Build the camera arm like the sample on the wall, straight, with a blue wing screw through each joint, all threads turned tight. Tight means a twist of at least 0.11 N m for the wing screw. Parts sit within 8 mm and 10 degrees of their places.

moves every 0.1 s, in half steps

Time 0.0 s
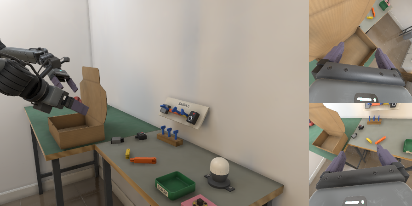C512 R438543429535552578588509454094e406431375 L392546543562567458463478410094e275495588

L500500500500500500464
L490504499502498500500
L472508496504492501500
L449516492506486499500
L431524488509482497500
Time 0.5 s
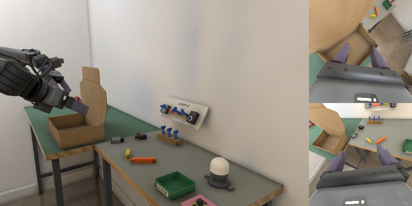C512 R438543429535552578588509454094e406431375 L386548542564568464468480407065e268493586

L413532485510476498500
L399538485512470498500e392468437
L391546484514470500500e400466426
L395550484516470500500e421466430
L409552488514472500500e455476463
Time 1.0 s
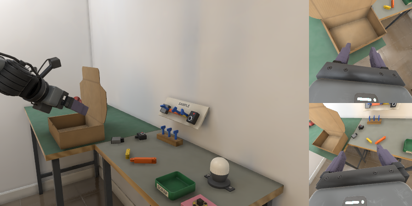C512 R438543429535552578588509454094e406431375 L356560537570570492496493400058e241485570

L423556491512478500500e487490494
L444554494510484499500e501502494
L464550495506488501500
L480542497504492501500
L490532499
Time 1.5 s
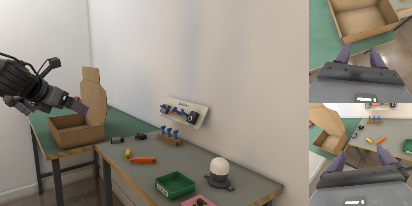C512 R438543429535552578588509454094e406431375 L344574536571571505508500400058e240485566

L496520499
hold
hold
hold
hold
B501496502
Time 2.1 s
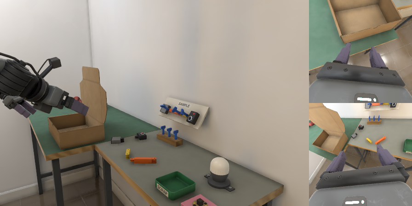C512 R438543429535552578588509454094e406431375 L344575536571571506508500400058e241485565

B503489505
B505481508
B507475511
B508468514
B510462516
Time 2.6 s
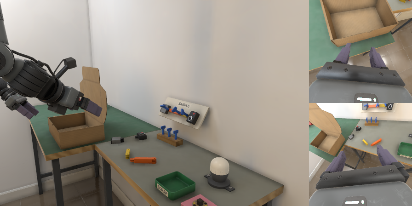C512 R451543425532552579590509458094e419431370 L353575528570571508512500401058e247485555

B512456519
B514451521
B515447523
B516443525
B517440527
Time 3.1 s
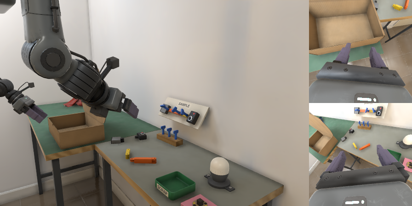C512 R480543417525552582594509466094e451431361 L373575511569571515520500402058e264485530

B518437528
B518435528
B518434528
B519433529
B519433530
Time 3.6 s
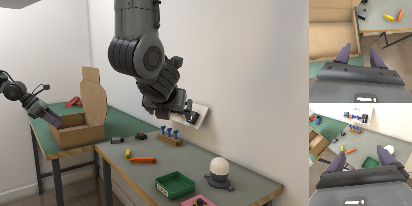C512 R517543411515552584597509477094e495431352 L400575492567571522531500405058e290485499

B519435529
B518437527
B517439526
B516442525
B515446524
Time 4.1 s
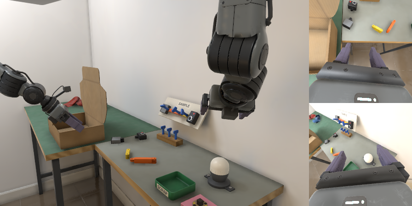C512 R552543410507552585599509487094e537431348 L428575478565571529541500409058e318485473

B514451522
B512457519
B510462516
B509468514
B507474512
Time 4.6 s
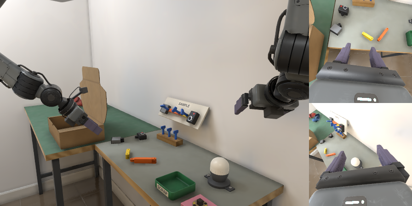C512 R575543411501552585599509494094e565431349 L446575471562571533547500412058e338485457

B505481508
B503488505
hold
hold
hold
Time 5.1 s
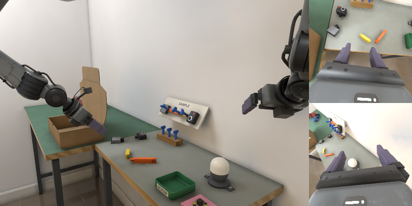C512 R578543411500552585599509495094e572431349 L449575470562571534548500412058e343485453

hold
hold
R497482504500500500480
R490464511
R475460531498496500500
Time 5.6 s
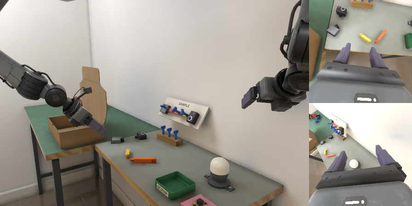C512 R577538413499552585599509495080e574427351 L449575470562571534548500412058e343485453

R454466554496494499500
R434478575496492499500
R422492590494490499500
R417500595494488499500
R417506595494488497500
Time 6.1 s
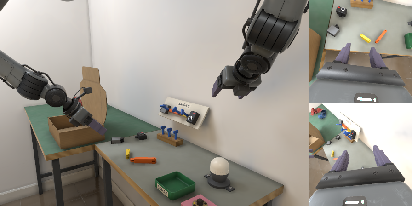C512 R557535436493556582600508504074e576424354 L449575470562571534548500412058e343485453

R419512593494490497500
R417516593494490499500
R417518593494488499500
R419518593494488497500
R419520593494490497500
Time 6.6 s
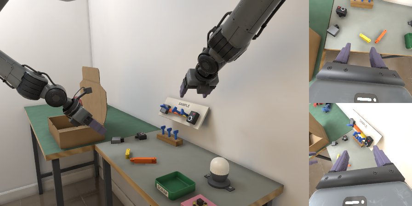C512 R534539463486561578599505513074e566451348 L449575470562571534548500412058e343485453

R418524591492490499500
R420526591492488497500
R422528592494490497500
R422534590494490497500
R422538590494490497500
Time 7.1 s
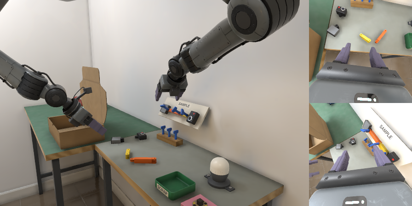C512 R512548488480566573597503523074e552482364 L449575470562571534548500412058e343485453

R424542590496490497500
R425550586496490497500
R427560580495490495500
R434568575495492495500e438542590
R439576568496494497500e444530589
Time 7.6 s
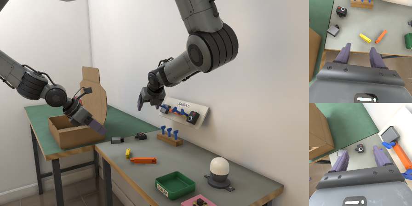C512 R492564512476569568595501532074e536499391 L449575470562571534548500412058e343485453

R447584559498494498500e466512594
R463584545498494498500e481500590
R477580531e477498571
R489570517e480498556
R493558507498500500500e482498542
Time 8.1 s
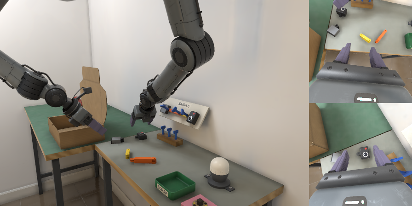C512 R483584521475570566594500535074e528500413 L449575470562571534548500412058e343485453

R499542504
R500528502
R500516500
hold
hold
hold
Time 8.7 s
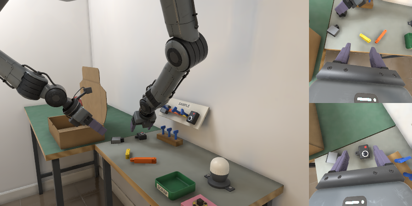C512 R483591522475571566594500535074e524500417 L449575470562571534548500412058e343485453

R499510504500498500500
R499520508
R496526514
R494532513
R494530513
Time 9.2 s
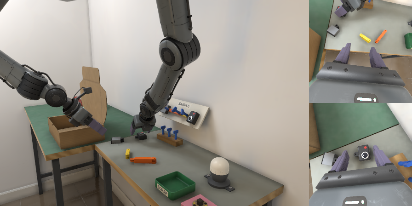C512 R482596524474571566593500536074e519499423 L449575470562571534548500412058e343485453

R496524512500500498460
R499516508500500498460
R499508504500500500460
hold
hold
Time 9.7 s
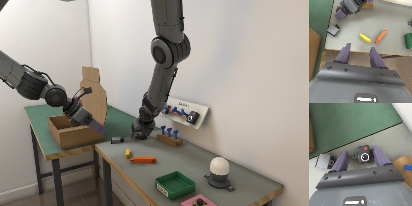C512 R482601526475571566593500536066e514498429 L449575470562571534548500412058e343485453

R500500500500500500460
R500500500500500500460
R500500500500500500490
R500500500500500500490
R500500500500500500490
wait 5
R503484496
R508464489
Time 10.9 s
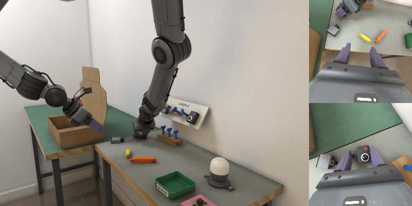C512 R482599526474571566593500536053e516499427 L449575470562571534548500412058e343485453

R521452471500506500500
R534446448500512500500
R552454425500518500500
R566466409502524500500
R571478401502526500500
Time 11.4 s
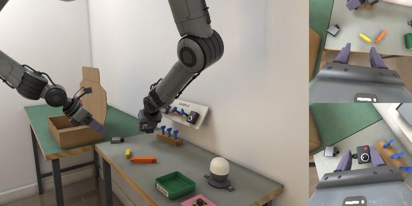C512 R493587510484571569597500523053e533500402 L449575470562571534548500412058e343485454

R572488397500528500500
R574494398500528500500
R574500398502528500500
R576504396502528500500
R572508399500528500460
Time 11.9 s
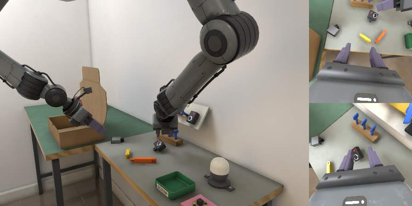C512 R512585484500571571600500499043e542493376 L449575470562571534548500412058e343485453

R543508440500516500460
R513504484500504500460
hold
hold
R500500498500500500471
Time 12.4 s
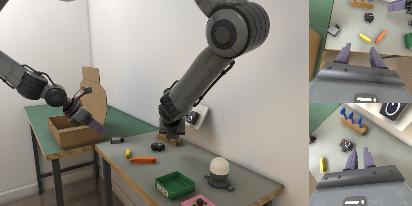C512 R519586473507571570599500489014e543491371 L449575470562571534548500412058e343485453

hold
R500500500500500500540
R495500505500492500540
R490500511500480500540
R485498520500466500540
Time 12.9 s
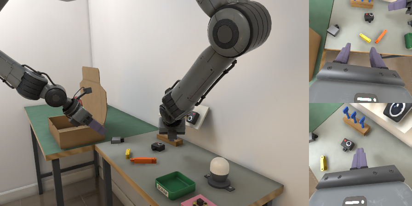C512 R518586474502571571600500497000e545490372 L449575470562571534548500412058e343485453

R478498525500454500540
R469500530500444500540
R465502533500434500540
R467504532500436500540
R472506528500442500527
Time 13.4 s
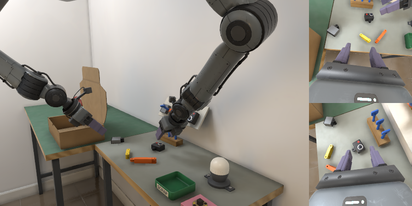C512 R510586483466571562588499548062e554487386 L449575470562571534548500412058e343485453

R472512522498452502500
R479514517498462502500
R486516512500474500500
R493518509500486500500
R495514503500494500500
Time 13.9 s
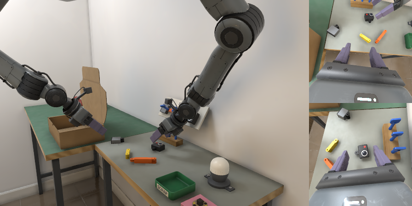C512 R505590487448571548568500573074e554487401 L449575470562571534548500412058e343485453

hold
hold
hold
R495508503
R491520507
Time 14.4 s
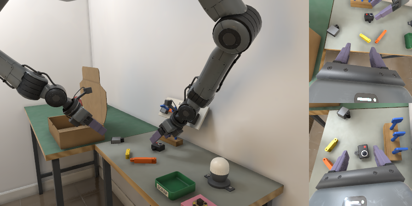C512 R505592487448571548568500574074e554488403 L449575470562571534548500412058e343485453

R486530510
R486532510e481510536
R491530509e485506536
R495524509500500500460
R493516505500498500460
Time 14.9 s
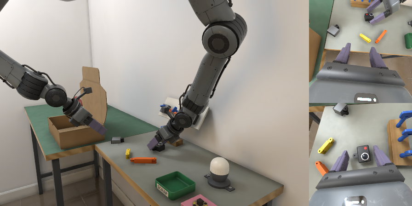C512 R502600490447570548567500574074e548491410 L449575470562571534548500412058e343485453

R495508503500500500460
R500504502
hold
R500500500500500500460
R500500500500500500460
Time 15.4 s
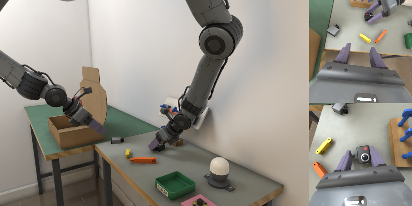C512 R501601490448570548567500574054e547491411 L449575470562571534548500412058e343485453

R500500500500500500490
R500500500500500500490
R500500500500500500490
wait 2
R502482498
R507464493500502500500
R521452479500514500500
R532448464500530500500
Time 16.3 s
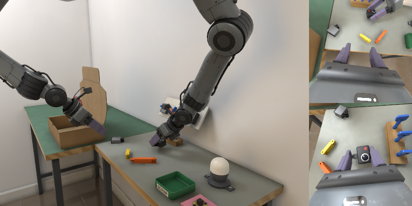C512 R504594488450571550571500571054e553488404 L449575470562571534548500412058e343485453

R545456444500548500500
R558470434500560500500
R565484427502568500500
R566496425502570500500
R564506423500568500500
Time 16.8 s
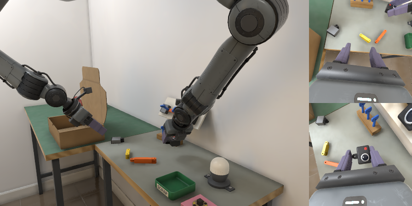C512 R518587472480571568596500528053e555484375 L449575470562571534548500412058e343485453

R561516426500564498500
R554528437502556498500
R542540448500546498500
R528546464500532500500
R515546480500518500500
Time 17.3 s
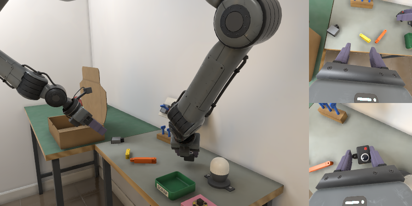C512 R533595454518571568597500474053e545488365 L449575470562571534548500412058e343485453

R507536493500508498500
R501526496
R500514498
hold
hold
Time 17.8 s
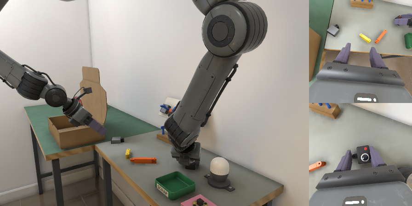C512 R534601452521571568596500471054e541491367 L449575470562571534548500412058e343485453

hold
R498500500500502500518
hold
hold
hold
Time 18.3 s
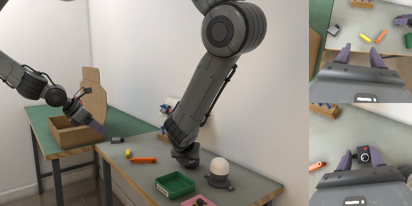C512 R534601453522571567595500470054e540491367 L449575470562571534548500412058e343485453

hold
hold
R500498500
R500484498
R498466498
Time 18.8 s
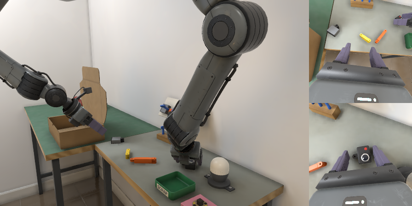C512 R533600452522571567595500470072e541490366 L449575470562571534548500412058e343485453

R495446505502504500500
R491434523502510500460
R484434556507518497460
R479444588511526496460
R475458603511530496500
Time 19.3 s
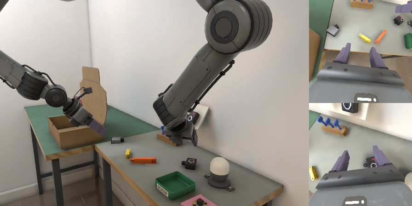C512 R530583464532567567590500457072e540491366 L449575469562571534548500412058e343485453

R474468607509534493500
R476476606509534493472
R477484600509530493500
R481494588507526493500
R485502577507524495500
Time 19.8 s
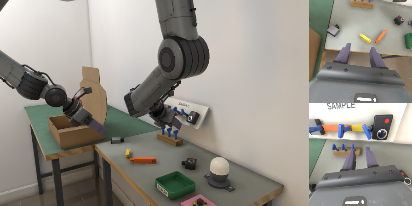C512 R524578492554559560574500433030e516504390 L449575470562571534548500412058e343485453

R489512559505518497500
R494520542503512496500
R497524522501508496500
R498522512
hold
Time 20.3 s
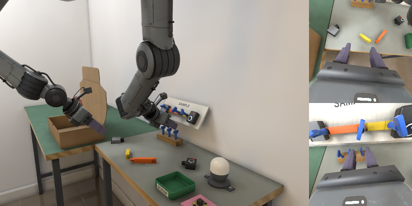C512 R522583502562556555566499425030e504505406 L449575470562571534548500412058e343485453

hold
hold
hold
R506510503500502500500
R511520506
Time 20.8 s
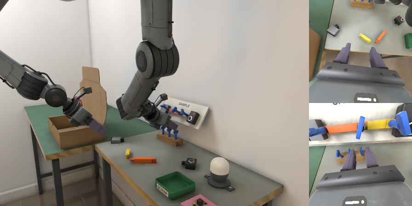C512 R523584502563556554566499425030e504505407 L449575469562571534548500412058e343485453

R514526512502502500500
R516530513500502502500
R512528512500502502500
R511522510500500500470
R507516507
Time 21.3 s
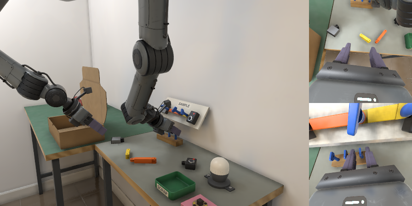C512 R526591506563556554565500424030e501504415 L449575470562571534548500412058e343485453

R506508503
hold
hold
R498502500
hold
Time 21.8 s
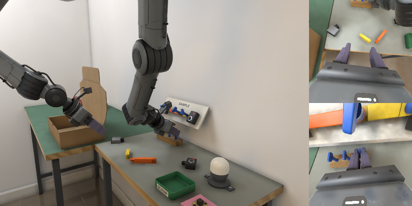C512 R527592506563556554565500424009e500503416 L449575470562571534548500412058e343485453

hold
hold
R500482500 L500480500500500500477
R496462497 L500458498500502500500e483488522
R483454477 L503434496500506500500e479486562
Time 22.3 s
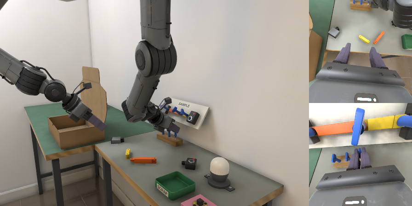C512 R526587505563556554565500424009e503504412 L449569469562571533547500412058e341484455

R470456457500496500500 L507412495500512500500e482484605
R480470430500488500500 L509408481500528502500e496478639
R502484407500480498500 L514412472500542502500e509468655
R518490391502474498500 L520432462499558504500e514458640
R522490382502470500500 L521458453499574504500e514454613
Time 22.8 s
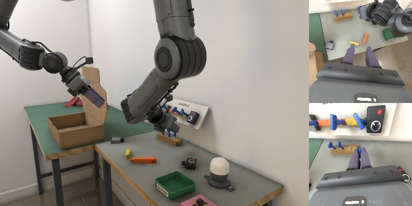C512 R525580482553556564577500436009e517504386 L453547462569572507510501400035e340477490

R522490382500470500500 L523480455499582504500
R522490390500470500500 L524494471499582504500
R523490396500472500500 L526506492501580504500
R525492397500472500500 L527514510501578506500
R523492396502472500500 L530518527501580506500
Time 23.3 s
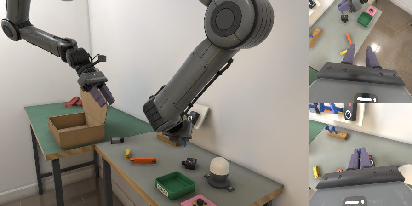C512 R531578451533556576591500460009e540488360 L460547458553575460439501421035e353472513

R522490404502474500500 L537526552503580507500
R521492414500478500500 L538534568503580507500
R519494428500482500500 L538550574503576505500
R512496443500484500500 L536562568502566502500e652494537
R507498465500490500500 L526564542502546502500e638468539
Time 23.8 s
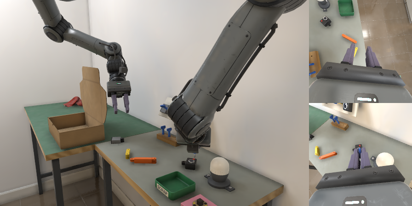C512 R536575431519556581597500477009e552473351 L470560475515577439403501477035e391473528

R505498482500496500500 L517560525502526502500e618450534
R500500488500496500500 L507560519502518502500e605456518
R502500488 L508566515502516500500e597472500
L507580509502514500500e590498479
L503584505502512500500e576518465
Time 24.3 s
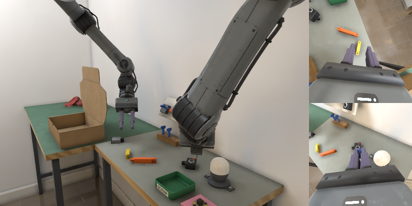C512 R536575428517556581598500479009e553471350 L473580479504578438400500494035e420464531

L502574498e552528461
L501556496502502500500e531528466
L501540496e520522475
L501526496
hold
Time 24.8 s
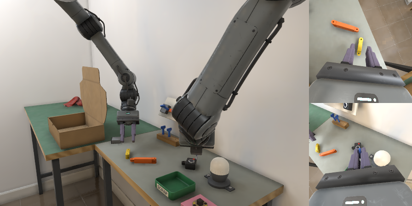C512 R536575428517556581598500479009e553471350 L473592478502579438400500496035e430471522

hold
hold
L501510496
L501522490500502500500
L500530484
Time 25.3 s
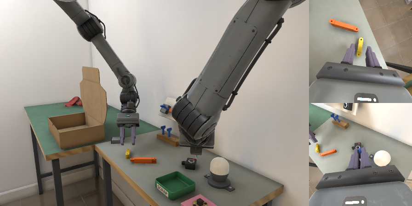C512 R536575428517556581598500479009e553471350 L473595477502579438400500497035e431473520

L500534484
L500532486
L501526490
R500500500 L501516494
L500508498
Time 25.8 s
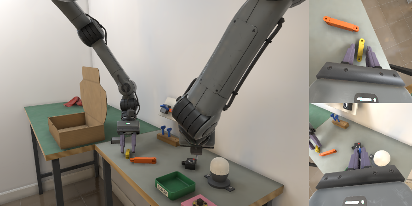C512 R536575428517556581598500479009e553471350 L473602474502579438400500497035e433479513

L500504500
hold
hold
L500500500500500500465
hold
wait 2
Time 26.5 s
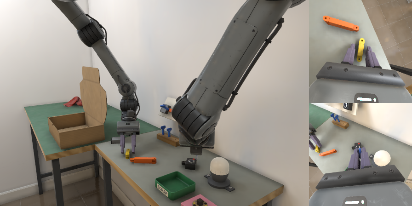C512 R536575428517556581598500479009e553471350 L473602474502579438400500497034e433479512

hold
hold
hold
hold
L502482500
L506462501500496500500
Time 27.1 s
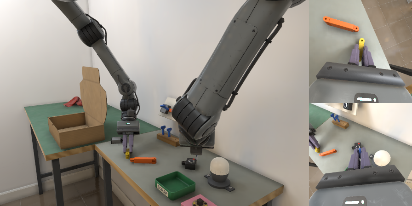C512 R536575428517556581598500479009e553471350 L473601474502579438400500497014e433478514

L523450495500480500500
L543448484500464500500
L565458469500448500500
L583472462498434498500
L589488459498426498500
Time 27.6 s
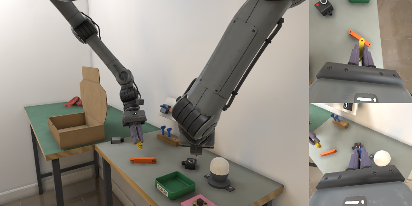C512 R536575428517556581598500479009e553471350 L488589468525579444409500459014e422476521

L589498459500424500500
L587506460500428500500
L582514464500432498500
L569526468502440498500
L555536472502450500500
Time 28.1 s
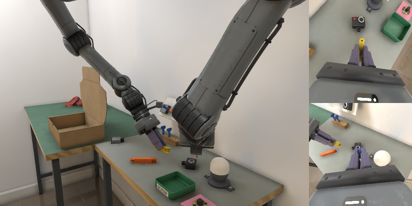C512 R536575428517556581598500479009e553471350 L510591458554579471454500411014e419490506

L539542482500466500500
L524544489500480498500
L509538495502490498500
L501528496
L500514500
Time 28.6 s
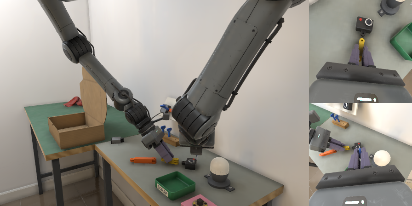C512 R536575428517556581598500479009e553471350 L516602455559579482471500404014e424496492

hold
L500500500
hold
L500500500500500500517
L500500500
hold
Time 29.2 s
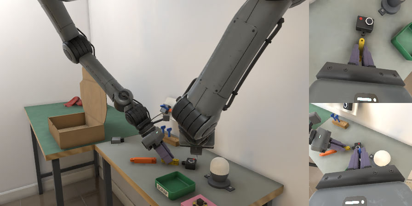C512 R536575428517556581598500479009e553471350 L516602455559579482471501404015e424496492

hold
hold
hold
L500500500498500500500
L502494500495500491500
L502490500495500479500
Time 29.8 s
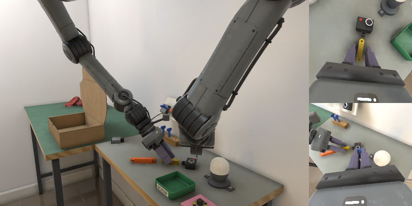C512 R536575428517556581598500479009e553471350 L517601455561577481471500404031e423496492

L502494498492500473500
L502500498490500470500
L504502501492500473500
L500504498495500481500
L500502498498500490500
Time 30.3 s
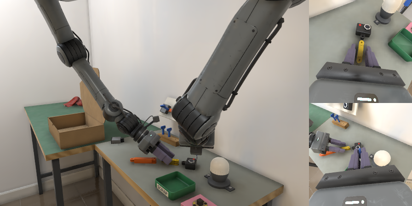C512 R536575428517556581598500479009e553471350 L517601455578558476471500404031e420499486

hold
hold
L500500500500500502469
hold
L500500502500500500500
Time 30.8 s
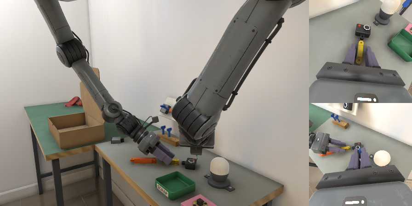C512 R536575428517556581598500479009e553471350 L517601455578557476471500404031e420500485

hold
L500502500
hold
hold
hold
R496500516 L503502496
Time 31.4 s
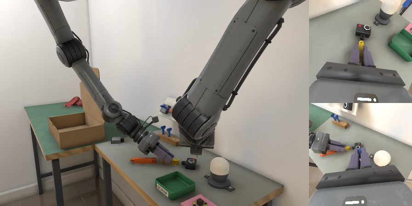C512 R536575428517556581598500479009e553471350 L517601455578557476471500404014e420500485

R491500535 L507502493
R484502556 L509502493
R480506570 L511502494
R477514575e488536537 L515502494
R479524572 L519502493
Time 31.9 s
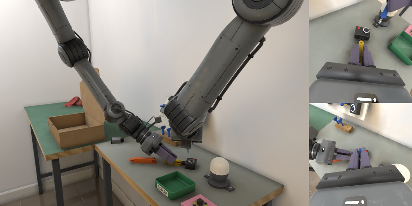C512 R531578446517556581598500479009e550478356 L521601454578557476471500404014e423499483

R484534556 L517502494
R488540537 L513502496
R493536517 L507502497
R499528508 L507502497
R500518500
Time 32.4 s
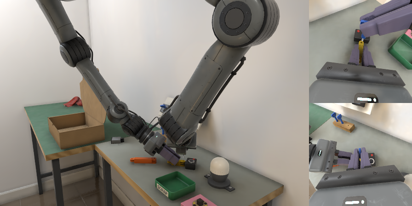C512 R529587454517556581598500479009e544487363 L523601453578557476471500404014e426499480

R500510498
R500504498
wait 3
R500500500
R500502502
R500506502
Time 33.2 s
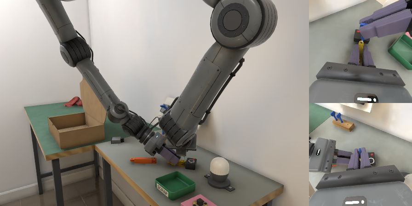C512 R529588453517556581598500479009e544488364 L523601453578557476471500404014e426499480

R500506500
R500508500
R500510500
R500510500
R500512498
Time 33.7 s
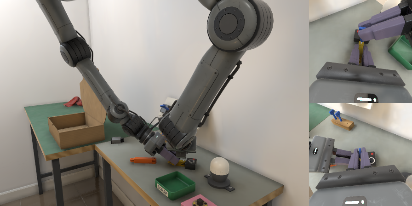C512 R529590454517556581598500479009e542489365 L523601453578557476471500404014e426499480

R500512500
R500510500
R500506500
hold
hold
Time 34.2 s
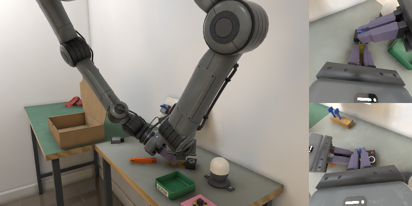C512 R529593454517556581598500479009e541490366 L523601453578557476471500404014e426499480

R500500500
hold
R500500500500500500510
hold
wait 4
R500500500494500501500
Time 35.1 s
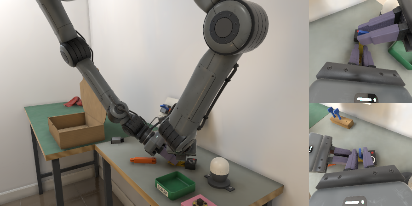C512 R529593454517556581598500479019e541490366 L523601453578557476471500404014e426499480

R500500500481500503500
R500500498464500509500
R498498498448500512500
R499496496439500513517
R497494495442498512500e550476534
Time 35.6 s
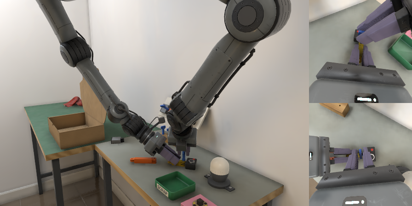C512 R528592453511583555598501479019e552483367 L523601453578557476471500404014e426499480

R499494496446498510500
R501496496450500511500
R499496496452500511500
R499494496456500510500
R500496498462500509500
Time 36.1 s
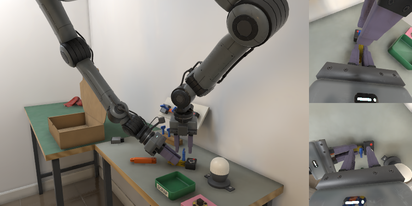C512 R528591452503599512598500480036e555485380 L523601453578557476471500404014e426499480

R498498498473500506500
hold
hold
hold
R500500500
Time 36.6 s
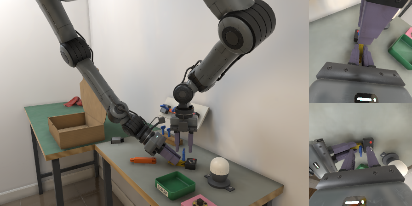C512 R528590452500600500598500480036e553488386 L523601453578557476471500404014e426499480

R500500500500502500463
R500502500
R500502500500522500500
R500500500500568502500
R498500500500604502500
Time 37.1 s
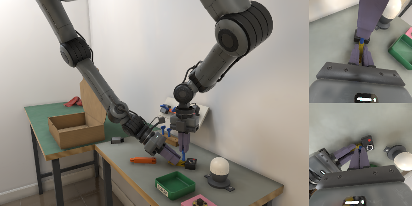C512 R528590452500600500585500447005e551489385 L523601453578557476471500404014e426499480

R498502500500614500500
R498502500500616500500e444528471
R498502500500616500500
R498502500500616500500
R498502502500616500500
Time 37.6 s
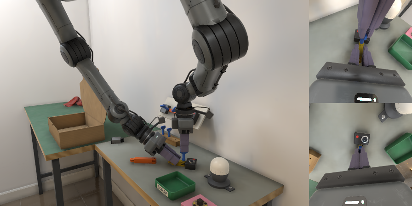C512 R529590452500600500489500401005e536496377 L523601453578557476471500404014e426499480

R498502502500616500500e418526480
R498502502500616500500
R498502502500616500500
R498502502500616500500
R500502502502616500532
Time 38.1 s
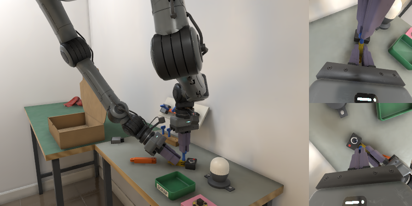C512 R528590452500600500406500467005e514502372 L523601453578557476471500404014e426499480

R500502502502616500500
R500502502500570500500
R500502502500476500500
R502500502500408500500
R502498500500386500500
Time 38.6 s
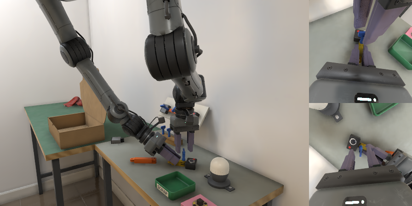C512 R528591452501600500407500464037e511502372 L523601453578557476471500404014e426499480

R500500500500384502500
R500500500500386502500
R500500502500386500500
R498500500500384500500e574478519
R500500500500384502500
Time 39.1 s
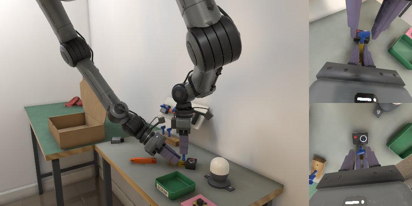C512 R528591452501600500493500400037e533498376 L523601453578557476471500404014e426499480

R500500500500386502500
R500500500500386500500
R498500500500386500500
R500500500500392502463e543478527
R500500500500404502500
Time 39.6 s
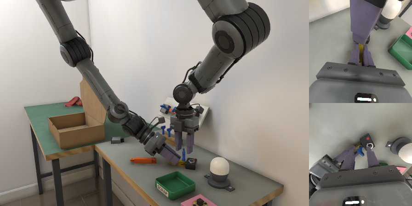C512 R528591452500600500585500447037e549490383 L523601453578557476471500404014e426499480

R498500498500424500500
R500498500500448500500
R500500500500492500500
R500500500500556500500
R500500500500602500500
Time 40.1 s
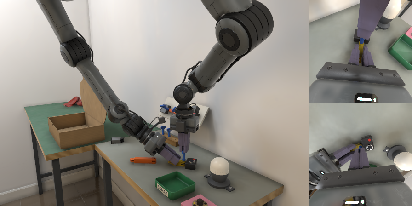C512 R528591452500600500585500447005e552489385 L524601453578557476471500404014e426499480

R500500502500616500500e452528469
R500500502500616500500
R498500502502616500500
R500500502502616500500e436526470
R500500502502616500500
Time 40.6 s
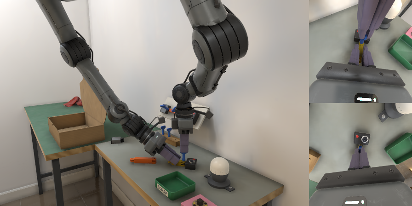C512 R528591452500600500500500400005e536497377 L523601453578557476471500404014e426499480

R500500502500616500500
R500500502500616500500
R500500502502616500500
R500500500502616500500
R500500500500614500532
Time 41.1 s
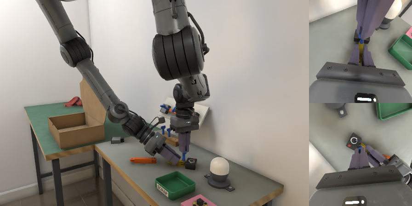C512 R528591452500600500410500457005e515502373 L524601453578557476471500404014e426499480

R500500502500614500500
R500500500500570498500
R500500500500476498500
R502500500500406500500e551494499
R502500500500384500500
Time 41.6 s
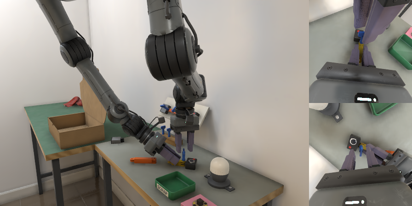C512 R529591452500600500407500464037e511502372 L523601453578557476471500404014e426499480

R498500500500382502500
R500500500500384502500
R498500500500384502500
R498500498500384500500
R500500500500384500500e572476521
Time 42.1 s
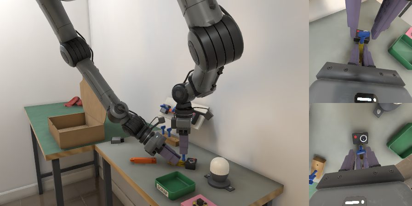C512 R528591452501600500493500400037e534497376 L523601453578557476471500404014e426499480

R500500498500386502500
R498500500500386502500
R500500500500384500500
R500500500500384500463
R500500500500386502500e540478528
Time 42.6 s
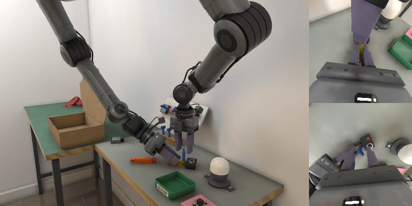C512 R528591452500600500587500450037e550490384 L523601453578557476471500404014e426499480

R500500500500408502500
R498500498500454500500
R498500500
hold
hold
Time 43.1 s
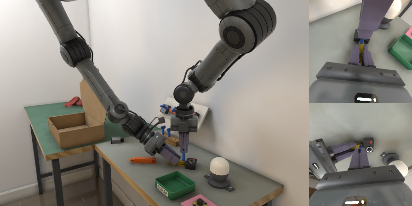C512 R528591452500600500598500480005e554488387 L523601453578557476471500404014e426499480

hold
hold
R500500500500550500500
R500500500500600500500
R500500500500614500500
R500500500500616500500e448526470
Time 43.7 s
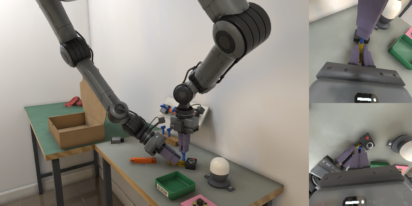C512 R528591452500600500569501428005e548491383 L523601453578557476471500404014e426499480

R500500502498616500500
R500500500498614500500
R500500500500616500500e431526474
R500500500500616500500
R500500500500614500500
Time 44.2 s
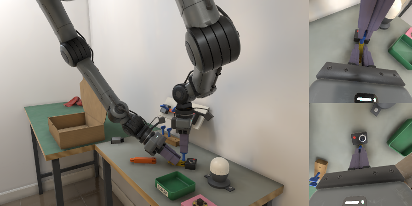C512 R528591452500600500465500406005e530498375 L523601453578557476471500404014e426499480

R500500502500616500500
R500500502500616500500
R500500500500614500532
R500500500500614500500
R500500500500598500500
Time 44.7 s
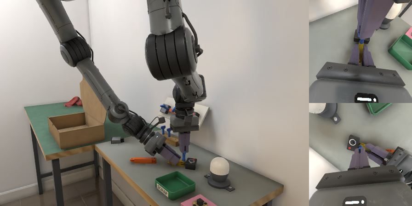C512 R528591452500600500400500492005e509502372 L524601453578557476471500404014e426499480

R500500500502516500500
R498500502502428502500
R500500500500388500500
R500500500500382500500e572492507
R500500498498384500500
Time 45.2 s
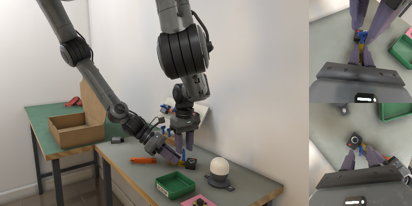C512 R529591452501600500418501442037e519501373 L523601453578557476471500404014e426499480

R498500500500384502500
R500500500500384502500
R500500498500384500500
R500500500500384500500
R498500500500386502500e556476529
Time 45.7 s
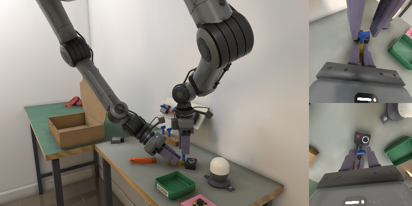C512 R528591452501600500518500402037e541495379 L523601453578557476471500404014e426499480

R498500500500386502500
R498500500500388500463
R502500500500400500500
R500500500500416500500
R500500500500438500500
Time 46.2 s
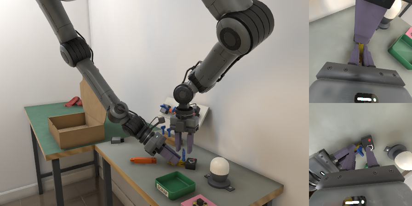C512 R528591452500600500592500461026e553488386 L523601453578557476471500404014e426499480

R500500500500468500500
R500500500500530500500
R500500498500588500500e465522475
R498500500500612502500
R498500500500616502500
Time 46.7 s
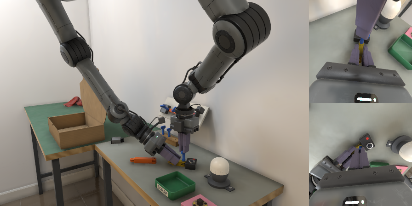C512 R528591452500600500577500436005e548491383 L523601453578557476470500404014e426499480

R498500500500618500500
R498500502500616500500e436528470
R498500502500616500500
R498500502502616500500
R498500502502616500500
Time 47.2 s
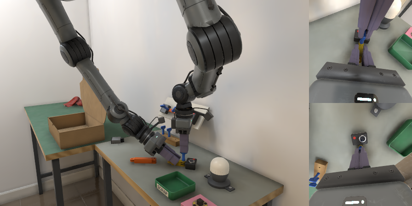C512 R528591452501600500465500406005e531498375 L523601453578557476471500404014e426499480

R498500502502616500500
R497500504502616500500
R499500504502616500532
R499500504502616500500
R500500502502600500500
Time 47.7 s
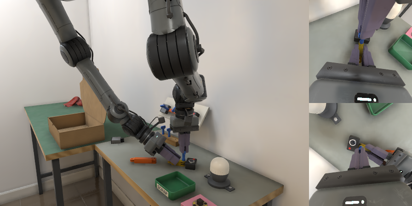C512 R528591451500600500400500491005e510502372 L523601453578557476471500404014e426499480

R500500502502516500500
R500500502500428500500
R504500503500390500500
R500500500500384502500
R500500498500384500500
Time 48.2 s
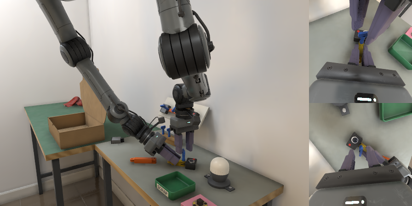C512 R528591452500600500419500442037e520501373 L523601453578557476471500404014e426499480

R500500500500384500500e577484515
R500500500500384502500
R498500500500386502500
R500500500500386500500
R498500500500386500500
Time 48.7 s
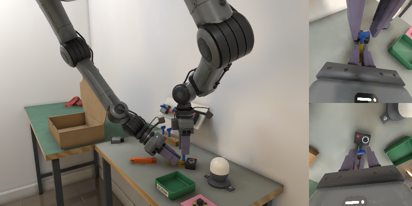C512 R528591452500600500517500402037e541495379 L523601453578557476471500404014e426499480

R500500500500386500500e550474528
R500500500500384502463
R500500500500384502500
R502498500500394500500
R500500498500436500500
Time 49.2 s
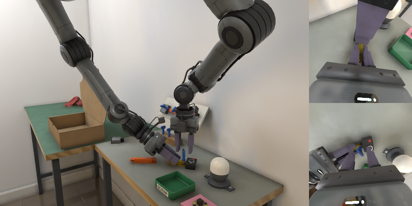C512 R529591452500600500596500470036e554487387 L523601453578557476471500404014e426499480

R498500500500478500500
hold
hold
hold
hold
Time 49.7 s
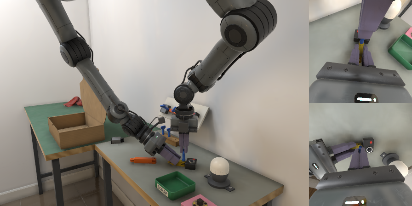C512 R528591452500600500598500480005e555487388 L523601453578557476471500404014e426499480

R500500502500550500500
R500500502500600500500e462524472
R500500500500616498500
R500500500500616498500
R500500500500616500500
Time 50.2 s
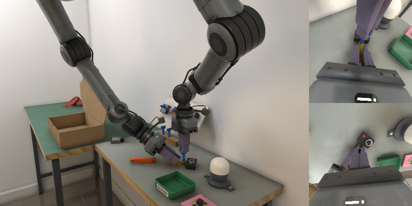C512 R528591452500600500541500409005e546492382 L523601453579557476471500404014e426499479

R500500500500616500500
R500500500500616500500e433530472
R500500500500616500500
R500500502500616500500
R500500502500614500500
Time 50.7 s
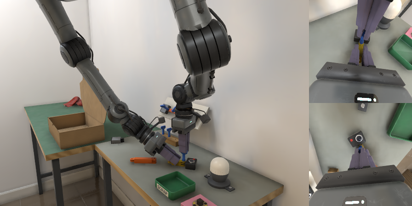C512 R528591452500600500436500423005e528499374 L523601453578557476471500404014e426499480

R500500502500614500500
R500500500500616500532
R500500500500614500500
R500500500500598500500
R500500500502516502500
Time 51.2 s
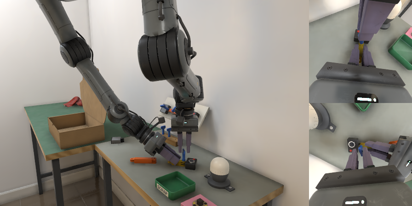C512 R528591452500600500400500509025e508503372 L523601453578557476471500404014e426499480

R498500500500428502500
R502500500500388500500
R500500500500382500500
R498500498500384500500e575484511
R498500500500384502500
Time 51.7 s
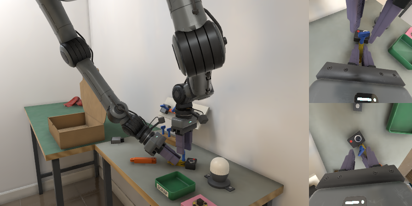C512 R528591452500600500442500418037e525500374 L523601453578557476471500404014e426499480

R498500500500384502500
R500500500500386500500
R500500498500386500500
R500500500500386502500
R500500500500386502500e549476527
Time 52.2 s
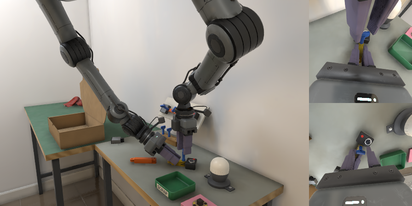C512 R528591452500600500549500413037e545493381 L523601453578557476471500404014e426499480

R500500500500386500463
R498500500500400500500
R500500500500416500500
R500500498500438500500
R500500500500468500500
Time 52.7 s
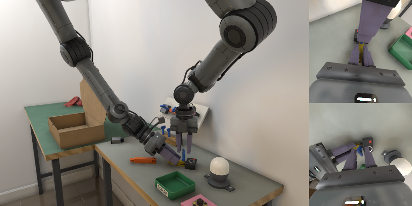C512 R529591452500600500596500473019e554487387 L523601453578557476471500404014e426499480

R498500502500530500500
R500500500500588500500
R498500498500612500500e456526467
R498500500500616500500
R498500500500618502500
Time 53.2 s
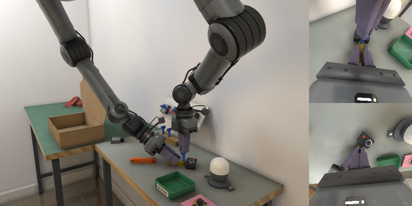C512 R528591452501600500542500409005e546492382 L523601453578557476470500404014e426499480

R500500502500616502500
R498500502502616500500e434528470
R498500502502616500500
R498500502502616500500
R500500502500616500500
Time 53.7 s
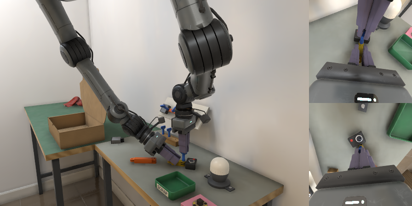C512 R528591452500600500436500423005e528499375 L523601453578557476471500404014e426499480

R500500502500616500500
R500500502502616500532
R500500502502616500500
R500500502500600500500
R500500502500516500500
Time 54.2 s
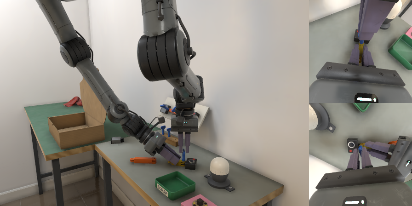C512 R528591452500600500400500509013e507503372 L523601453578557476471500404014e426499480

R500500500502426500500
R504500501502388500500
R500500500500384500500
R498500500500384500500
R498500498500384500500e576480517
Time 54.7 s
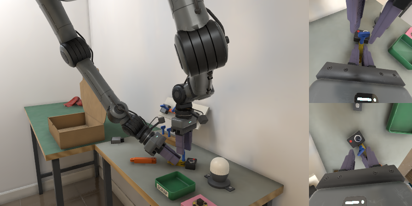C512 R528591452500600500443500418037e526500374 L523601453578557476471500404014e426499480

R500500500500386500500
R500500500500386502500
R500500500500384502500
R500500500500384500500
R500500498500386500500e549476527
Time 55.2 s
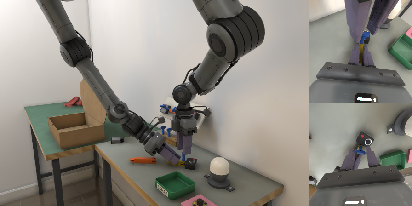C512 R528591452500600500549500413037e546492381 L523601453578557476471500404014e426499480

R500500500500386500463
R498500500500386500500
R500500500500394500500
R500500500500434500500
R500500500500478502500
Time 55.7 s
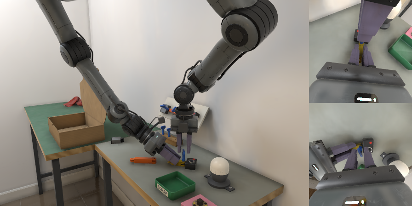C512 R528591452500600500598500480016e556486388 L523601453578557476471500404014e426499480

hold
hold
hold
hold
R500500500500550498500
R500500500498600498500e464524472
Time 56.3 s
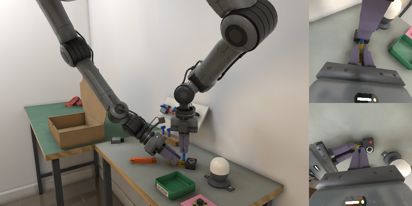C512 R528591452500600500593500464005e554487387 L524601453578557476471500404014e426499480

R498500500500614500500
R500500500500616500500
R500500500500616500500
R500500502500616500500e442528469
R500500502500616500500
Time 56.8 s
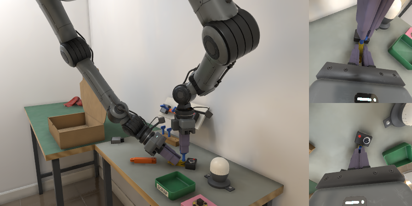C512 R528591452500600500509500400005e541495379 L523601453578557476471500404014e426499480

R498500502500616500500
R500500502502616500500
R500500502502616500500e418522478
R500500502500616500500
R498500502500614500532
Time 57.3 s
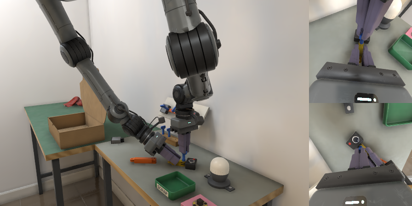C512 R528591452500600500414500449005e519501373 L523601453578557476471500404014e426499480

R500500502500614500500
R500500500500598500500
R498500500502516500500
R498500500500426500500
R504500501500388500500
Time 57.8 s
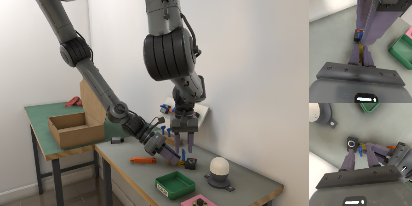C512 R528591452500600500401500484037e512502372 L523601453578557476471500404014e426499480

R500500502500382500500
R498500500500384500500
R500500500500386502500
R500500498500384502500
R500500498500384500500
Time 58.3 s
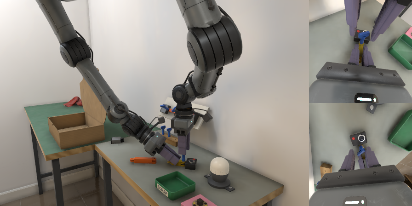C512 R528591452500600500473500404037e536497377 L523601453578557476471500404014e426499480

R500500498500386500500e559476525
R498500500500386502500
R498500500500386502500
R502500500500386500463
R500500500500384500500
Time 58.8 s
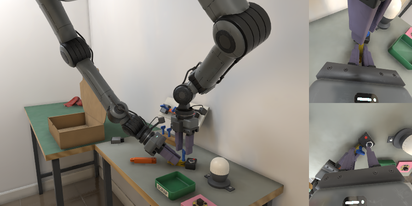C512 R528591452500600500575500433037e551489385 L523601453578557476471500404014e426499480

R498500500500392500500
R500500500500434500500
hold
hold
hold
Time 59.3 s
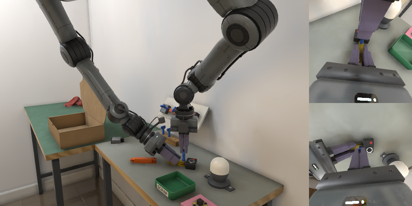C512 R528591452500600500598500480005e556486389 L523601453578557476471500404014e426499480

hold
hold
R500500500500544500505
R500500500500588500500e467522475
R498500500500600500500
R498500500500602500500
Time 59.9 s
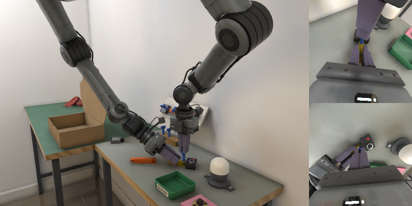C512 R528591452501600500574500433005e551490385 L523601453578557476471500404014e426499480

R500500500500602502500
R500500500500600502500
R500500500500602500500e447524474
R498500502500602500500
R498500502500602500500
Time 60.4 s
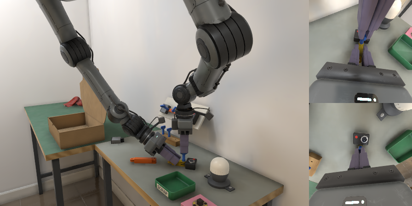C512 R528591452500600500484500401005e537496378 L523601453578557476471500404014e426499480

R500500502502602500500
R500500502502600500500
R500500502500602500500e424518483
R500500502500602500500
R500500500500600500500
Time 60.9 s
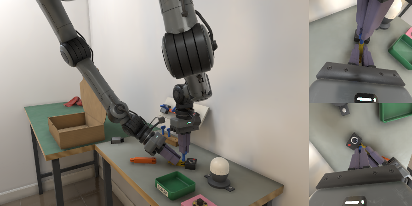C512 R528591452500600500409500459005e518501373 L523601453578557476471500404014e426499480

R500500500500600498500
R500500502500598498500
R500500502500588500500
R500500502502574500500
R500500500502556498505
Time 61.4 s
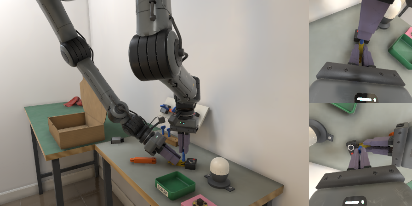C512 R528591452500600500410500543009e502503373 L523601453578557475470500405014e426499480

R502500500500540500505
R502500502500522500505
R502500502500510500505
R500500500500504500505
R500500500500502498505
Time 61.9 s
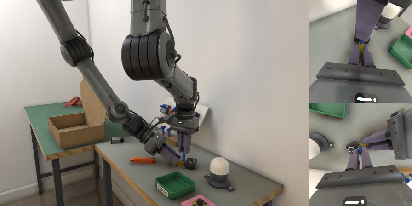C512 R528591452499600500419500558013e500503373 L523601453578557475470500405014e426499480

hold
hold
R500500500500502500518
hold
hold
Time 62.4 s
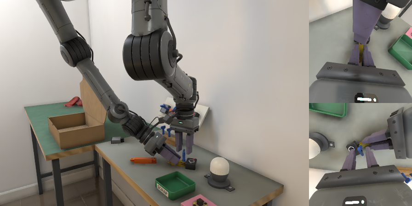C512 R528591452500600500419500559031e500503373 L523601453578557476471500404014e426499480

hold
L498502500500500500518
hold
hold
hold
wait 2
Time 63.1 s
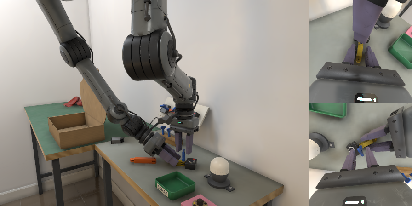C512 R528591452500600500419500559031e500503373 L523602453578557476471500404032e426499479

R500498500 L502496500500500500503
R495484495500496502500 L500480502
R487470492498490502500 L491462503500498500500
R482468501493470503500 L471442506500496500500
R480474515487446506500 L450432509500494500500
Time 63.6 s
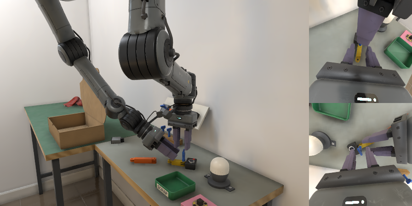C512 R526586451499600497413501549031e499503372 L520593453579557477472500404035e418498491

R481482534481430507500 L419446516500486500500
R482488540479420505500 L394466519500480500500
R482492540477418503500 L389490514500480500500
R488494541476418498500 L405506512500482498500
R493494546477418495500 L428518511498484498500
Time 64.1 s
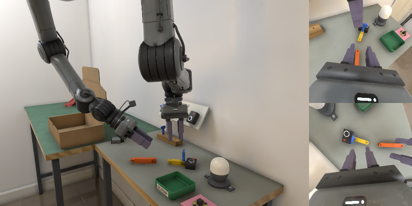C512 R521583461506597478403500476031e508505390 L495586458581558490488500401035e393496500

R493496547479418491500 L446528508500488500500
R493498549482418487500 L469530504500494500500
R494498552484418485500 L490526501
R496498556486418484500 L500514500
R495500558488418482500
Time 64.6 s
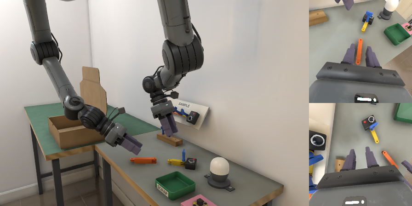C512 R519582476539590479451500413031e522502411 L487592459582557495493500400035e389498496

R493500562493418479500
R490500567497418479500
R490500567499420480500
R488500567503424480500
R490502565504432484500
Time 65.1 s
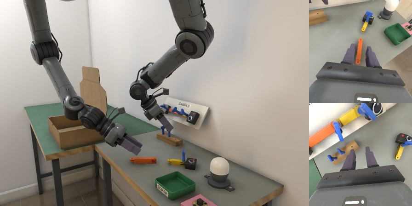C512 R517582495560578517526501404031e533489435 L487592459582557495494500400035e389498496

R491504561504440486500
R494506556506450489500
R495506550505462493500
R498504540503476496500
R500504530502488498500
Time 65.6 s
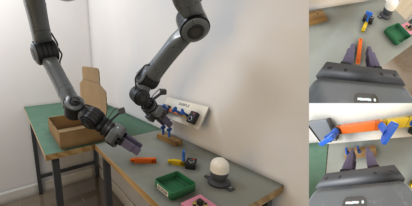C512 R516583510554571545564500423031e533477450 L487592459582557495493500400035e389498496

R500504516
hold
hold
R504510503 L506508501
R509520505500502500500 L512518500
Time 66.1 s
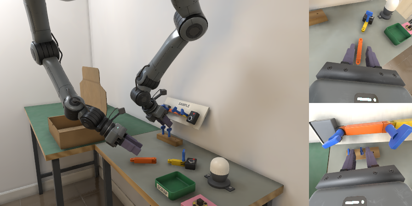C512 R517584512553571546565500424031e532477452 L487593459582558495493500400035e390498495

R513526510 L519526497
R513532510500502500500 L521532497
R511532508 L519528497
R509526507 L514522498500498500500
R505516507 L510516499
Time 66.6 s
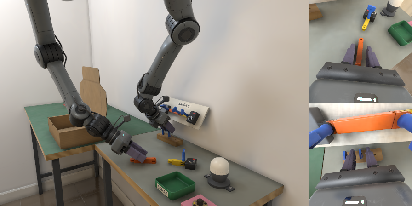C512 R520592515554571545564500423031e525480452 L492600458582557495494500400035e396501489

R504508503 L506510501
hold
hold
R500500500500500500468 L500500500500500500465
R500500500 L500500500
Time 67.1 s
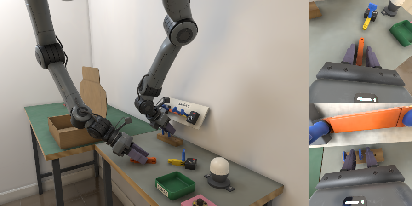C512 R520593515554571545564500423031e524481451 L493602458582557495494500400035e398502487

hold
hold
hold
hold
hold
hold
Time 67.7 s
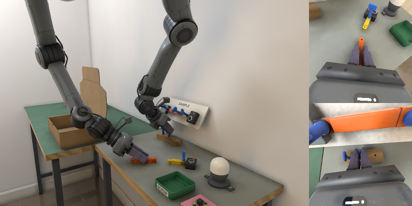C512 R520593515554571545564500423009e524481451 L493601458582557495494500400014e398502487

R500482500
R499466496500498500500
R500462476498488502500
R496466447498474502500
R494474416497460504500
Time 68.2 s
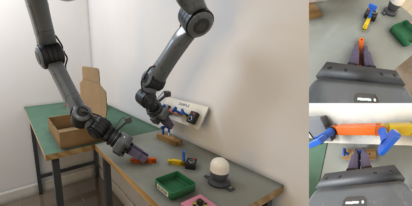C512 R519584507546572552575500433009e536474452 L493601459582557495494500400014e397502487

R493486400495452503500e568440506
R495496410493460503500e562468479
R494500428493468503500e563504443
R493498440496472501500e560522422
R495498437498470502500e553524417
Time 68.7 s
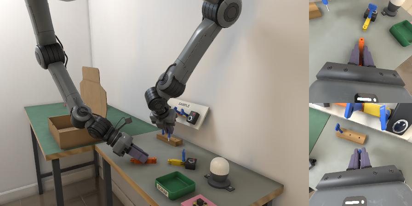C512 R517583485525576560593499462009e555468442 L493601458582557495494500400014e397502487

R493498422497462504500e550520406
R492498406496454501500e550514396
R492498392496448501500e548504394
R491498385496448501500e546492396
R493496384496448499500e540484393
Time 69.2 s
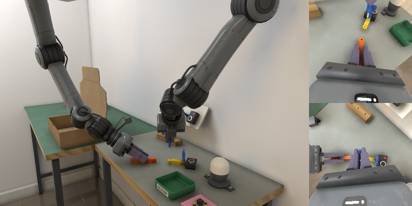C512 R515582456496579561600500507009e568470414 L493601458582557495494500400014e397502487

R493496382496448499500e535476388 L500498500
R497490386498454502500e529468389 L498482500
R503484399502464502500e522466394 L498464502500504500500
R514478458512494504500e505482414 L515458506500518500500
R525478522518524505500e487506437 L537462508500532500500
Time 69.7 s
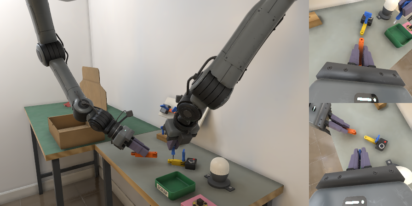C512 R516578434479578559594500533009e575463385 L494595458581557490488500401014e396499495

R527494549516532504500e479524465 L541492510500532500500
R520512543512528502500e474536482 L533528507500526500500
R511520524508518501500e477534493 L518538499500516500500
R504520511504508501500e482524497 L506530499
R501514506e490512499 L500516500
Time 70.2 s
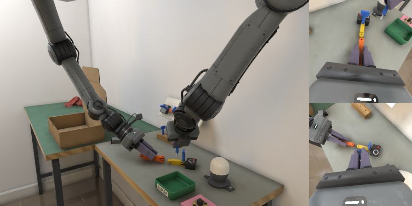C512 R521581443491571570599500513009e569471380 L501600460578557475469500405014e406498496

hold
hold
hold
R494498513 L504506501
R489498531500502500500 L508512499500502500500
R483502548 L512508498
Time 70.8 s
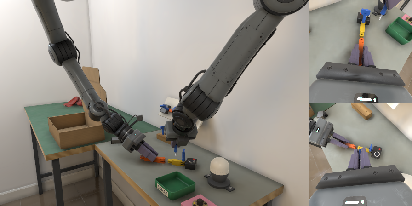C512 R519581447491571570599500513009e568472381 L502601460578557474469500405014e408499494

R480508556 L515502496
R482518550 L517502496
R487526536 L517502494
R493528519 L515502492
R499524508 L511502494
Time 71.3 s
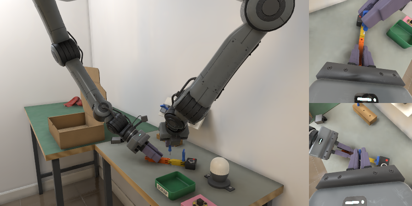C512 R515586458491571570599500512009e564478389 L507601458578557474468500405014e412499492

R500516500 L507502495
R500508498 L505502497
hold
hold
hold
R498500500 L500502500
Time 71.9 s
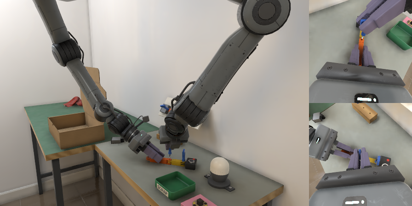C512 R515588458491571570599500512009e563480389 L508601458578557474468500405014e413499491

R498502502
R498504502
R498506502
R500506500
R500508500
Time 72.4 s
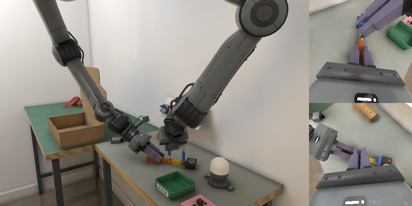C512 R515590458491571570599500512009e562481390 L508601458578557474468500405014e413499491

R502510500
R500512500
R500512500
R500510500
R498508500
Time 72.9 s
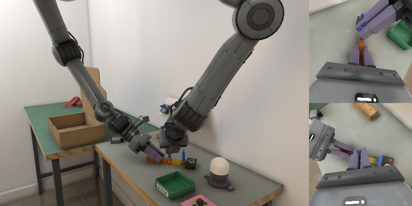C512 R515593459491571570599500512009e560482391 L508601458578557474468500405014e413499491

hold
hold
R498500500
hold
R498500500500500500510
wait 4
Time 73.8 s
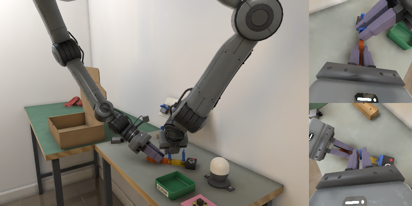C512 R515593458491571570599500512020e560483391 L508601458578557474468500405014e413499491

hold
R502500500498500500500
R502500498484500498500
R502498498470500498500
R500494498458500496500e535464538
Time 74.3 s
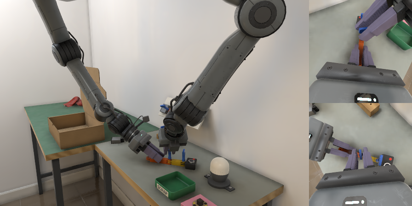C512 R515593458492578562599500512019e563480392 L508601458578557474468500405014e413499491

R499494494448500494500
R501494494446500494517e520472558
R501494492446500494500
R503492494449500492500e491498572
R503494494454500493500
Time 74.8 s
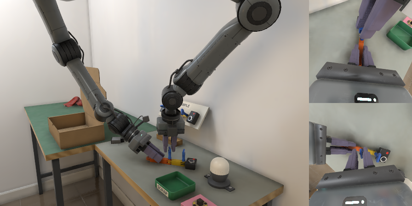C512 R515591457498598518599500512024e567474408 L508601458578557474468500405014e413499491

R503494496462500494500
R501496494476500496500
hold
hold
hold
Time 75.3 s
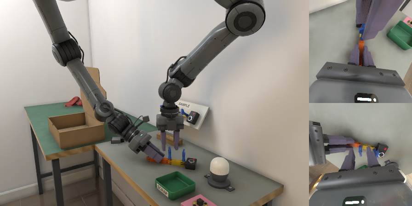C512 R515590456500600501599500512036e563476416 L508601458578557474468500405014e413499491

R498502500498500502463
R500502500
R500502502500500500500
hold
hold
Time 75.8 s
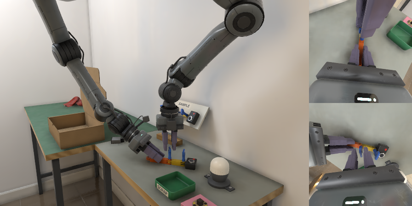C512 R515591456500600500599500512014e563476417 L508601458578557474468500405014e413499491

R500500498
hold
hold
R500500498500504500500
R500500498500540500500
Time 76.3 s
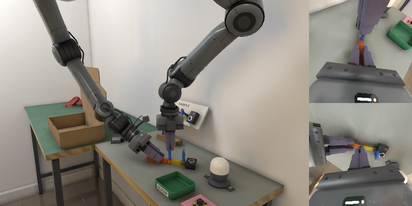C512 R515591456500600500600500507005e563476416 L508601458578557474468500405014e413499491

R500500500500588500500
R500500500500610500500
R498500500500616500500
R498500500500616500500
R498500500500616500500
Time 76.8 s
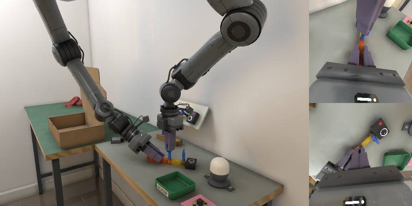C512 R516591456500600500554500416005e559483406 L508601458578557474468500405014e413499491

R498500502500616500500
R498500502500616500500
R498500502502616500500
R498500502502616500500
R498500502500616500500
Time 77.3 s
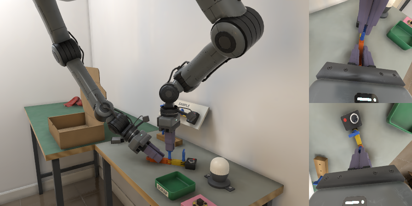C512 R516591456500600500448500415005e551490394 L508601458578557474468500405014e413499491

R497500504500616500532e462524468
R497500504502616500500 L500502498
R497500504502610500500
R498500502500536500500
R498502498500440500500
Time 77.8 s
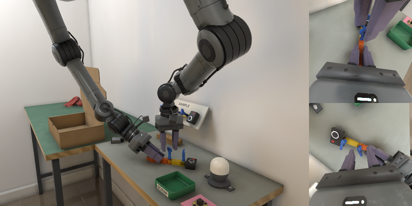C512 R515591456500600500406500466037e541496387 L508601458578558474468500405014e413499491

R504500503500394500500
R502500500500384500500
R500500498500384502500
R500500498500384500500
R500500500500384500500
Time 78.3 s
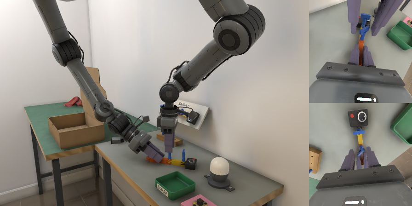C512 R515591456500600500478500402037e553489397 L508601458578558474468500405014e413499491

R500500498500384500500
R500498500500386500500
R498498500500384500500
R498500502500384500500
R500500500498386500463
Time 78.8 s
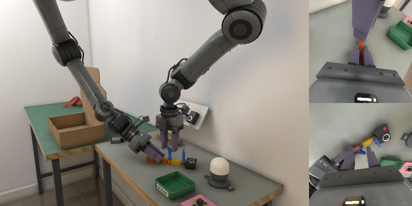C512 R515591456500600500585500447037e560482408 L508601458578558474468500405014e413499491

R500500500498396500500
R500500498500410500500e513476538
R500500498500434500500
R500500500500460500500
R500500500500518502500
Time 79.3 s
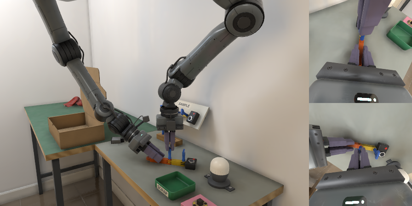C512 R515591456500600500600500505005e563476416 L508601458578557474468500405014e413499491

R500500500500580502500
R498500500500610500500
R498500500500616500500
R498500500500616500500
R498500500500616500500
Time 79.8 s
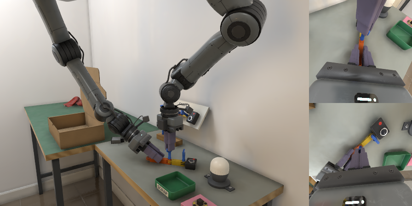C512 R515591456501600500563500422005e559483406 L508601458578558474468500405014e413499492

R498500502500616502500
R498500502502616502500
R498500502502616500500
R498500502502616500500
R498500502502616500500
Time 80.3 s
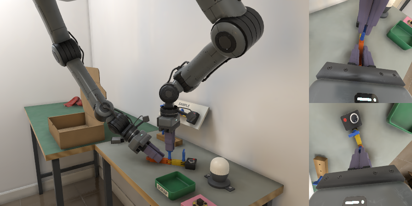C512 R516591456500600500458500409005e551490395 L508601458578558474468500405014e413499492

R497500504500616500532e463524466
R497500504500616500500
R497500504502610500500
R498500502502536500500
R500500502502440500500
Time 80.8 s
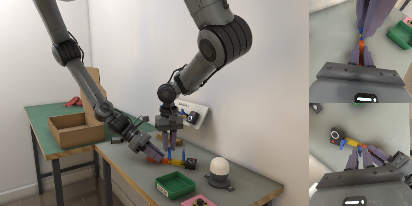C512 R515591456500600500406500466025e542495387 L508601458578558474468500405014e413499491

R504500503500394500500
R502500498500384500500
R498500498500384502500
R500500498498384500500
R500500500500384500500
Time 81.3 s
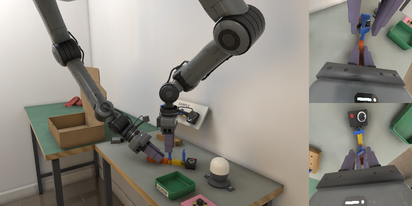C512 R515591456500600500490500401037e553489397 L508601458578557474468500405014e413499491

R500500500500386500500
R500500500500384500500
R498500502500384502500
R500500500500384500500
R500500500500384500463e519470547
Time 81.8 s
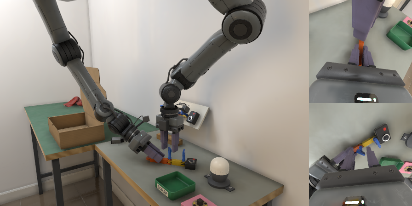C512 R515591456500600500585500447037e560481408 L508601458578557474468500405014e413499491

R498500500500386500500
R500498500500388500500
R500500498498424500500
R502500500500472500500
R500500500
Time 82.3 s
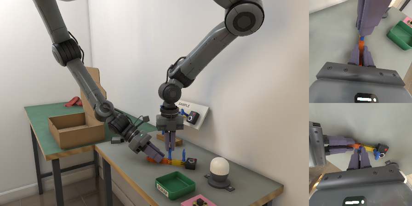C512 R515591456500600500599500512005e563476417 L508601458578557474468500405014e413499491

hold
hold
hold
R500500500500550500500
R500500500500600500500
R498500500500614500500
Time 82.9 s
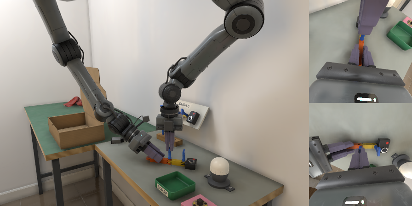C512 R515591456500600500597500474005e562478413 L508601458578557474468500405014e413499491

R498500500500616500500
R498500500500616502500
R498500500500614502500
R498500500500616500500
R498500502500616500500
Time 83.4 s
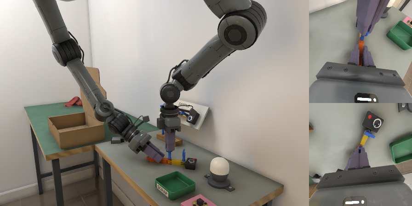C512 R516591456501600500519500402005e556486401 L508601458578557474468500405014e413499491

R498500502502616502500
R498500502502616502500e471522465
R498500502500616502500
R498500502500616502532
R498500502502616500500
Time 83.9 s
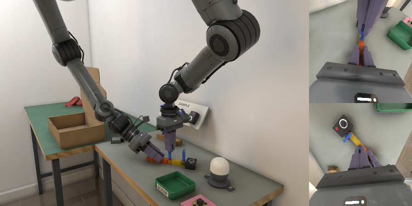C512 R516591456500600499420500441005e547493391 L508601458578558474469500405014e413499491

R498500502502598500500
R498500502500516500500
R500500502500428500500
R504500503500390500500
R500500498500384502500
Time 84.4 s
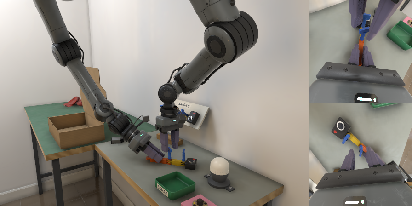C512 R515591456501600500425500434037e547492392 L508601458578558474468500405014e413499491

R498500498500384502500
R500500498500384500500
R500500500500384500500
R500500500500386500500
R500500500500384500500
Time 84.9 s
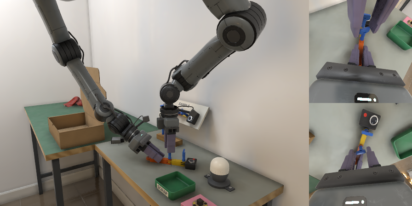C512 R515591456500600500526500404037e557485402 L508601458578558474468500405014e413499491

R500500500500384500500
R500498500500384500500
R498498500498386500463
R500500500498400500500e514474544
R500500500500416502500
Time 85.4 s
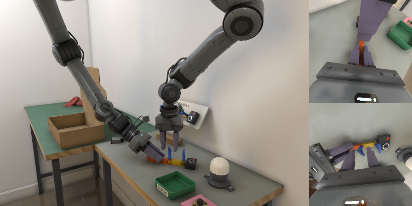C512 R515591456501600500597499477037e562478414 L508601458578557474468500405014e413499491

R500500500500438502500
R498500498500468500500
R500500498500530500500
R500500500500588500500
R500500500500612500500
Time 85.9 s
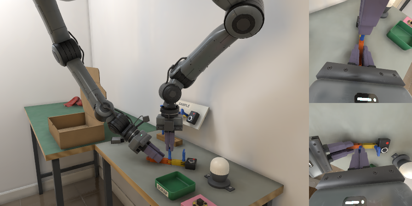C512 R515591456500600500597500475005e562478413 L508601458578558474468500405014e413499491

R498500500500616500500
R498500500500616500500
R498500502500616500500
R498500502500616502500
R498500502502616502500
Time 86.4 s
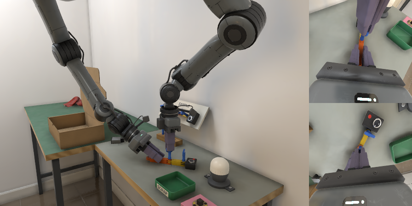C512 R515591456500600499519499402005e556486401 L508601458578558474468500405014e413499491

R498500502502616500500
R498500502500614500500
R498500502500616500500e468522467
R498500502502616500532
R500500502502616500500
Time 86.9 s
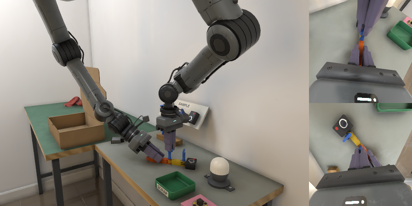C512 R515591456500600500420500440005e547493391 L508601458578557474468500405014e413499491

R500500502502600500500
R500500502500516500500
R500500500500428500500
R502500500500390500500
R500500498500384500500
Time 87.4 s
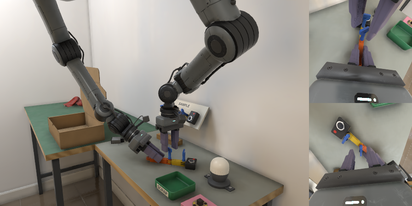C512 R515591456500600500425500434037e548492392 L508601458578558474468500405014e413499491

R500500498500384500500
R500500498500384502500
R500500500500384502500
R500500500500384500500
R498500500500384500500
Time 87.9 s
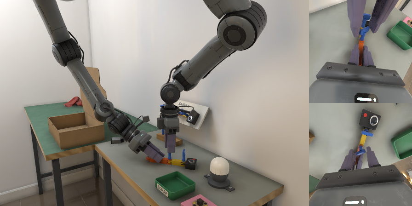C512 R515591456500600500527500404037e557485402 L508601458578558474468500405014e413499491

R498500500500384500500
R500500500500384500500
R500500500500384500463e519472547
R500500500500384500500
R500498500500394500500
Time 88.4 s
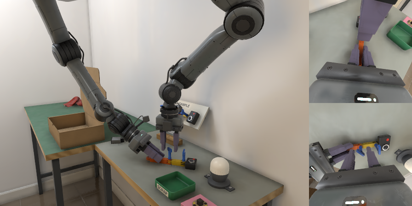C512 R515591456500600500599500483037e562478414 L508601458578558474468500405014e413499492

R500498498500436500500
R500500500500478500500
hold
hold
hold
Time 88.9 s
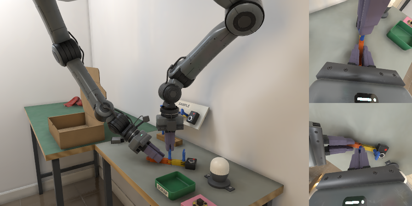C512 R515591456500600500599500512005e563476417 L508601458578558474468500405014e413499492

hold
R500500500500550500500
R500500500500600500500
R498500498500614500500
R498500500500616500500
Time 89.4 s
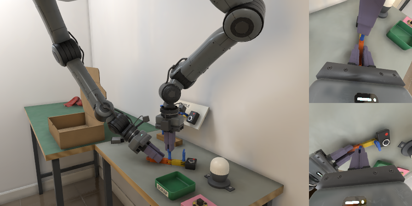C512 R515591456500600500589500454005e561480411 L508601458578558474468500405014e413499492

R498500500500616502500
R498502500500616502500
R498502502500616500500
R498500502500616500500
R498500502500616502500
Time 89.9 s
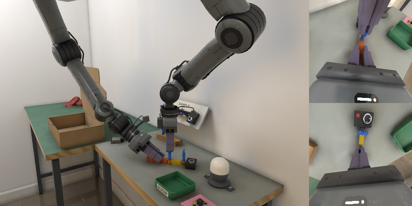C512 R516591456501600500485500401005e555487399 L508601458578558474468500405014e413499492

R498500502502616500500e471522465
R498500502502616500500
R497500504502616502532
R497500504502616500500
R498500502500598500500
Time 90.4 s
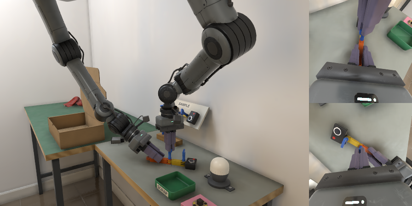C512 R515591456501600500405500469005e544494389 L508601458578558474469500405014e413499492

R498500502500516502500
R500500502502428502500
R504500503502390500500
R500500500500384500500
R498500498500384500500
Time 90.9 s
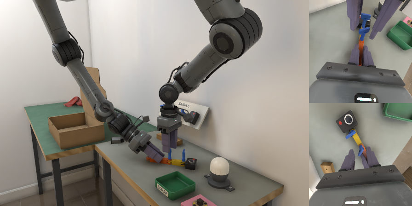C512 R515591456500600500451500413037e550491394 L508601458578557474468500405014e413499491

R498500498500384500500
R500500498500384500500
R500500500500384500500e529472547
R500500500500384500500
R500500502500386500500
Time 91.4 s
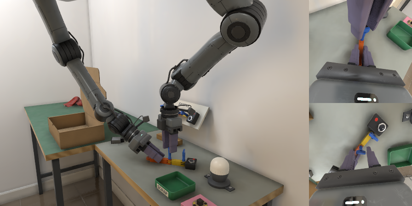C512 R515591456500600500557500418037e559483405 L508601458578558474468500405014e413499491

R498500500498386500500
R500500500498386500463
R500500498500398500500
R500500498500416502500
R498500500500438502500
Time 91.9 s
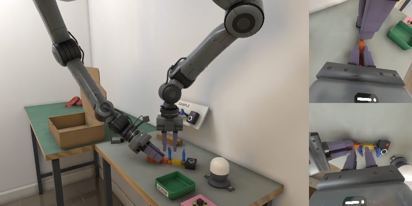C512 R515591456500600500600500498020e563477415 L508601458578558474468500405014e413499491

R500498502500468500500
R500500500500530500500
R500500500500588500500
R500500500500612500500
R498500500500616500500
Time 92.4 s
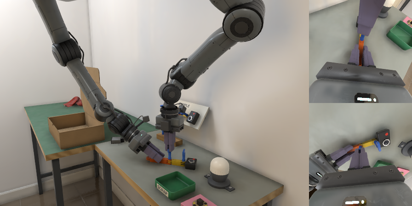C512 R515591456500600500589500454005e561480411 L508601458578558474468500405014e413499491

R498500500500616500500
R498500500500616500500
R498500502502616502500e481522463
R498500502502616502500
R498500502500616500500
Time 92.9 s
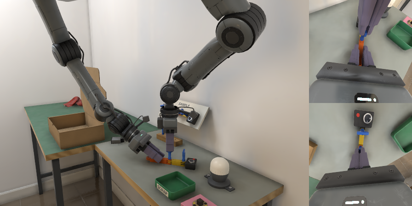C512 R515591456500600500486500401005e555487400 L508601458578558474468500405014e413499492

R498500502500616500500
R498500502502616500500
R500500502502616500532
R500500502502616500500
R500500502502600500500
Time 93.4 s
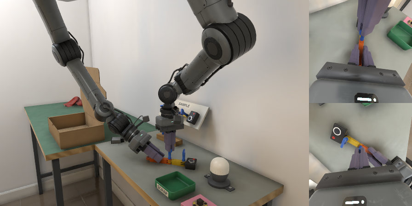C512 R515591456500600500405500469005e545494389 L508601458578558474469500405014e413499492

R500500502500516500500
R500500502500428500500
R502500500500390500500
R500500498500382502500
R500500498500384502500e542470543
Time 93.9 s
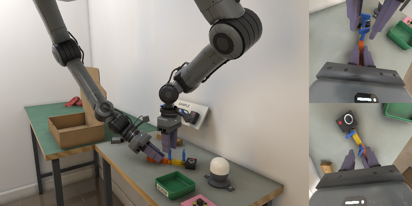C512 R515591456500600500451500413037e550491394 L508601458578558474468500405014e413499491

R500500498500384500500
R500500500500384500500
R500500500500386500500
R500500500500386500500
R498500498500384500500
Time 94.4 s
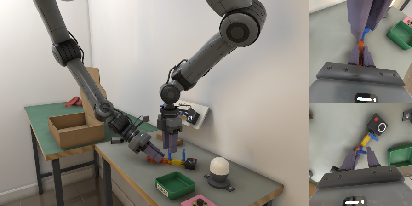C512 R515591456500600500557500418037e558483405 L508601458578558474468500405014e413499491

R498498500500384500500
R500498500500384500463
R500500500500384500500
R500500500500394500500
R500500500498434500500
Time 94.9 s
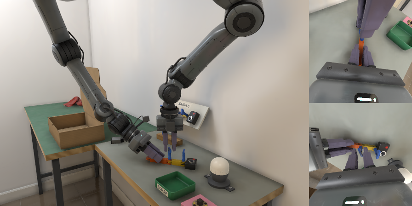C512 R515591456500600500600500508013e563476416 L508601458578558474468500405014e413499491

R500500500
R500500500500498500500
hold
hold
hold
R500500500500550500500
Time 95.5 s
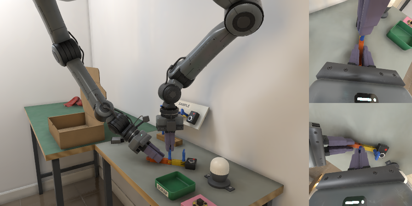C512 R515591456500600500599500512005e563476418 L508601458578558474468500405014e413499491

R500500500500600500500e493520467
R500500498500614500500
R498500500500614500500
R498500500500616500500
R498500500502616502500
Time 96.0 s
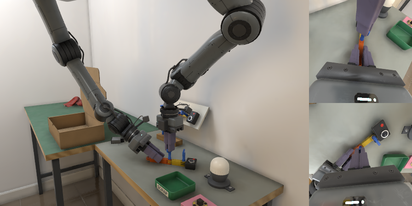C512 R516591456501600500560499420005e559483407 L508601458578557474468500405014e413499491

R498500500502616502500
R498500502500616500500
R498500502500616500500
R498500502502616502500
R498500502502614502500
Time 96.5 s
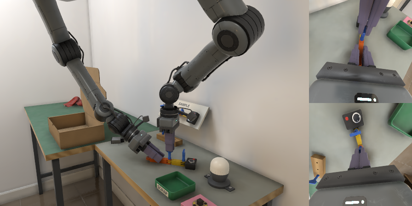C512 R516591456500600500454500411005e552490395 L508601458578558474468500405014e413499492

R498500502500616500532e464524468
R497500504500616500500
R498500502502600500500
R498500502502516500500
R500500500500428500500
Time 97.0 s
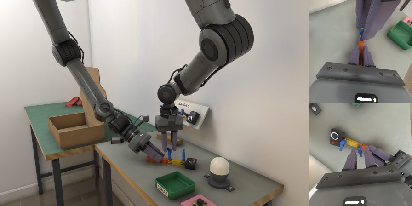C512 R515591456500600500404500471033e544495388 L508601458578558474468500405014e413499492

R506500503500390500500
R500500498500382502500
R500500498500384500500
R500500500500384500500
R500500500498384500500
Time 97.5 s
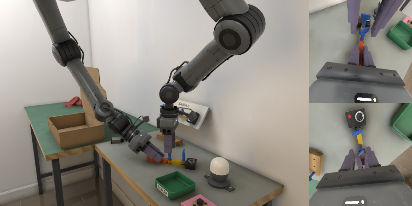C512 R515591456500600500483500401037e554488399 L508601458578558474468500405014e413499492

R500500500500386500500
R498500500500384500500
R500500498500384500500
R500500500500386500500
R500500500500384500463e517470549
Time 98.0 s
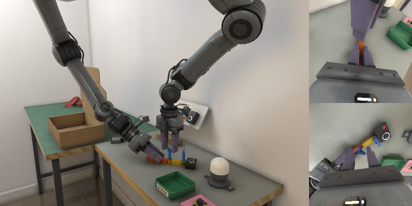C512 R515591456500600500581500441037e561481409 L508601458578558474468500405014e413499492

R498498500498384500500
R500498500498392500500
R500500498500434502500
hold
R500500500500498500500
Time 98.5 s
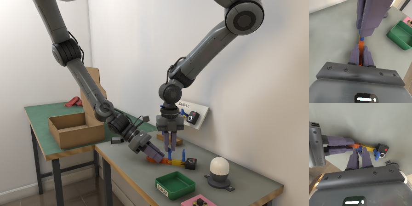C512 R515591456500600500599500512015e563475418 L508601458578558474468500405014e413499491

R500500500
hold
hold
R500500500500544500497
R500500500500588500505
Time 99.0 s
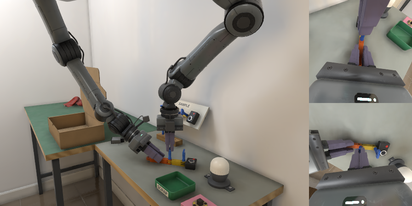C512 R515591456500600500599500489005e563476417 L508601458578558474468500405014e413499491

R498500500500602500500
R498500500500602500500
R498500500500602502500
R498500500502602502500
R498500502500600500500
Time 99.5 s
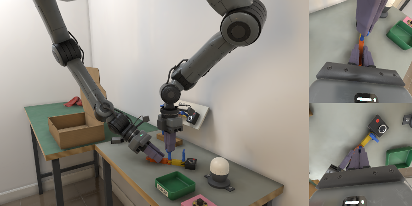C512 R515591456500600500553500415005e559483406 L508601458578558474468500405014e413499491

R498500502500600500500
R498500502502602500500
R498500500502602502500
R498500502500602502500e476520470
R498500502500602500500
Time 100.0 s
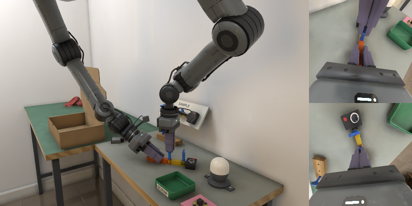C512 R515591456500600499450500413005e552489396 L508601458578558474468500405014e413499492

R498500502502602500500
R498500502502602500500
R500500502500602500500
R500500502500600500500
R500502502502590500500
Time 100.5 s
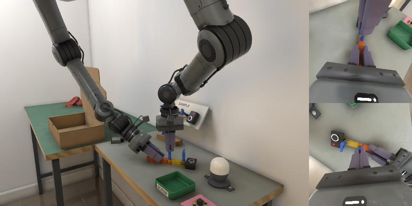C512 R515591456500600500400500491005e542496387 L508601458578558474468500405014e413499492

R500500502502574500500
R500500502500556500505e476510486
R502500502500540500505
R501500504502524500505
R501500504502512500505
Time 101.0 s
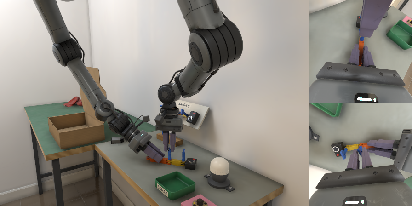C512 R515591456500600499404500528014e535498383 L508601458577558473467500406014e413499492

R501500504500504500505
R501500504500502498505
hold
hold
R500500502502500500518
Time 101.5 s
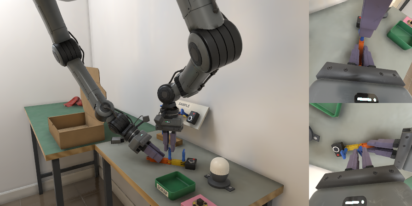C512 R515591456500600500404500530021e535498383 L508601458578557474468500405014e413499492

hold
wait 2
L500502498498500500518
hold
R500500500
L498502498500500500500
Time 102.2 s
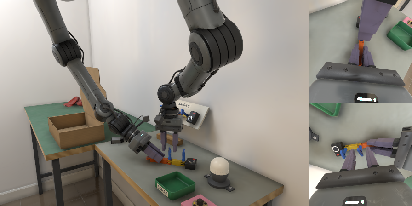C512 R515591456500600500404500529032e536498382 L508601458578557474468500405015e413499491

hold
hold
R500496502500500500540 L500496500500500500532
R498482502498498500540 L489486504
R493468503498490502540 L472476510
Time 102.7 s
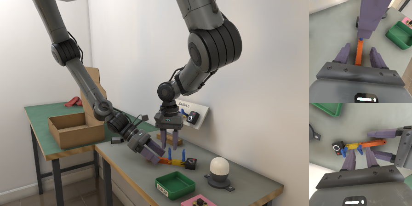C512 R515589456500600500404500528033e535498382 L506600458578558474468500405065e411499493

R482470512494468501540 L451464519500498500500
R471480520488448500540 L438452525500496500500
R459486528484432500500 L418446536500488502500
R455492530482422499500 L405446542500482502500
R457496530481420495500 L399452544501478504500
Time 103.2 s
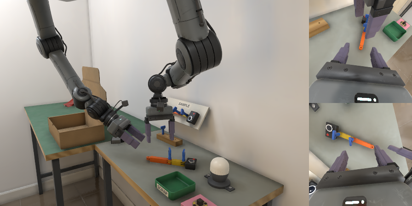C512 R506584462504599488405500469080e529501398 L485586467579559483479500402064e389491508

R461498531483420491500e453504588 L398458548501474506500
R461500533483420489500e438506562 L396462549501470506500e407460514
R459502532486418488500e441504546 L391464551501466506500e408458507
R459500534488418486500e464498541 L389466552499464506500e409458499
R460500537490418484500e486492542 L391468555499464506500e416456494
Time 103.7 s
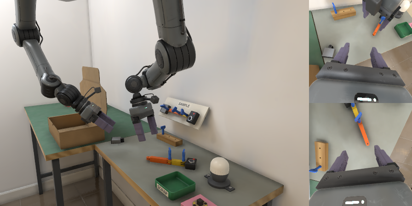C512 R494584472528595486455500411080e517502416 L455575482576565507510500400064e363480512

R460502541494418483500e501486547 L395470555499464506500
R460504541497418481500e507478562 L399474554499464506500
R457502542499418482500e507468578 L409480551499466506500
R457502544503418482500 L420484549499470506500
R455504544505418482500 L439490545497474504500
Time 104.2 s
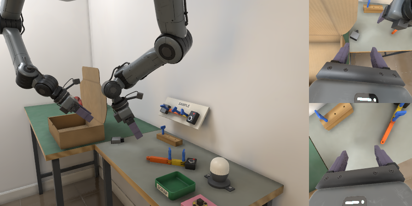C512 R482584484545588516533501406080e517495435 L429569496566569529540500408064e345467510

R453506544506418485500 L456498538497480504500
R451508547510418487500 L479506531499486504500
R451508547512418488500 L497510522500492502500
R451510545514420488500e483448560 L504506511
R449512545513424492500e485458544 L501502504
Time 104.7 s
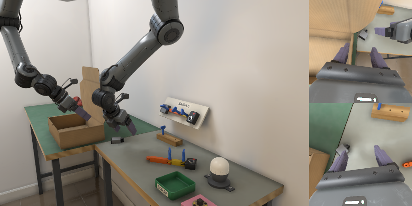C512 R468587498527578556590500457080e513480456 L425570502562571534548500412064e343465510

R456512538513434496500e485466532
R461512535510446498500e503490509
R465514531508454499500e521518481
R472516528508460501500e523530469
R478514527508470501500e508526475
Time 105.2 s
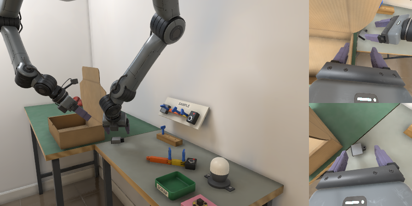C512 R458590508498572569600499503080e514479456 L426570502562571534548500412064e343465510

R485516522506482501500e494518483
R492512513502492502500e492512489
R497506504e497504495
hold
R500502498500500500500
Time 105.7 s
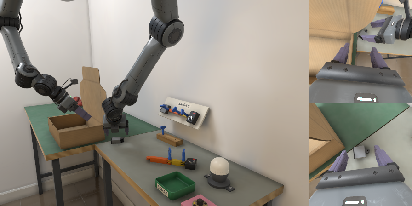C512 R457592511494571570600500509080e512482454 L426570502562571534548500412064e343465510

hold
R500504502
R499512508
R498522512500502500500e483522477
R498532516e475532466
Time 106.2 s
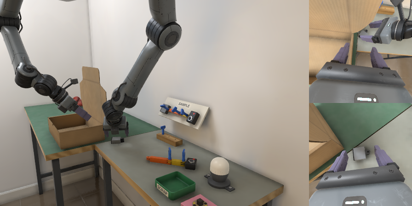C512 R456596513494571570600500508080e510484452 L425570503562571534548500412064e343465510

R500534516e467530467
R498526516e467522475
R501520510e475516480
R501512504e484512485
R500506502
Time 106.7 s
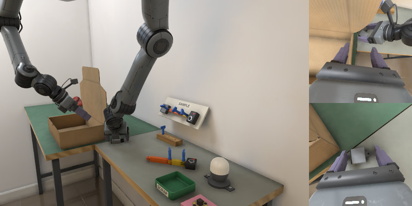C512 R456602516494571570600500508080e503490445 L426570502562571534548500412064e343465510

hold
hold
R502498500500500500460
R502500500500500500460
R500500500500500500460
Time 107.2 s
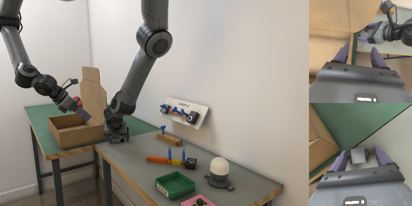C512 R456602516494571570600500508080e502490444 L426570502562571534548500412064e343465510

hold
hold
R502500502500500500460
R502500500500500500490
R502500500500500500490
R500500500500500500490
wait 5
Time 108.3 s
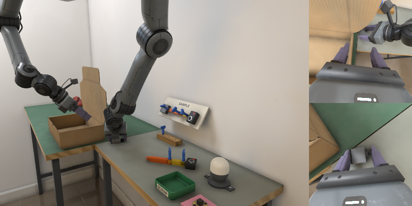C512 R456602516494571570600500508060e502490445 L425570502562571534548500412064e343465510

R502490486e526500500
R504478470e555500496
R514466449e577502485
R518460430500498500500e589504471
R533468412500494500500e592510449
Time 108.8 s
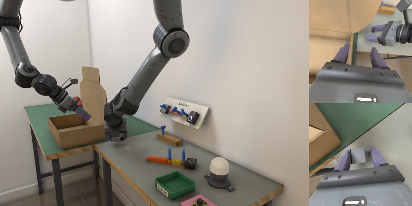C512 R459595505494571570600500509060e518491441 L425570502562571534548500412064e343465510

R547478400502492500500e592514427
R558490397502490500500e582516411
R559502404502490500500e569514401
R553512415502490500500e549512400
R543520430500492500500e531510412
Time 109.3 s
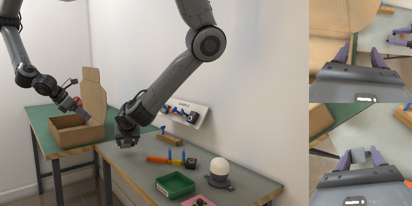C512 R473593478488571570598500518060e539494417 L426570502562571534548500412064e343465510

R532530448500496500500e510508443
R521536467500496500500
R510532485
R503524494
R500512498
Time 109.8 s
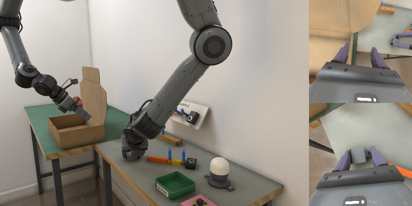C512 R479601470486571569598500521060e538496409 L425570502562571534548500412064e343465510

R500504500
hold
hold
R500502500500500500518
hold
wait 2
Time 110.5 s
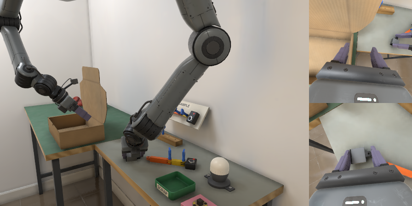C512 R479602470486571569598500521060e538497409 L425570502562571534548500412064e343465510

hold
R500500500
R500496500 L500498500
R501482496 L505486497
R503464496500502500500e525490483 L516476490502502498500
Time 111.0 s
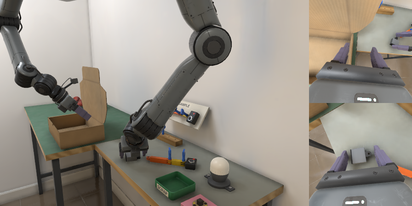C512 R479601470486571569598500521078e539496409 L426570502562571534548500412064e343464510

R511444508502506500500e534486475 L539482471503506496500
R522430526504512501460 L562496451503512494500
R540432556508524501460 L582510437503516492500
R554442585510534501460 L591520433503516490500e559568484
R558456600512540500500 L594526427503516490500e568572480
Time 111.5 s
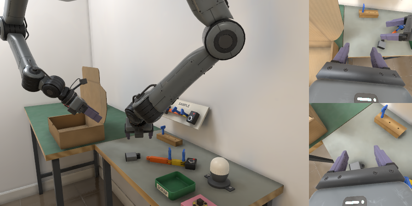C512 R487584481498567574600500503078e546492407 L444569488570566529538500408064e352476507

R561468604512542498500 L596530427503518490500e569568474
R560476600510542498461 L587538432503518492500e569562468
R559482596510540498500 L580544439503514492500e568556466
R554492587510534498500 L568550449501512492500
R546504572509530497500 L552552461501510494500
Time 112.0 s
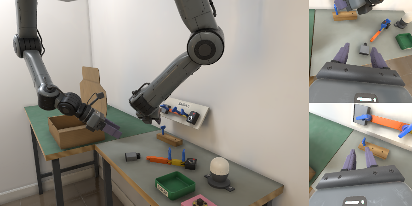C512 R504578509528559576594500466030e537496416 L467581471579558520524500403064e371493498

R534514558505524497500 L536550477500506498500
R522522542502516498500 L520546487500504500500
R515524524502508498500 L509536491
R507522509 L505526495
R502512502500502500500 L502512498
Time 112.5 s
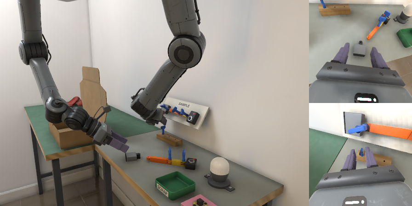C512 R510582519539556573588500453030e526498423 L473591467580557517521500402064e379499491

hold
hold
hold
R501510504500502500500 L506510501
R504520511500504500500 L512520502
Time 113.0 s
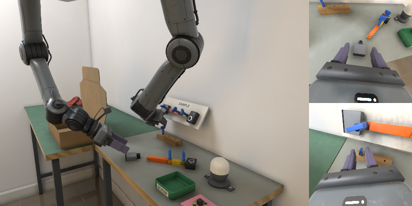C512 R510584519540556572588500452030e524498424 L474593467580558517521500402064e380499491

R506526515500506500500 L516526502
R508530515500506500500 L520530503
R508528515 L518528503
R506522513500500500470 L514522502500500500460
R505514509 L510514501500500500460
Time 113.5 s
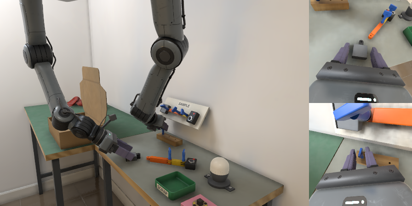C512 R512592523543556571586500449030e513499429 L479600467580557517521500402064e387502486

R502508502 L506508501500500500460
L502504500500500500460
L500502500500500500460
L500502500500500500490
L500502500500500500490
L500502500500500500490
R502500500
hold
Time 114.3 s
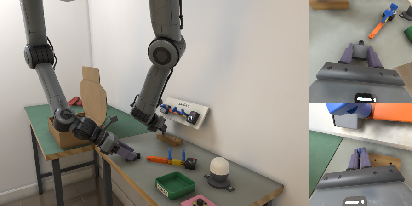C512 R512593524542556571586500449010e512499429 L479601468580557517521500402044e388502485

hold
R500500500
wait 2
R500482500 L498484500
R498464498 L496462499500502500500
R492448487 L498436500500508500500
R481446467500498500500 L500424500500518500500
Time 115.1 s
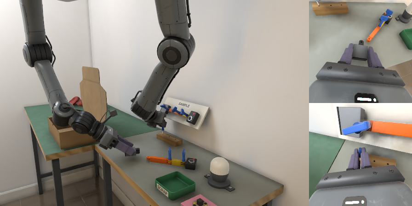C512 R511585522542556571586500449010e520498426 L479593467580558515518500402044e383499491

R478466430500482500500 L510438498500542498500
R480490400502464500500 L521466497500562498500e522448598
R491500385502452498500 L523510497498560500500
R493500386500446500500 L516548500498546500500
R491502383500444500500 L506560499500526500500
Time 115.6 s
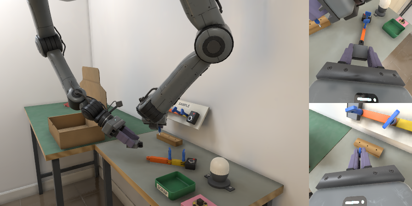C512 R507580497517556581598500480010e545493409 L482590467579557477473500404044e389490510

R491502381500444500500e580452451 L504554499500512500500
R491502383500446502500e571450458 L500542500
R494502392500448502500e556456448 L500526502
R492502402500452500500e544460452 L500512502
R493502412500458500500e534464461
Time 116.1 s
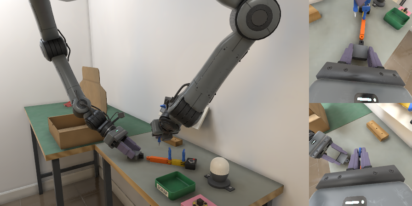C512 R505581466476556579596500529010e562481395 L483600467578557473467500405044e395494504

R496500431500466502500e526472463 L500500502
R498500443500472502500e517478466
R498500457500480500500e510484475
R500500474500486500500e506490485
R500502488
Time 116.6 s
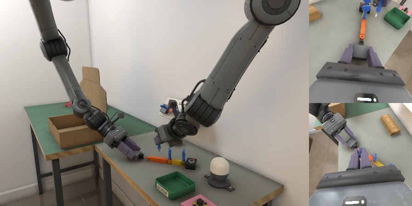C512 R504580452458556571586500551010e567475387 L483600467578557473468500405044e395494504

hold
hold
hold
R490498513 L503506496
R478498527 L507510495500498500500
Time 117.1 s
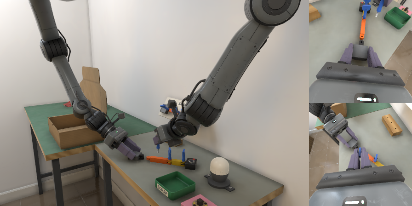C512 R503580453457556571586500551010e566475387 L483601466578557473468500405044e395495503

R466502539 L511508494
R461506547500498500500 L515502494
R465518543 L517502494
R475526533 L519500495
R485528516 L515500494
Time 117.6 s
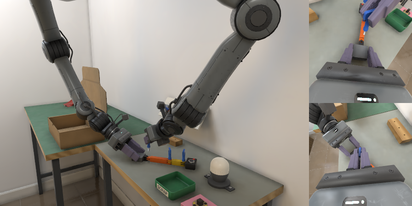C512 R494585464456556571585500552010e561482395 L488601465578557474468500405044e398496501

R493524505 L513500496
R500516502 L509502497
R502510500 L506502499
hold
R500500498
hold
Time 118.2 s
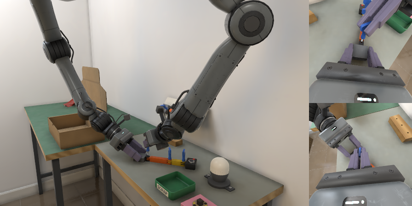C512 R494588464457556571585500552010e558485396 L489601464578557474468500405044e400496500

hold
hold
R502502500 L502502498
R502504500
R500506500
R500506500 L502502498
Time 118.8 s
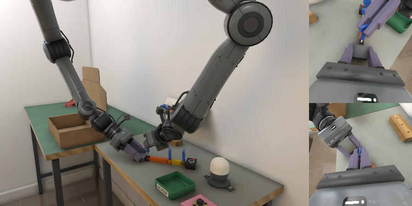C512 R494589464457556571585500552010e558485396 L489601464578557474468500405044e400496500

R500508500
R500510498
R500512500
R500512500
R500510500
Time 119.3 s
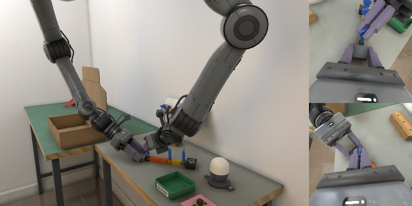C512 R494592464457556571585500552010e556487397 L489601464578557474468500405044e400496500

R500508500
hold
hold
R500500500500500500510
hold
hold
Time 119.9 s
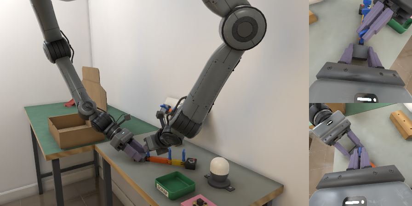C512 R494593464457556571585500552014e555487397 L489601464578557474468500405044e400496500

hold
R500500500498500498500
R502500500489500492500
R502500498476500486500
R502498498461500478500
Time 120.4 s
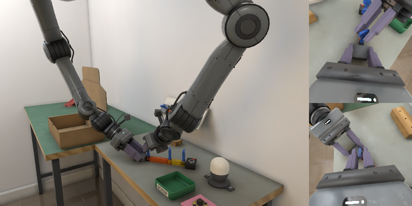C512 R494593465460564565585500552020e558485399 L489601464578557474468500405044e400496500

R501498496448500470517
R501496494444498465500
R501494494444498465500e502480585
R505492495448500468500
R506492499454500471500
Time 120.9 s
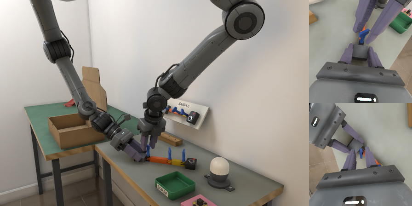C512 R494592463485596525585500552036e560479416 L490601464578557474468500405044e400496500

R505496495459500476500
R502494498466500481500
R500496498478500487500
R500500498
hold
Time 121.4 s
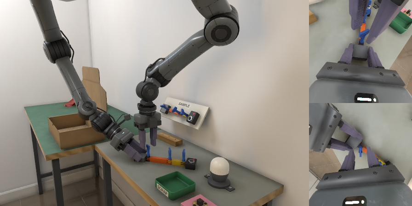C512 R495590463500600501585500553037e551482428 L490601464578557474468500405044e400496500

hold
hold
R500500500500500500463
R500500502500508500500
R500500502500550500500
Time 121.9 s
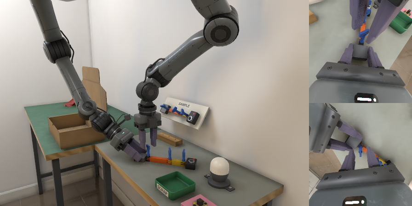C512 R495590463500600500589500546029e551482428 L490601464578557474468500405044e400496500

R500502500500594500500
R501502496498612500500
R500500498500616500500
R498500500500616500500
R498500500500616500500
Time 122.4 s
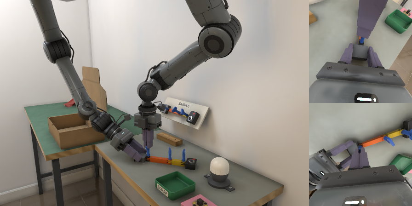C512 R495591463500600500582500443005e547490415 L490601464578557474468500405044e400496500

R498500500500616500500
R498500500500616500500
R498500502500616500500
R498500502500616502500
R498500502502616502500
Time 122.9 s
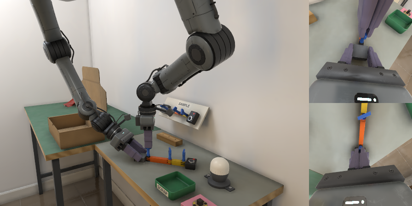C512 R495591463500600500483500401005e537498400 L490601464578557474468500405044e400496500

R496500501502616500532
R496500501500614500500
R498500502500598502500
R498502502500516502500
R497500504502428500500
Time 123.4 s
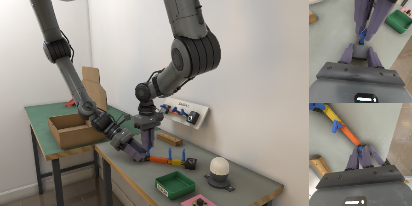C512 R494591463500600500432500427023e526502390 L490601464578557474468500405044e400496500

R501498504502390500500
R500500498498384502500
R500502498498384500500
R500500500500384500500
R500500500500384502500
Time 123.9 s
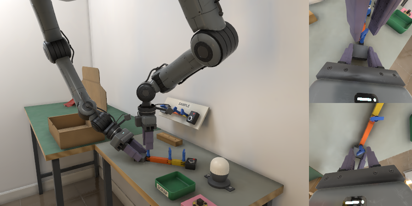C512 R495591463500600500536500407037e541496405 L490601464578557474468500405044e400496500

R500500500500386502500
R500500498500386500500
R500500498500384500500
R500498500500384500500
R500498500500388500463
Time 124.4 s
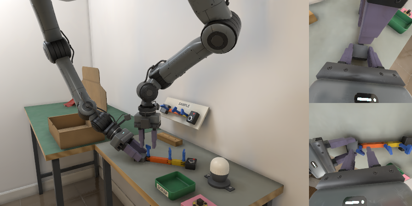C512 R495591463500600500598500481037e549487419 L490601464578557474468500405044e400496500

R500500500498400500500
R500500500498416500500
R500500500500438500500
R500500500500468500500
R500500500500530500500
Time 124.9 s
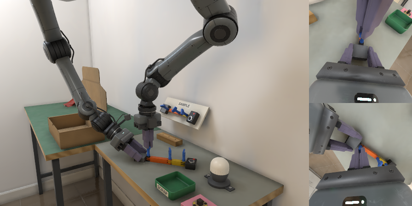C512 R495591463500600500589500545005e551482429 L490601464578557474469500405044e400496500

R500500500500588500500
R498500500500614500500
R498500500500618500500
R498500500502616502500
R500500500502616502500
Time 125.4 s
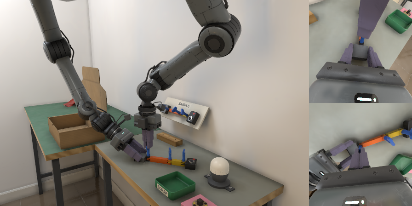C512 R495591463500600500582500443005e547490416 L490601464578557474468500405044e400496500

R500500502500616500500
R498500502500616500500
R498500502502616500500
R498500500502616500500
R498500500500616500500
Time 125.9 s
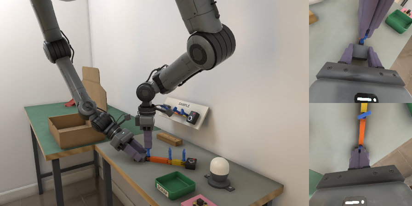C512 R495591463500600500483500401005e538498401 L490601464578557474468500405044e400496500

R498500502500614500532
R500500502502614500500
R500500500502600500500
R500500500500516500500
R498500500500426500500
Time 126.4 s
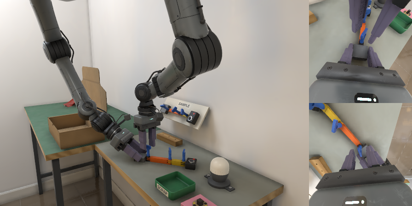C512 R494591463500600500432500427037e527502391 L490601464578557474468500405044e400496500

R504500503500390500500
R502500498500384500500
R500500498500384500500
R500500500500384500500
R500500500498384500500
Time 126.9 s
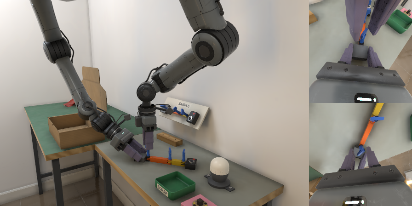C512 R495591463501600501536500407037e541495405 L490601464578557474468500405044e400496500

R500500498498384500500
R498500500500384502500
R500500500500384502500
R500500500500386500500
R500500498500386500463
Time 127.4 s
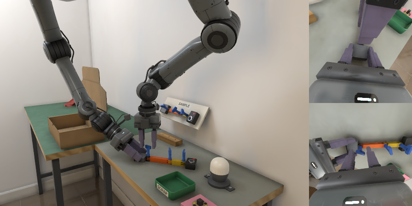C512 R495591463500600500600500492037e549487421 L490601464578557474468500405044e400496500

R500498500498384500500
R500498500498392500500
R500500500500434500500
hold
hold
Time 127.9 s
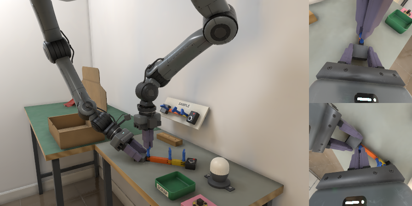C512 R495591463500600500585500553005e551481431 L490601464578557474468500405044e400496500

hold
hold
hold
R500500500500550500500
R500500500500600500500
R500500500500614500500
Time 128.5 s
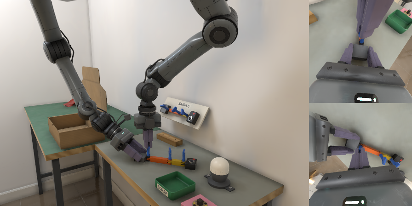C512 R495591463500600500599500517005e550484425 L490601464578557474468500405044e400496500

R500500500500616500500
R500500500500616500500
R498500500500616500500e477534440
R498500500502616500500
R498500500502616500500
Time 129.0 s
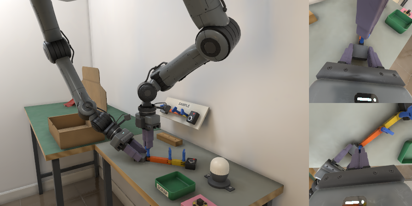C512 R495591463500600500558500419005e544493410 L490601464578557474468500405044e400496500

R498500502500616500500
R498500502500614500500
R498500502502614500500
R498500502502616502532
R498500502500616502500
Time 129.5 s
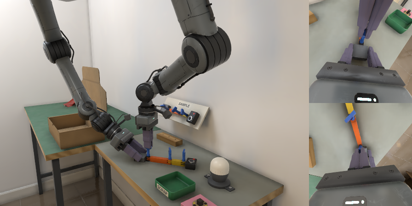C512 R495591463500600500452500413005e532500395 L490601464578557474468500405044e400496500

R498500500500598500500
R498500502502516500500
R500500502502428500500
R502500502500388500500
R500500498498382500500
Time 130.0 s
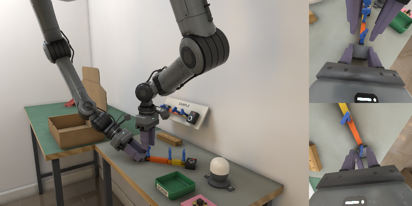C512 R495591463500600501459501409037e534500396 L489601464578557474468500405044e400496500

R500500498498384500500
R500500498500386502500
R500500500500386502500
R500500498500384500500
R500500500500384500500
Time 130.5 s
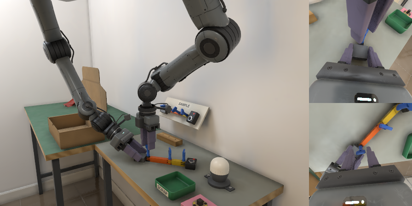C512 R495591463500600500565500424037e545492411 L489601464578557474468500405044e400496500

R500500500498384500500
R500500500500384500500
R500500500500388500463
R500500498500400500500
R498498502500416502500
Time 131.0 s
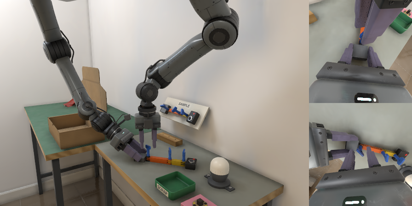C512 R495591463500600501598500521036e550484426 L489601464578557474468500405044e400496500

R500498498498438500500
R500500500500468500500
R500500500500530500500
R500500500500588500500
R500500500500612500500
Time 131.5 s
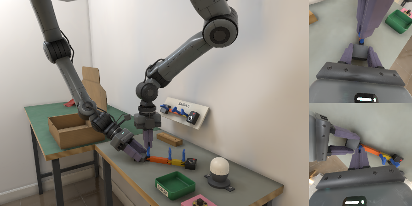C512 R495591463500600500598500518005e550484426 L490601464578557474468500405044e400497500

R500500500500618500500
R500500500500616502500
R498500500500616502500
R498500500500616500500
R498500500500616500500
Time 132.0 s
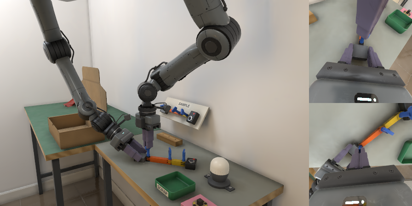C512 R495591463500600500567500426005e544493411 L490601464578557474468500405044e400496500

R498500502500616500500
R498500502502616500500
R498500502502616500500
R498502502502616500532
R498500502500614500500
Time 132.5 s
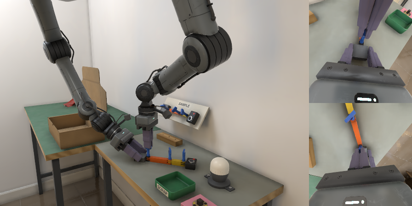C512 R495591463501600500452500412005e533500396 L490601464578557474468500405044e400496500

R498502500500598502500
R500502500502516500500
R500500500502428500500
R504498503500390500500
R500500500500384500500
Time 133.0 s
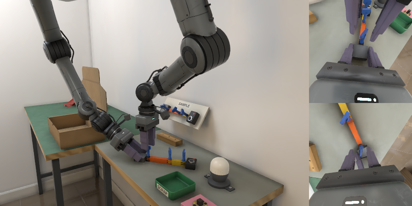C512 R495591463500600500459500409037e534500397 L489601464578557474468500405044e400496500

R500500498500384500500
R500500498498384500500
R500500500498384500500
R500500500500384500500
R500500500500384502500
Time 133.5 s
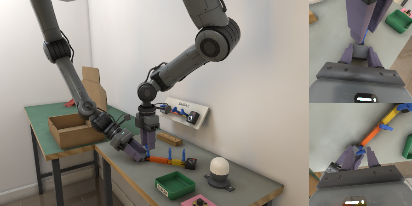C512 R495591463500600500556500417037e546492412 L489601464578557474468500405044e400497500

R500500498498386502500
R500500500500386500500
R498500500500384500463
R498498500500384500500
R500498500500394500500
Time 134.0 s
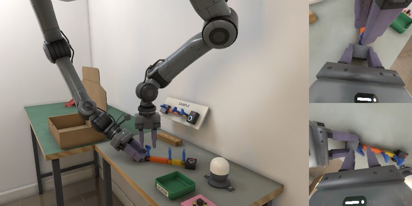C512 R495591463500600500597500526037e550483427 L489601464578557474468500405044e400497500

R502500498500434500500
R500500500
hold
hold
hold
hold
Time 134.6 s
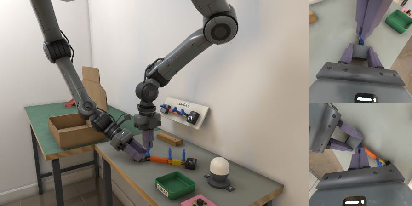C512 R495591463500600500585500552005e551481431 L490601464578557474468500405044e400497500

R500500500500550500500
R500500500500600500500
R500500498500614500500
R500500500500614500500
R500500500500616500500
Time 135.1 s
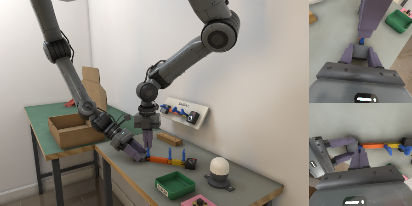C512 R495591463500600500596500473005e549487420 L490601464578557474468500405044e400497500

R500500500500616500500
R498500500500616500500
R498500502500616502500
R498500502502616502500e462530442
R498500502502616500500
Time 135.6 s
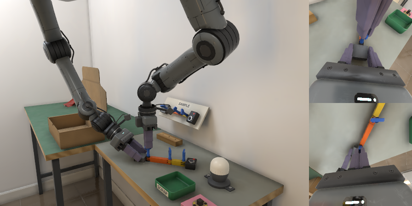C512 R495591463500600500517500401005e541496405 L490601464578557474468500405044e400496500

R498500502500616500500
R498500502500616502532
R498500502502616500500
R498500502502598500500
R498500502500514500500 L500500498
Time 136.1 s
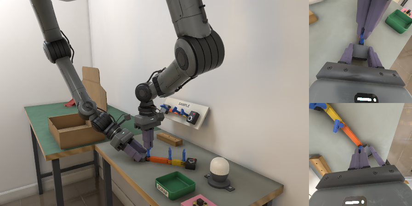C512 R495591463500600500422500438005e527502391 L490601464578557474468500405044e400496500

R498500502500428500500
R504500503500390500500
R502500498500384502500
R500500498500384502500
R498500500498384500500
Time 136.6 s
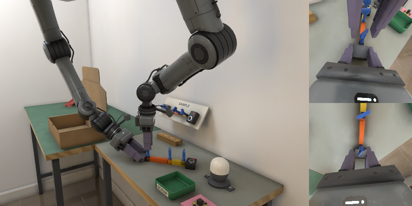C512 R495591463500600501503501400037e540497403 L489601464578557474468500405044e400496500

R500500500498384500500
R500500500500386500500
R502500498500386500500
R500500500500384502500
R500500502500384502500
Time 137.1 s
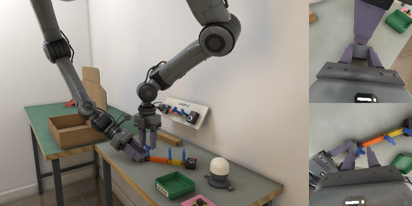C512 R495591463500600500592500460037e548488418 L489601464578557474468500405044e400496500

R500500500500388500463
R500500500500400500500
R500500500500416500500
R500498500500438500500
R500498500500468500500
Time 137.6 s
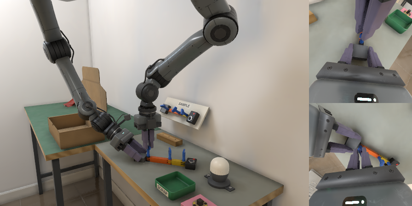C512 R495591463500600500589500545005e551481430 L490601464578557474468500405044e400496500

R500500500500530500500
R500500500500588500500
R500500500500612500500
R500500500500616500500
R500500500500618502500
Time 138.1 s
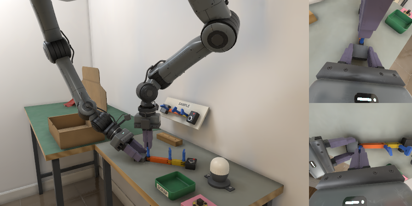C512 R495591463500600500596500473005e549487420 L490601464578557474468500405044e400496500

R498500500500616502500
R498500500500616500500
R498500500500616500500
R500500500500616500500
R500500502500616500500
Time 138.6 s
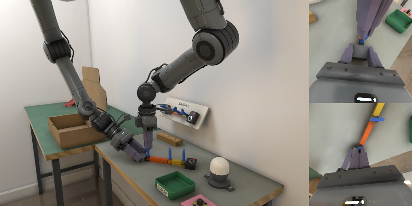C512 R495591463500600500517500401005e541496405 L489601464578557474468500405044e400496500

R498500502502616500500
R498500502502614500532
R498500502502614500500
R500500502500600500500
R500500500500516500500
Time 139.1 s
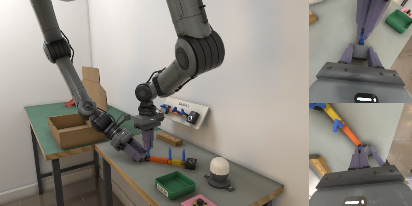C512 R495591463500600499422500438006e527502391 L489601464578557474468500405044e400496500

R500500502502428500500
R504500503502390500500
R500500500500384500500
R498500498498382500500
R500500500498384500500
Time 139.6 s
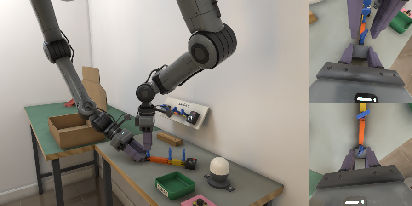C512 R495591463500600500503500400037e540497404 L490601464578557474468500405044e400496500

R502500500500384502500
R500500498500384502500
R500498500500386500500
R498498502500386500500
R500500500498384500500
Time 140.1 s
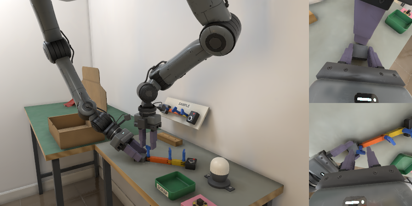C512 R495591463500600500591500459037e548488419 L490601464578557474468500405044e400496500

R500500500500384500463
R500500502500386500500
R500500500500394500500
R500500500500434500500
hold
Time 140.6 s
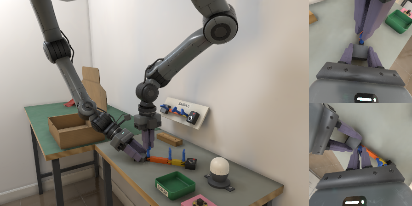C512 R495591463500600501587500549012e551480432 L490601464578557474468500405044e400497500

R500500500498498500500
hold
R500500500
hold
R500500500500500500500
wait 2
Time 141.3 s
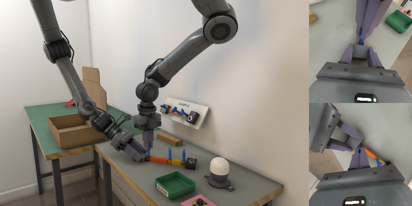C512 R495591463500600500585500552005e551480432 L490601464578557474468500405044e400497500

R500500500500550500500
R500500500500600500500
R500500498500616500500
R500500500500616500500
R500500500500616500500
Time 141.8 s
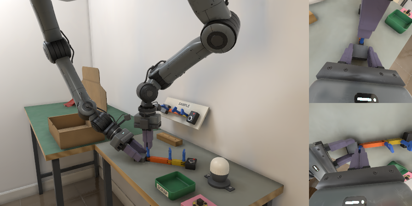C512 R495591463500600500592500462005e549487421 L490601464578557474468500405044e400496500

R500500500500616500500
R498500500500614500500
R498500500500614500500
R498500500500616500500
R498500502500616500500
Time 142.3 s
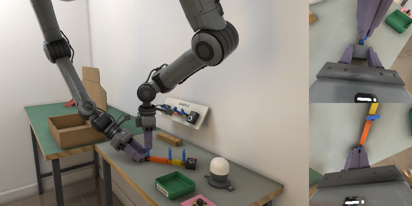C512 R495591463500600500506500400005e541495406 L489601464578557474468500405044e400496500

R498500502500616500500
R498500502502616500532
R498500502502614500500
R498500502500598500500
R498500502500516500500
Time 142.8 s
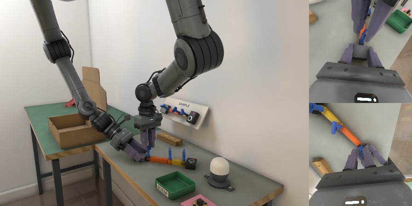C512 R494591463500600500422500438030e528502392 L489601464578557474468500405044e400496500

R500500500500428500500
R506498503500390500500
R500500500500384502500
R498500498500384502500
R500500500500384500500
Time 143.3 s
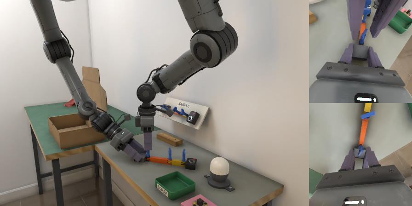C512 R495591463500600500514500401037e540496404 L490601464578557474468500405044e400496500

R502500500500384500500
R500500498498384500500
R500500500500384500500
R500500502500386500500
R500500500500386500500
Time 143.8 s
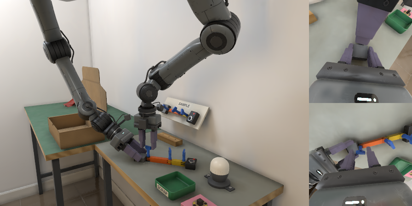C512 R495591463501600500595500470037e548488419 L490601464578557474468500405044e400496500

R498498500500386502463
R500498500498384500500
R500500500500392500500
R498500500500434500500
hold
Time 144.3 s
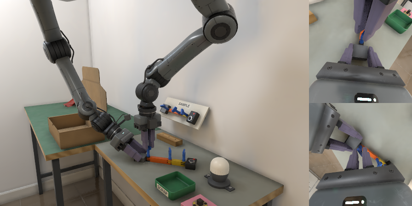C512 R495591463501600500585499552009e551480432 L490601464578557474468500405044e400496500

R500500500
hold
hold
hold
R500500502500544502505
R500500502500588502500
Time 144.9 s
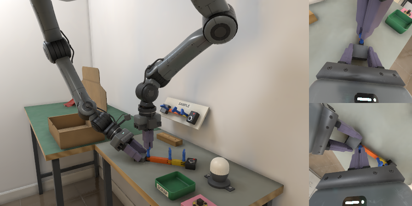C512 R495591463500600500592500540005e551481430 L490601464578557474469500405044e400496500

R500500500500602500500
R500500500500602500500
R500500500500600500500
R500500500500602500500
R500500500500602500500
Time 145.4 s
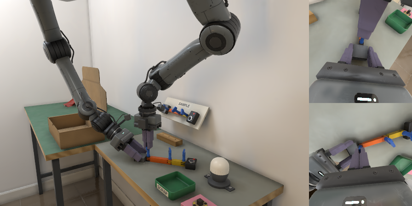C512 R495591463500600500584500446005e547489417 L490601464578557474468500405044e400496500

R500500500500602500500
R500500502500602500500
R500500502500602500500
R500500502502600500500
R500500500502600500500
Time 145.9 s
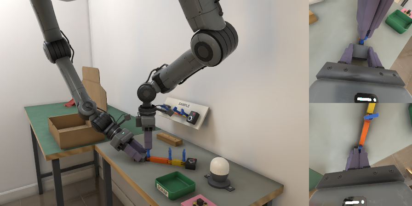C512 R495591463500600500501500400005e540496404 L490601464578557474468500405044e400496500

R500500500500602500500
R498500502500602500500
R498500502500602500500
R498500502500598500500
R500500500500588498500
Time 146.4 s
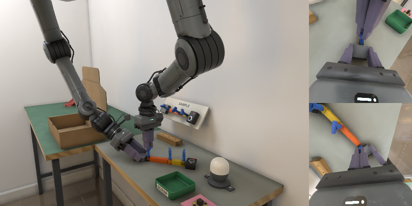C512 R495591463500600499418499443005e527502391 L490601464578557474468500405044e400496500

R500500502502576498500
R500500502502556500500
R500500502500538500505
R500500502500522500505
R500500500500510500505
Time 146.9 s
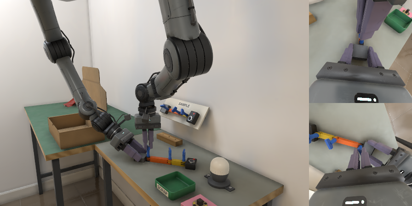C512 R495591463500600500401500485010e521503386 L489601464577557473467500406044e400496501

R502500500500504500505
R500500500500502500505
hold
hold
R500500500500502500518
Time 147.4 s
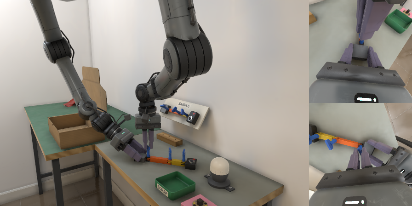C512 R495591463500600500401500487018e521503386 L490601464578557473468500405044e400496500

hold
hold
hold
R498490502500500500508
R498470502
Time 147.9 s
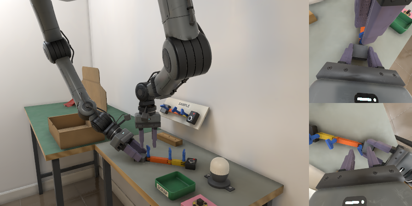C512 R495590463500600500401500487037e520503386 L490601464578557474468500405044e400497500

R500454500
R500444498
R500448500
R500462500
R502478500
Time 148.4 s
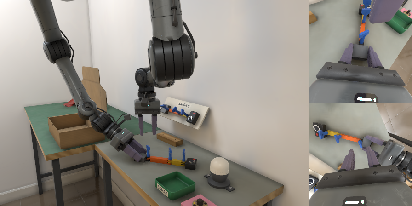C512 R495577463500600500401500487037e511504381 L490601464578557474468500405044e400497500

hold
hold
hold
L500502500500500500518
hold
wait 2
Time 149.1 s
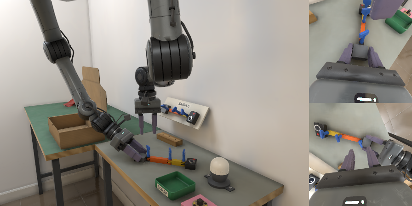C512 R495577463500600500401500487037e510504381 L489602464578557474468500405055e400496500

hold
hold
L500488500500500500508
L496470501
L488450502502494502500
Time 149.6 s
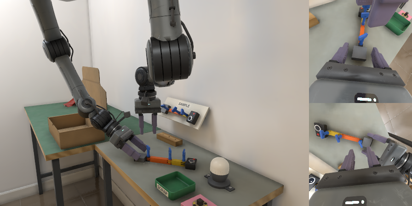C512 R495576463500600500401500487037e510504381 L489597464578558475469500405070e398495503

L478432499501482506500
L469428491501470510500
L464438487502458514500
L464452485502454514500
L468466483500460514500
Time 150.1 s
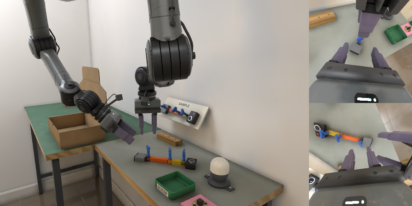C512 R495577463500600500401500487037e510504381 L480580462574567502502500400070e383492506

L475478488501468510500
L485486494501476506500
L491492495499486504500
hold
hold
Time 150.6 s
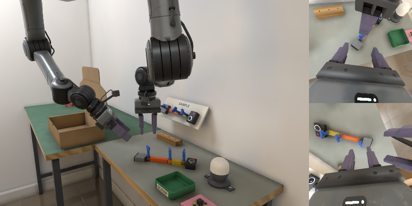C512 R495577463500600500401500487037e510504381 L477578460570571513518500402070e379494500

hold
hold
hold
hold
hold
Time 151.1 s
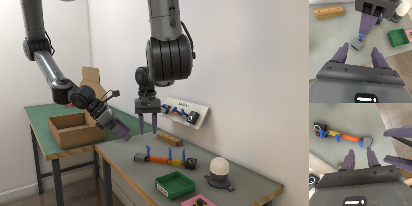C512 R495576463500600500401500487037e510504381 L477578460570571512518500402070e379494500

hold
hold
hold
hold
hold
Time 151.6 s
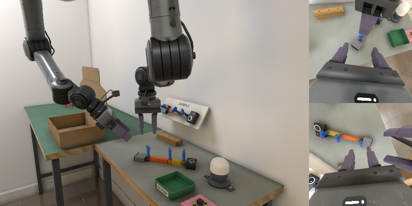C512 R495576463500600500401500487037e510504381 L477578460570571512518500402070e379494500

done
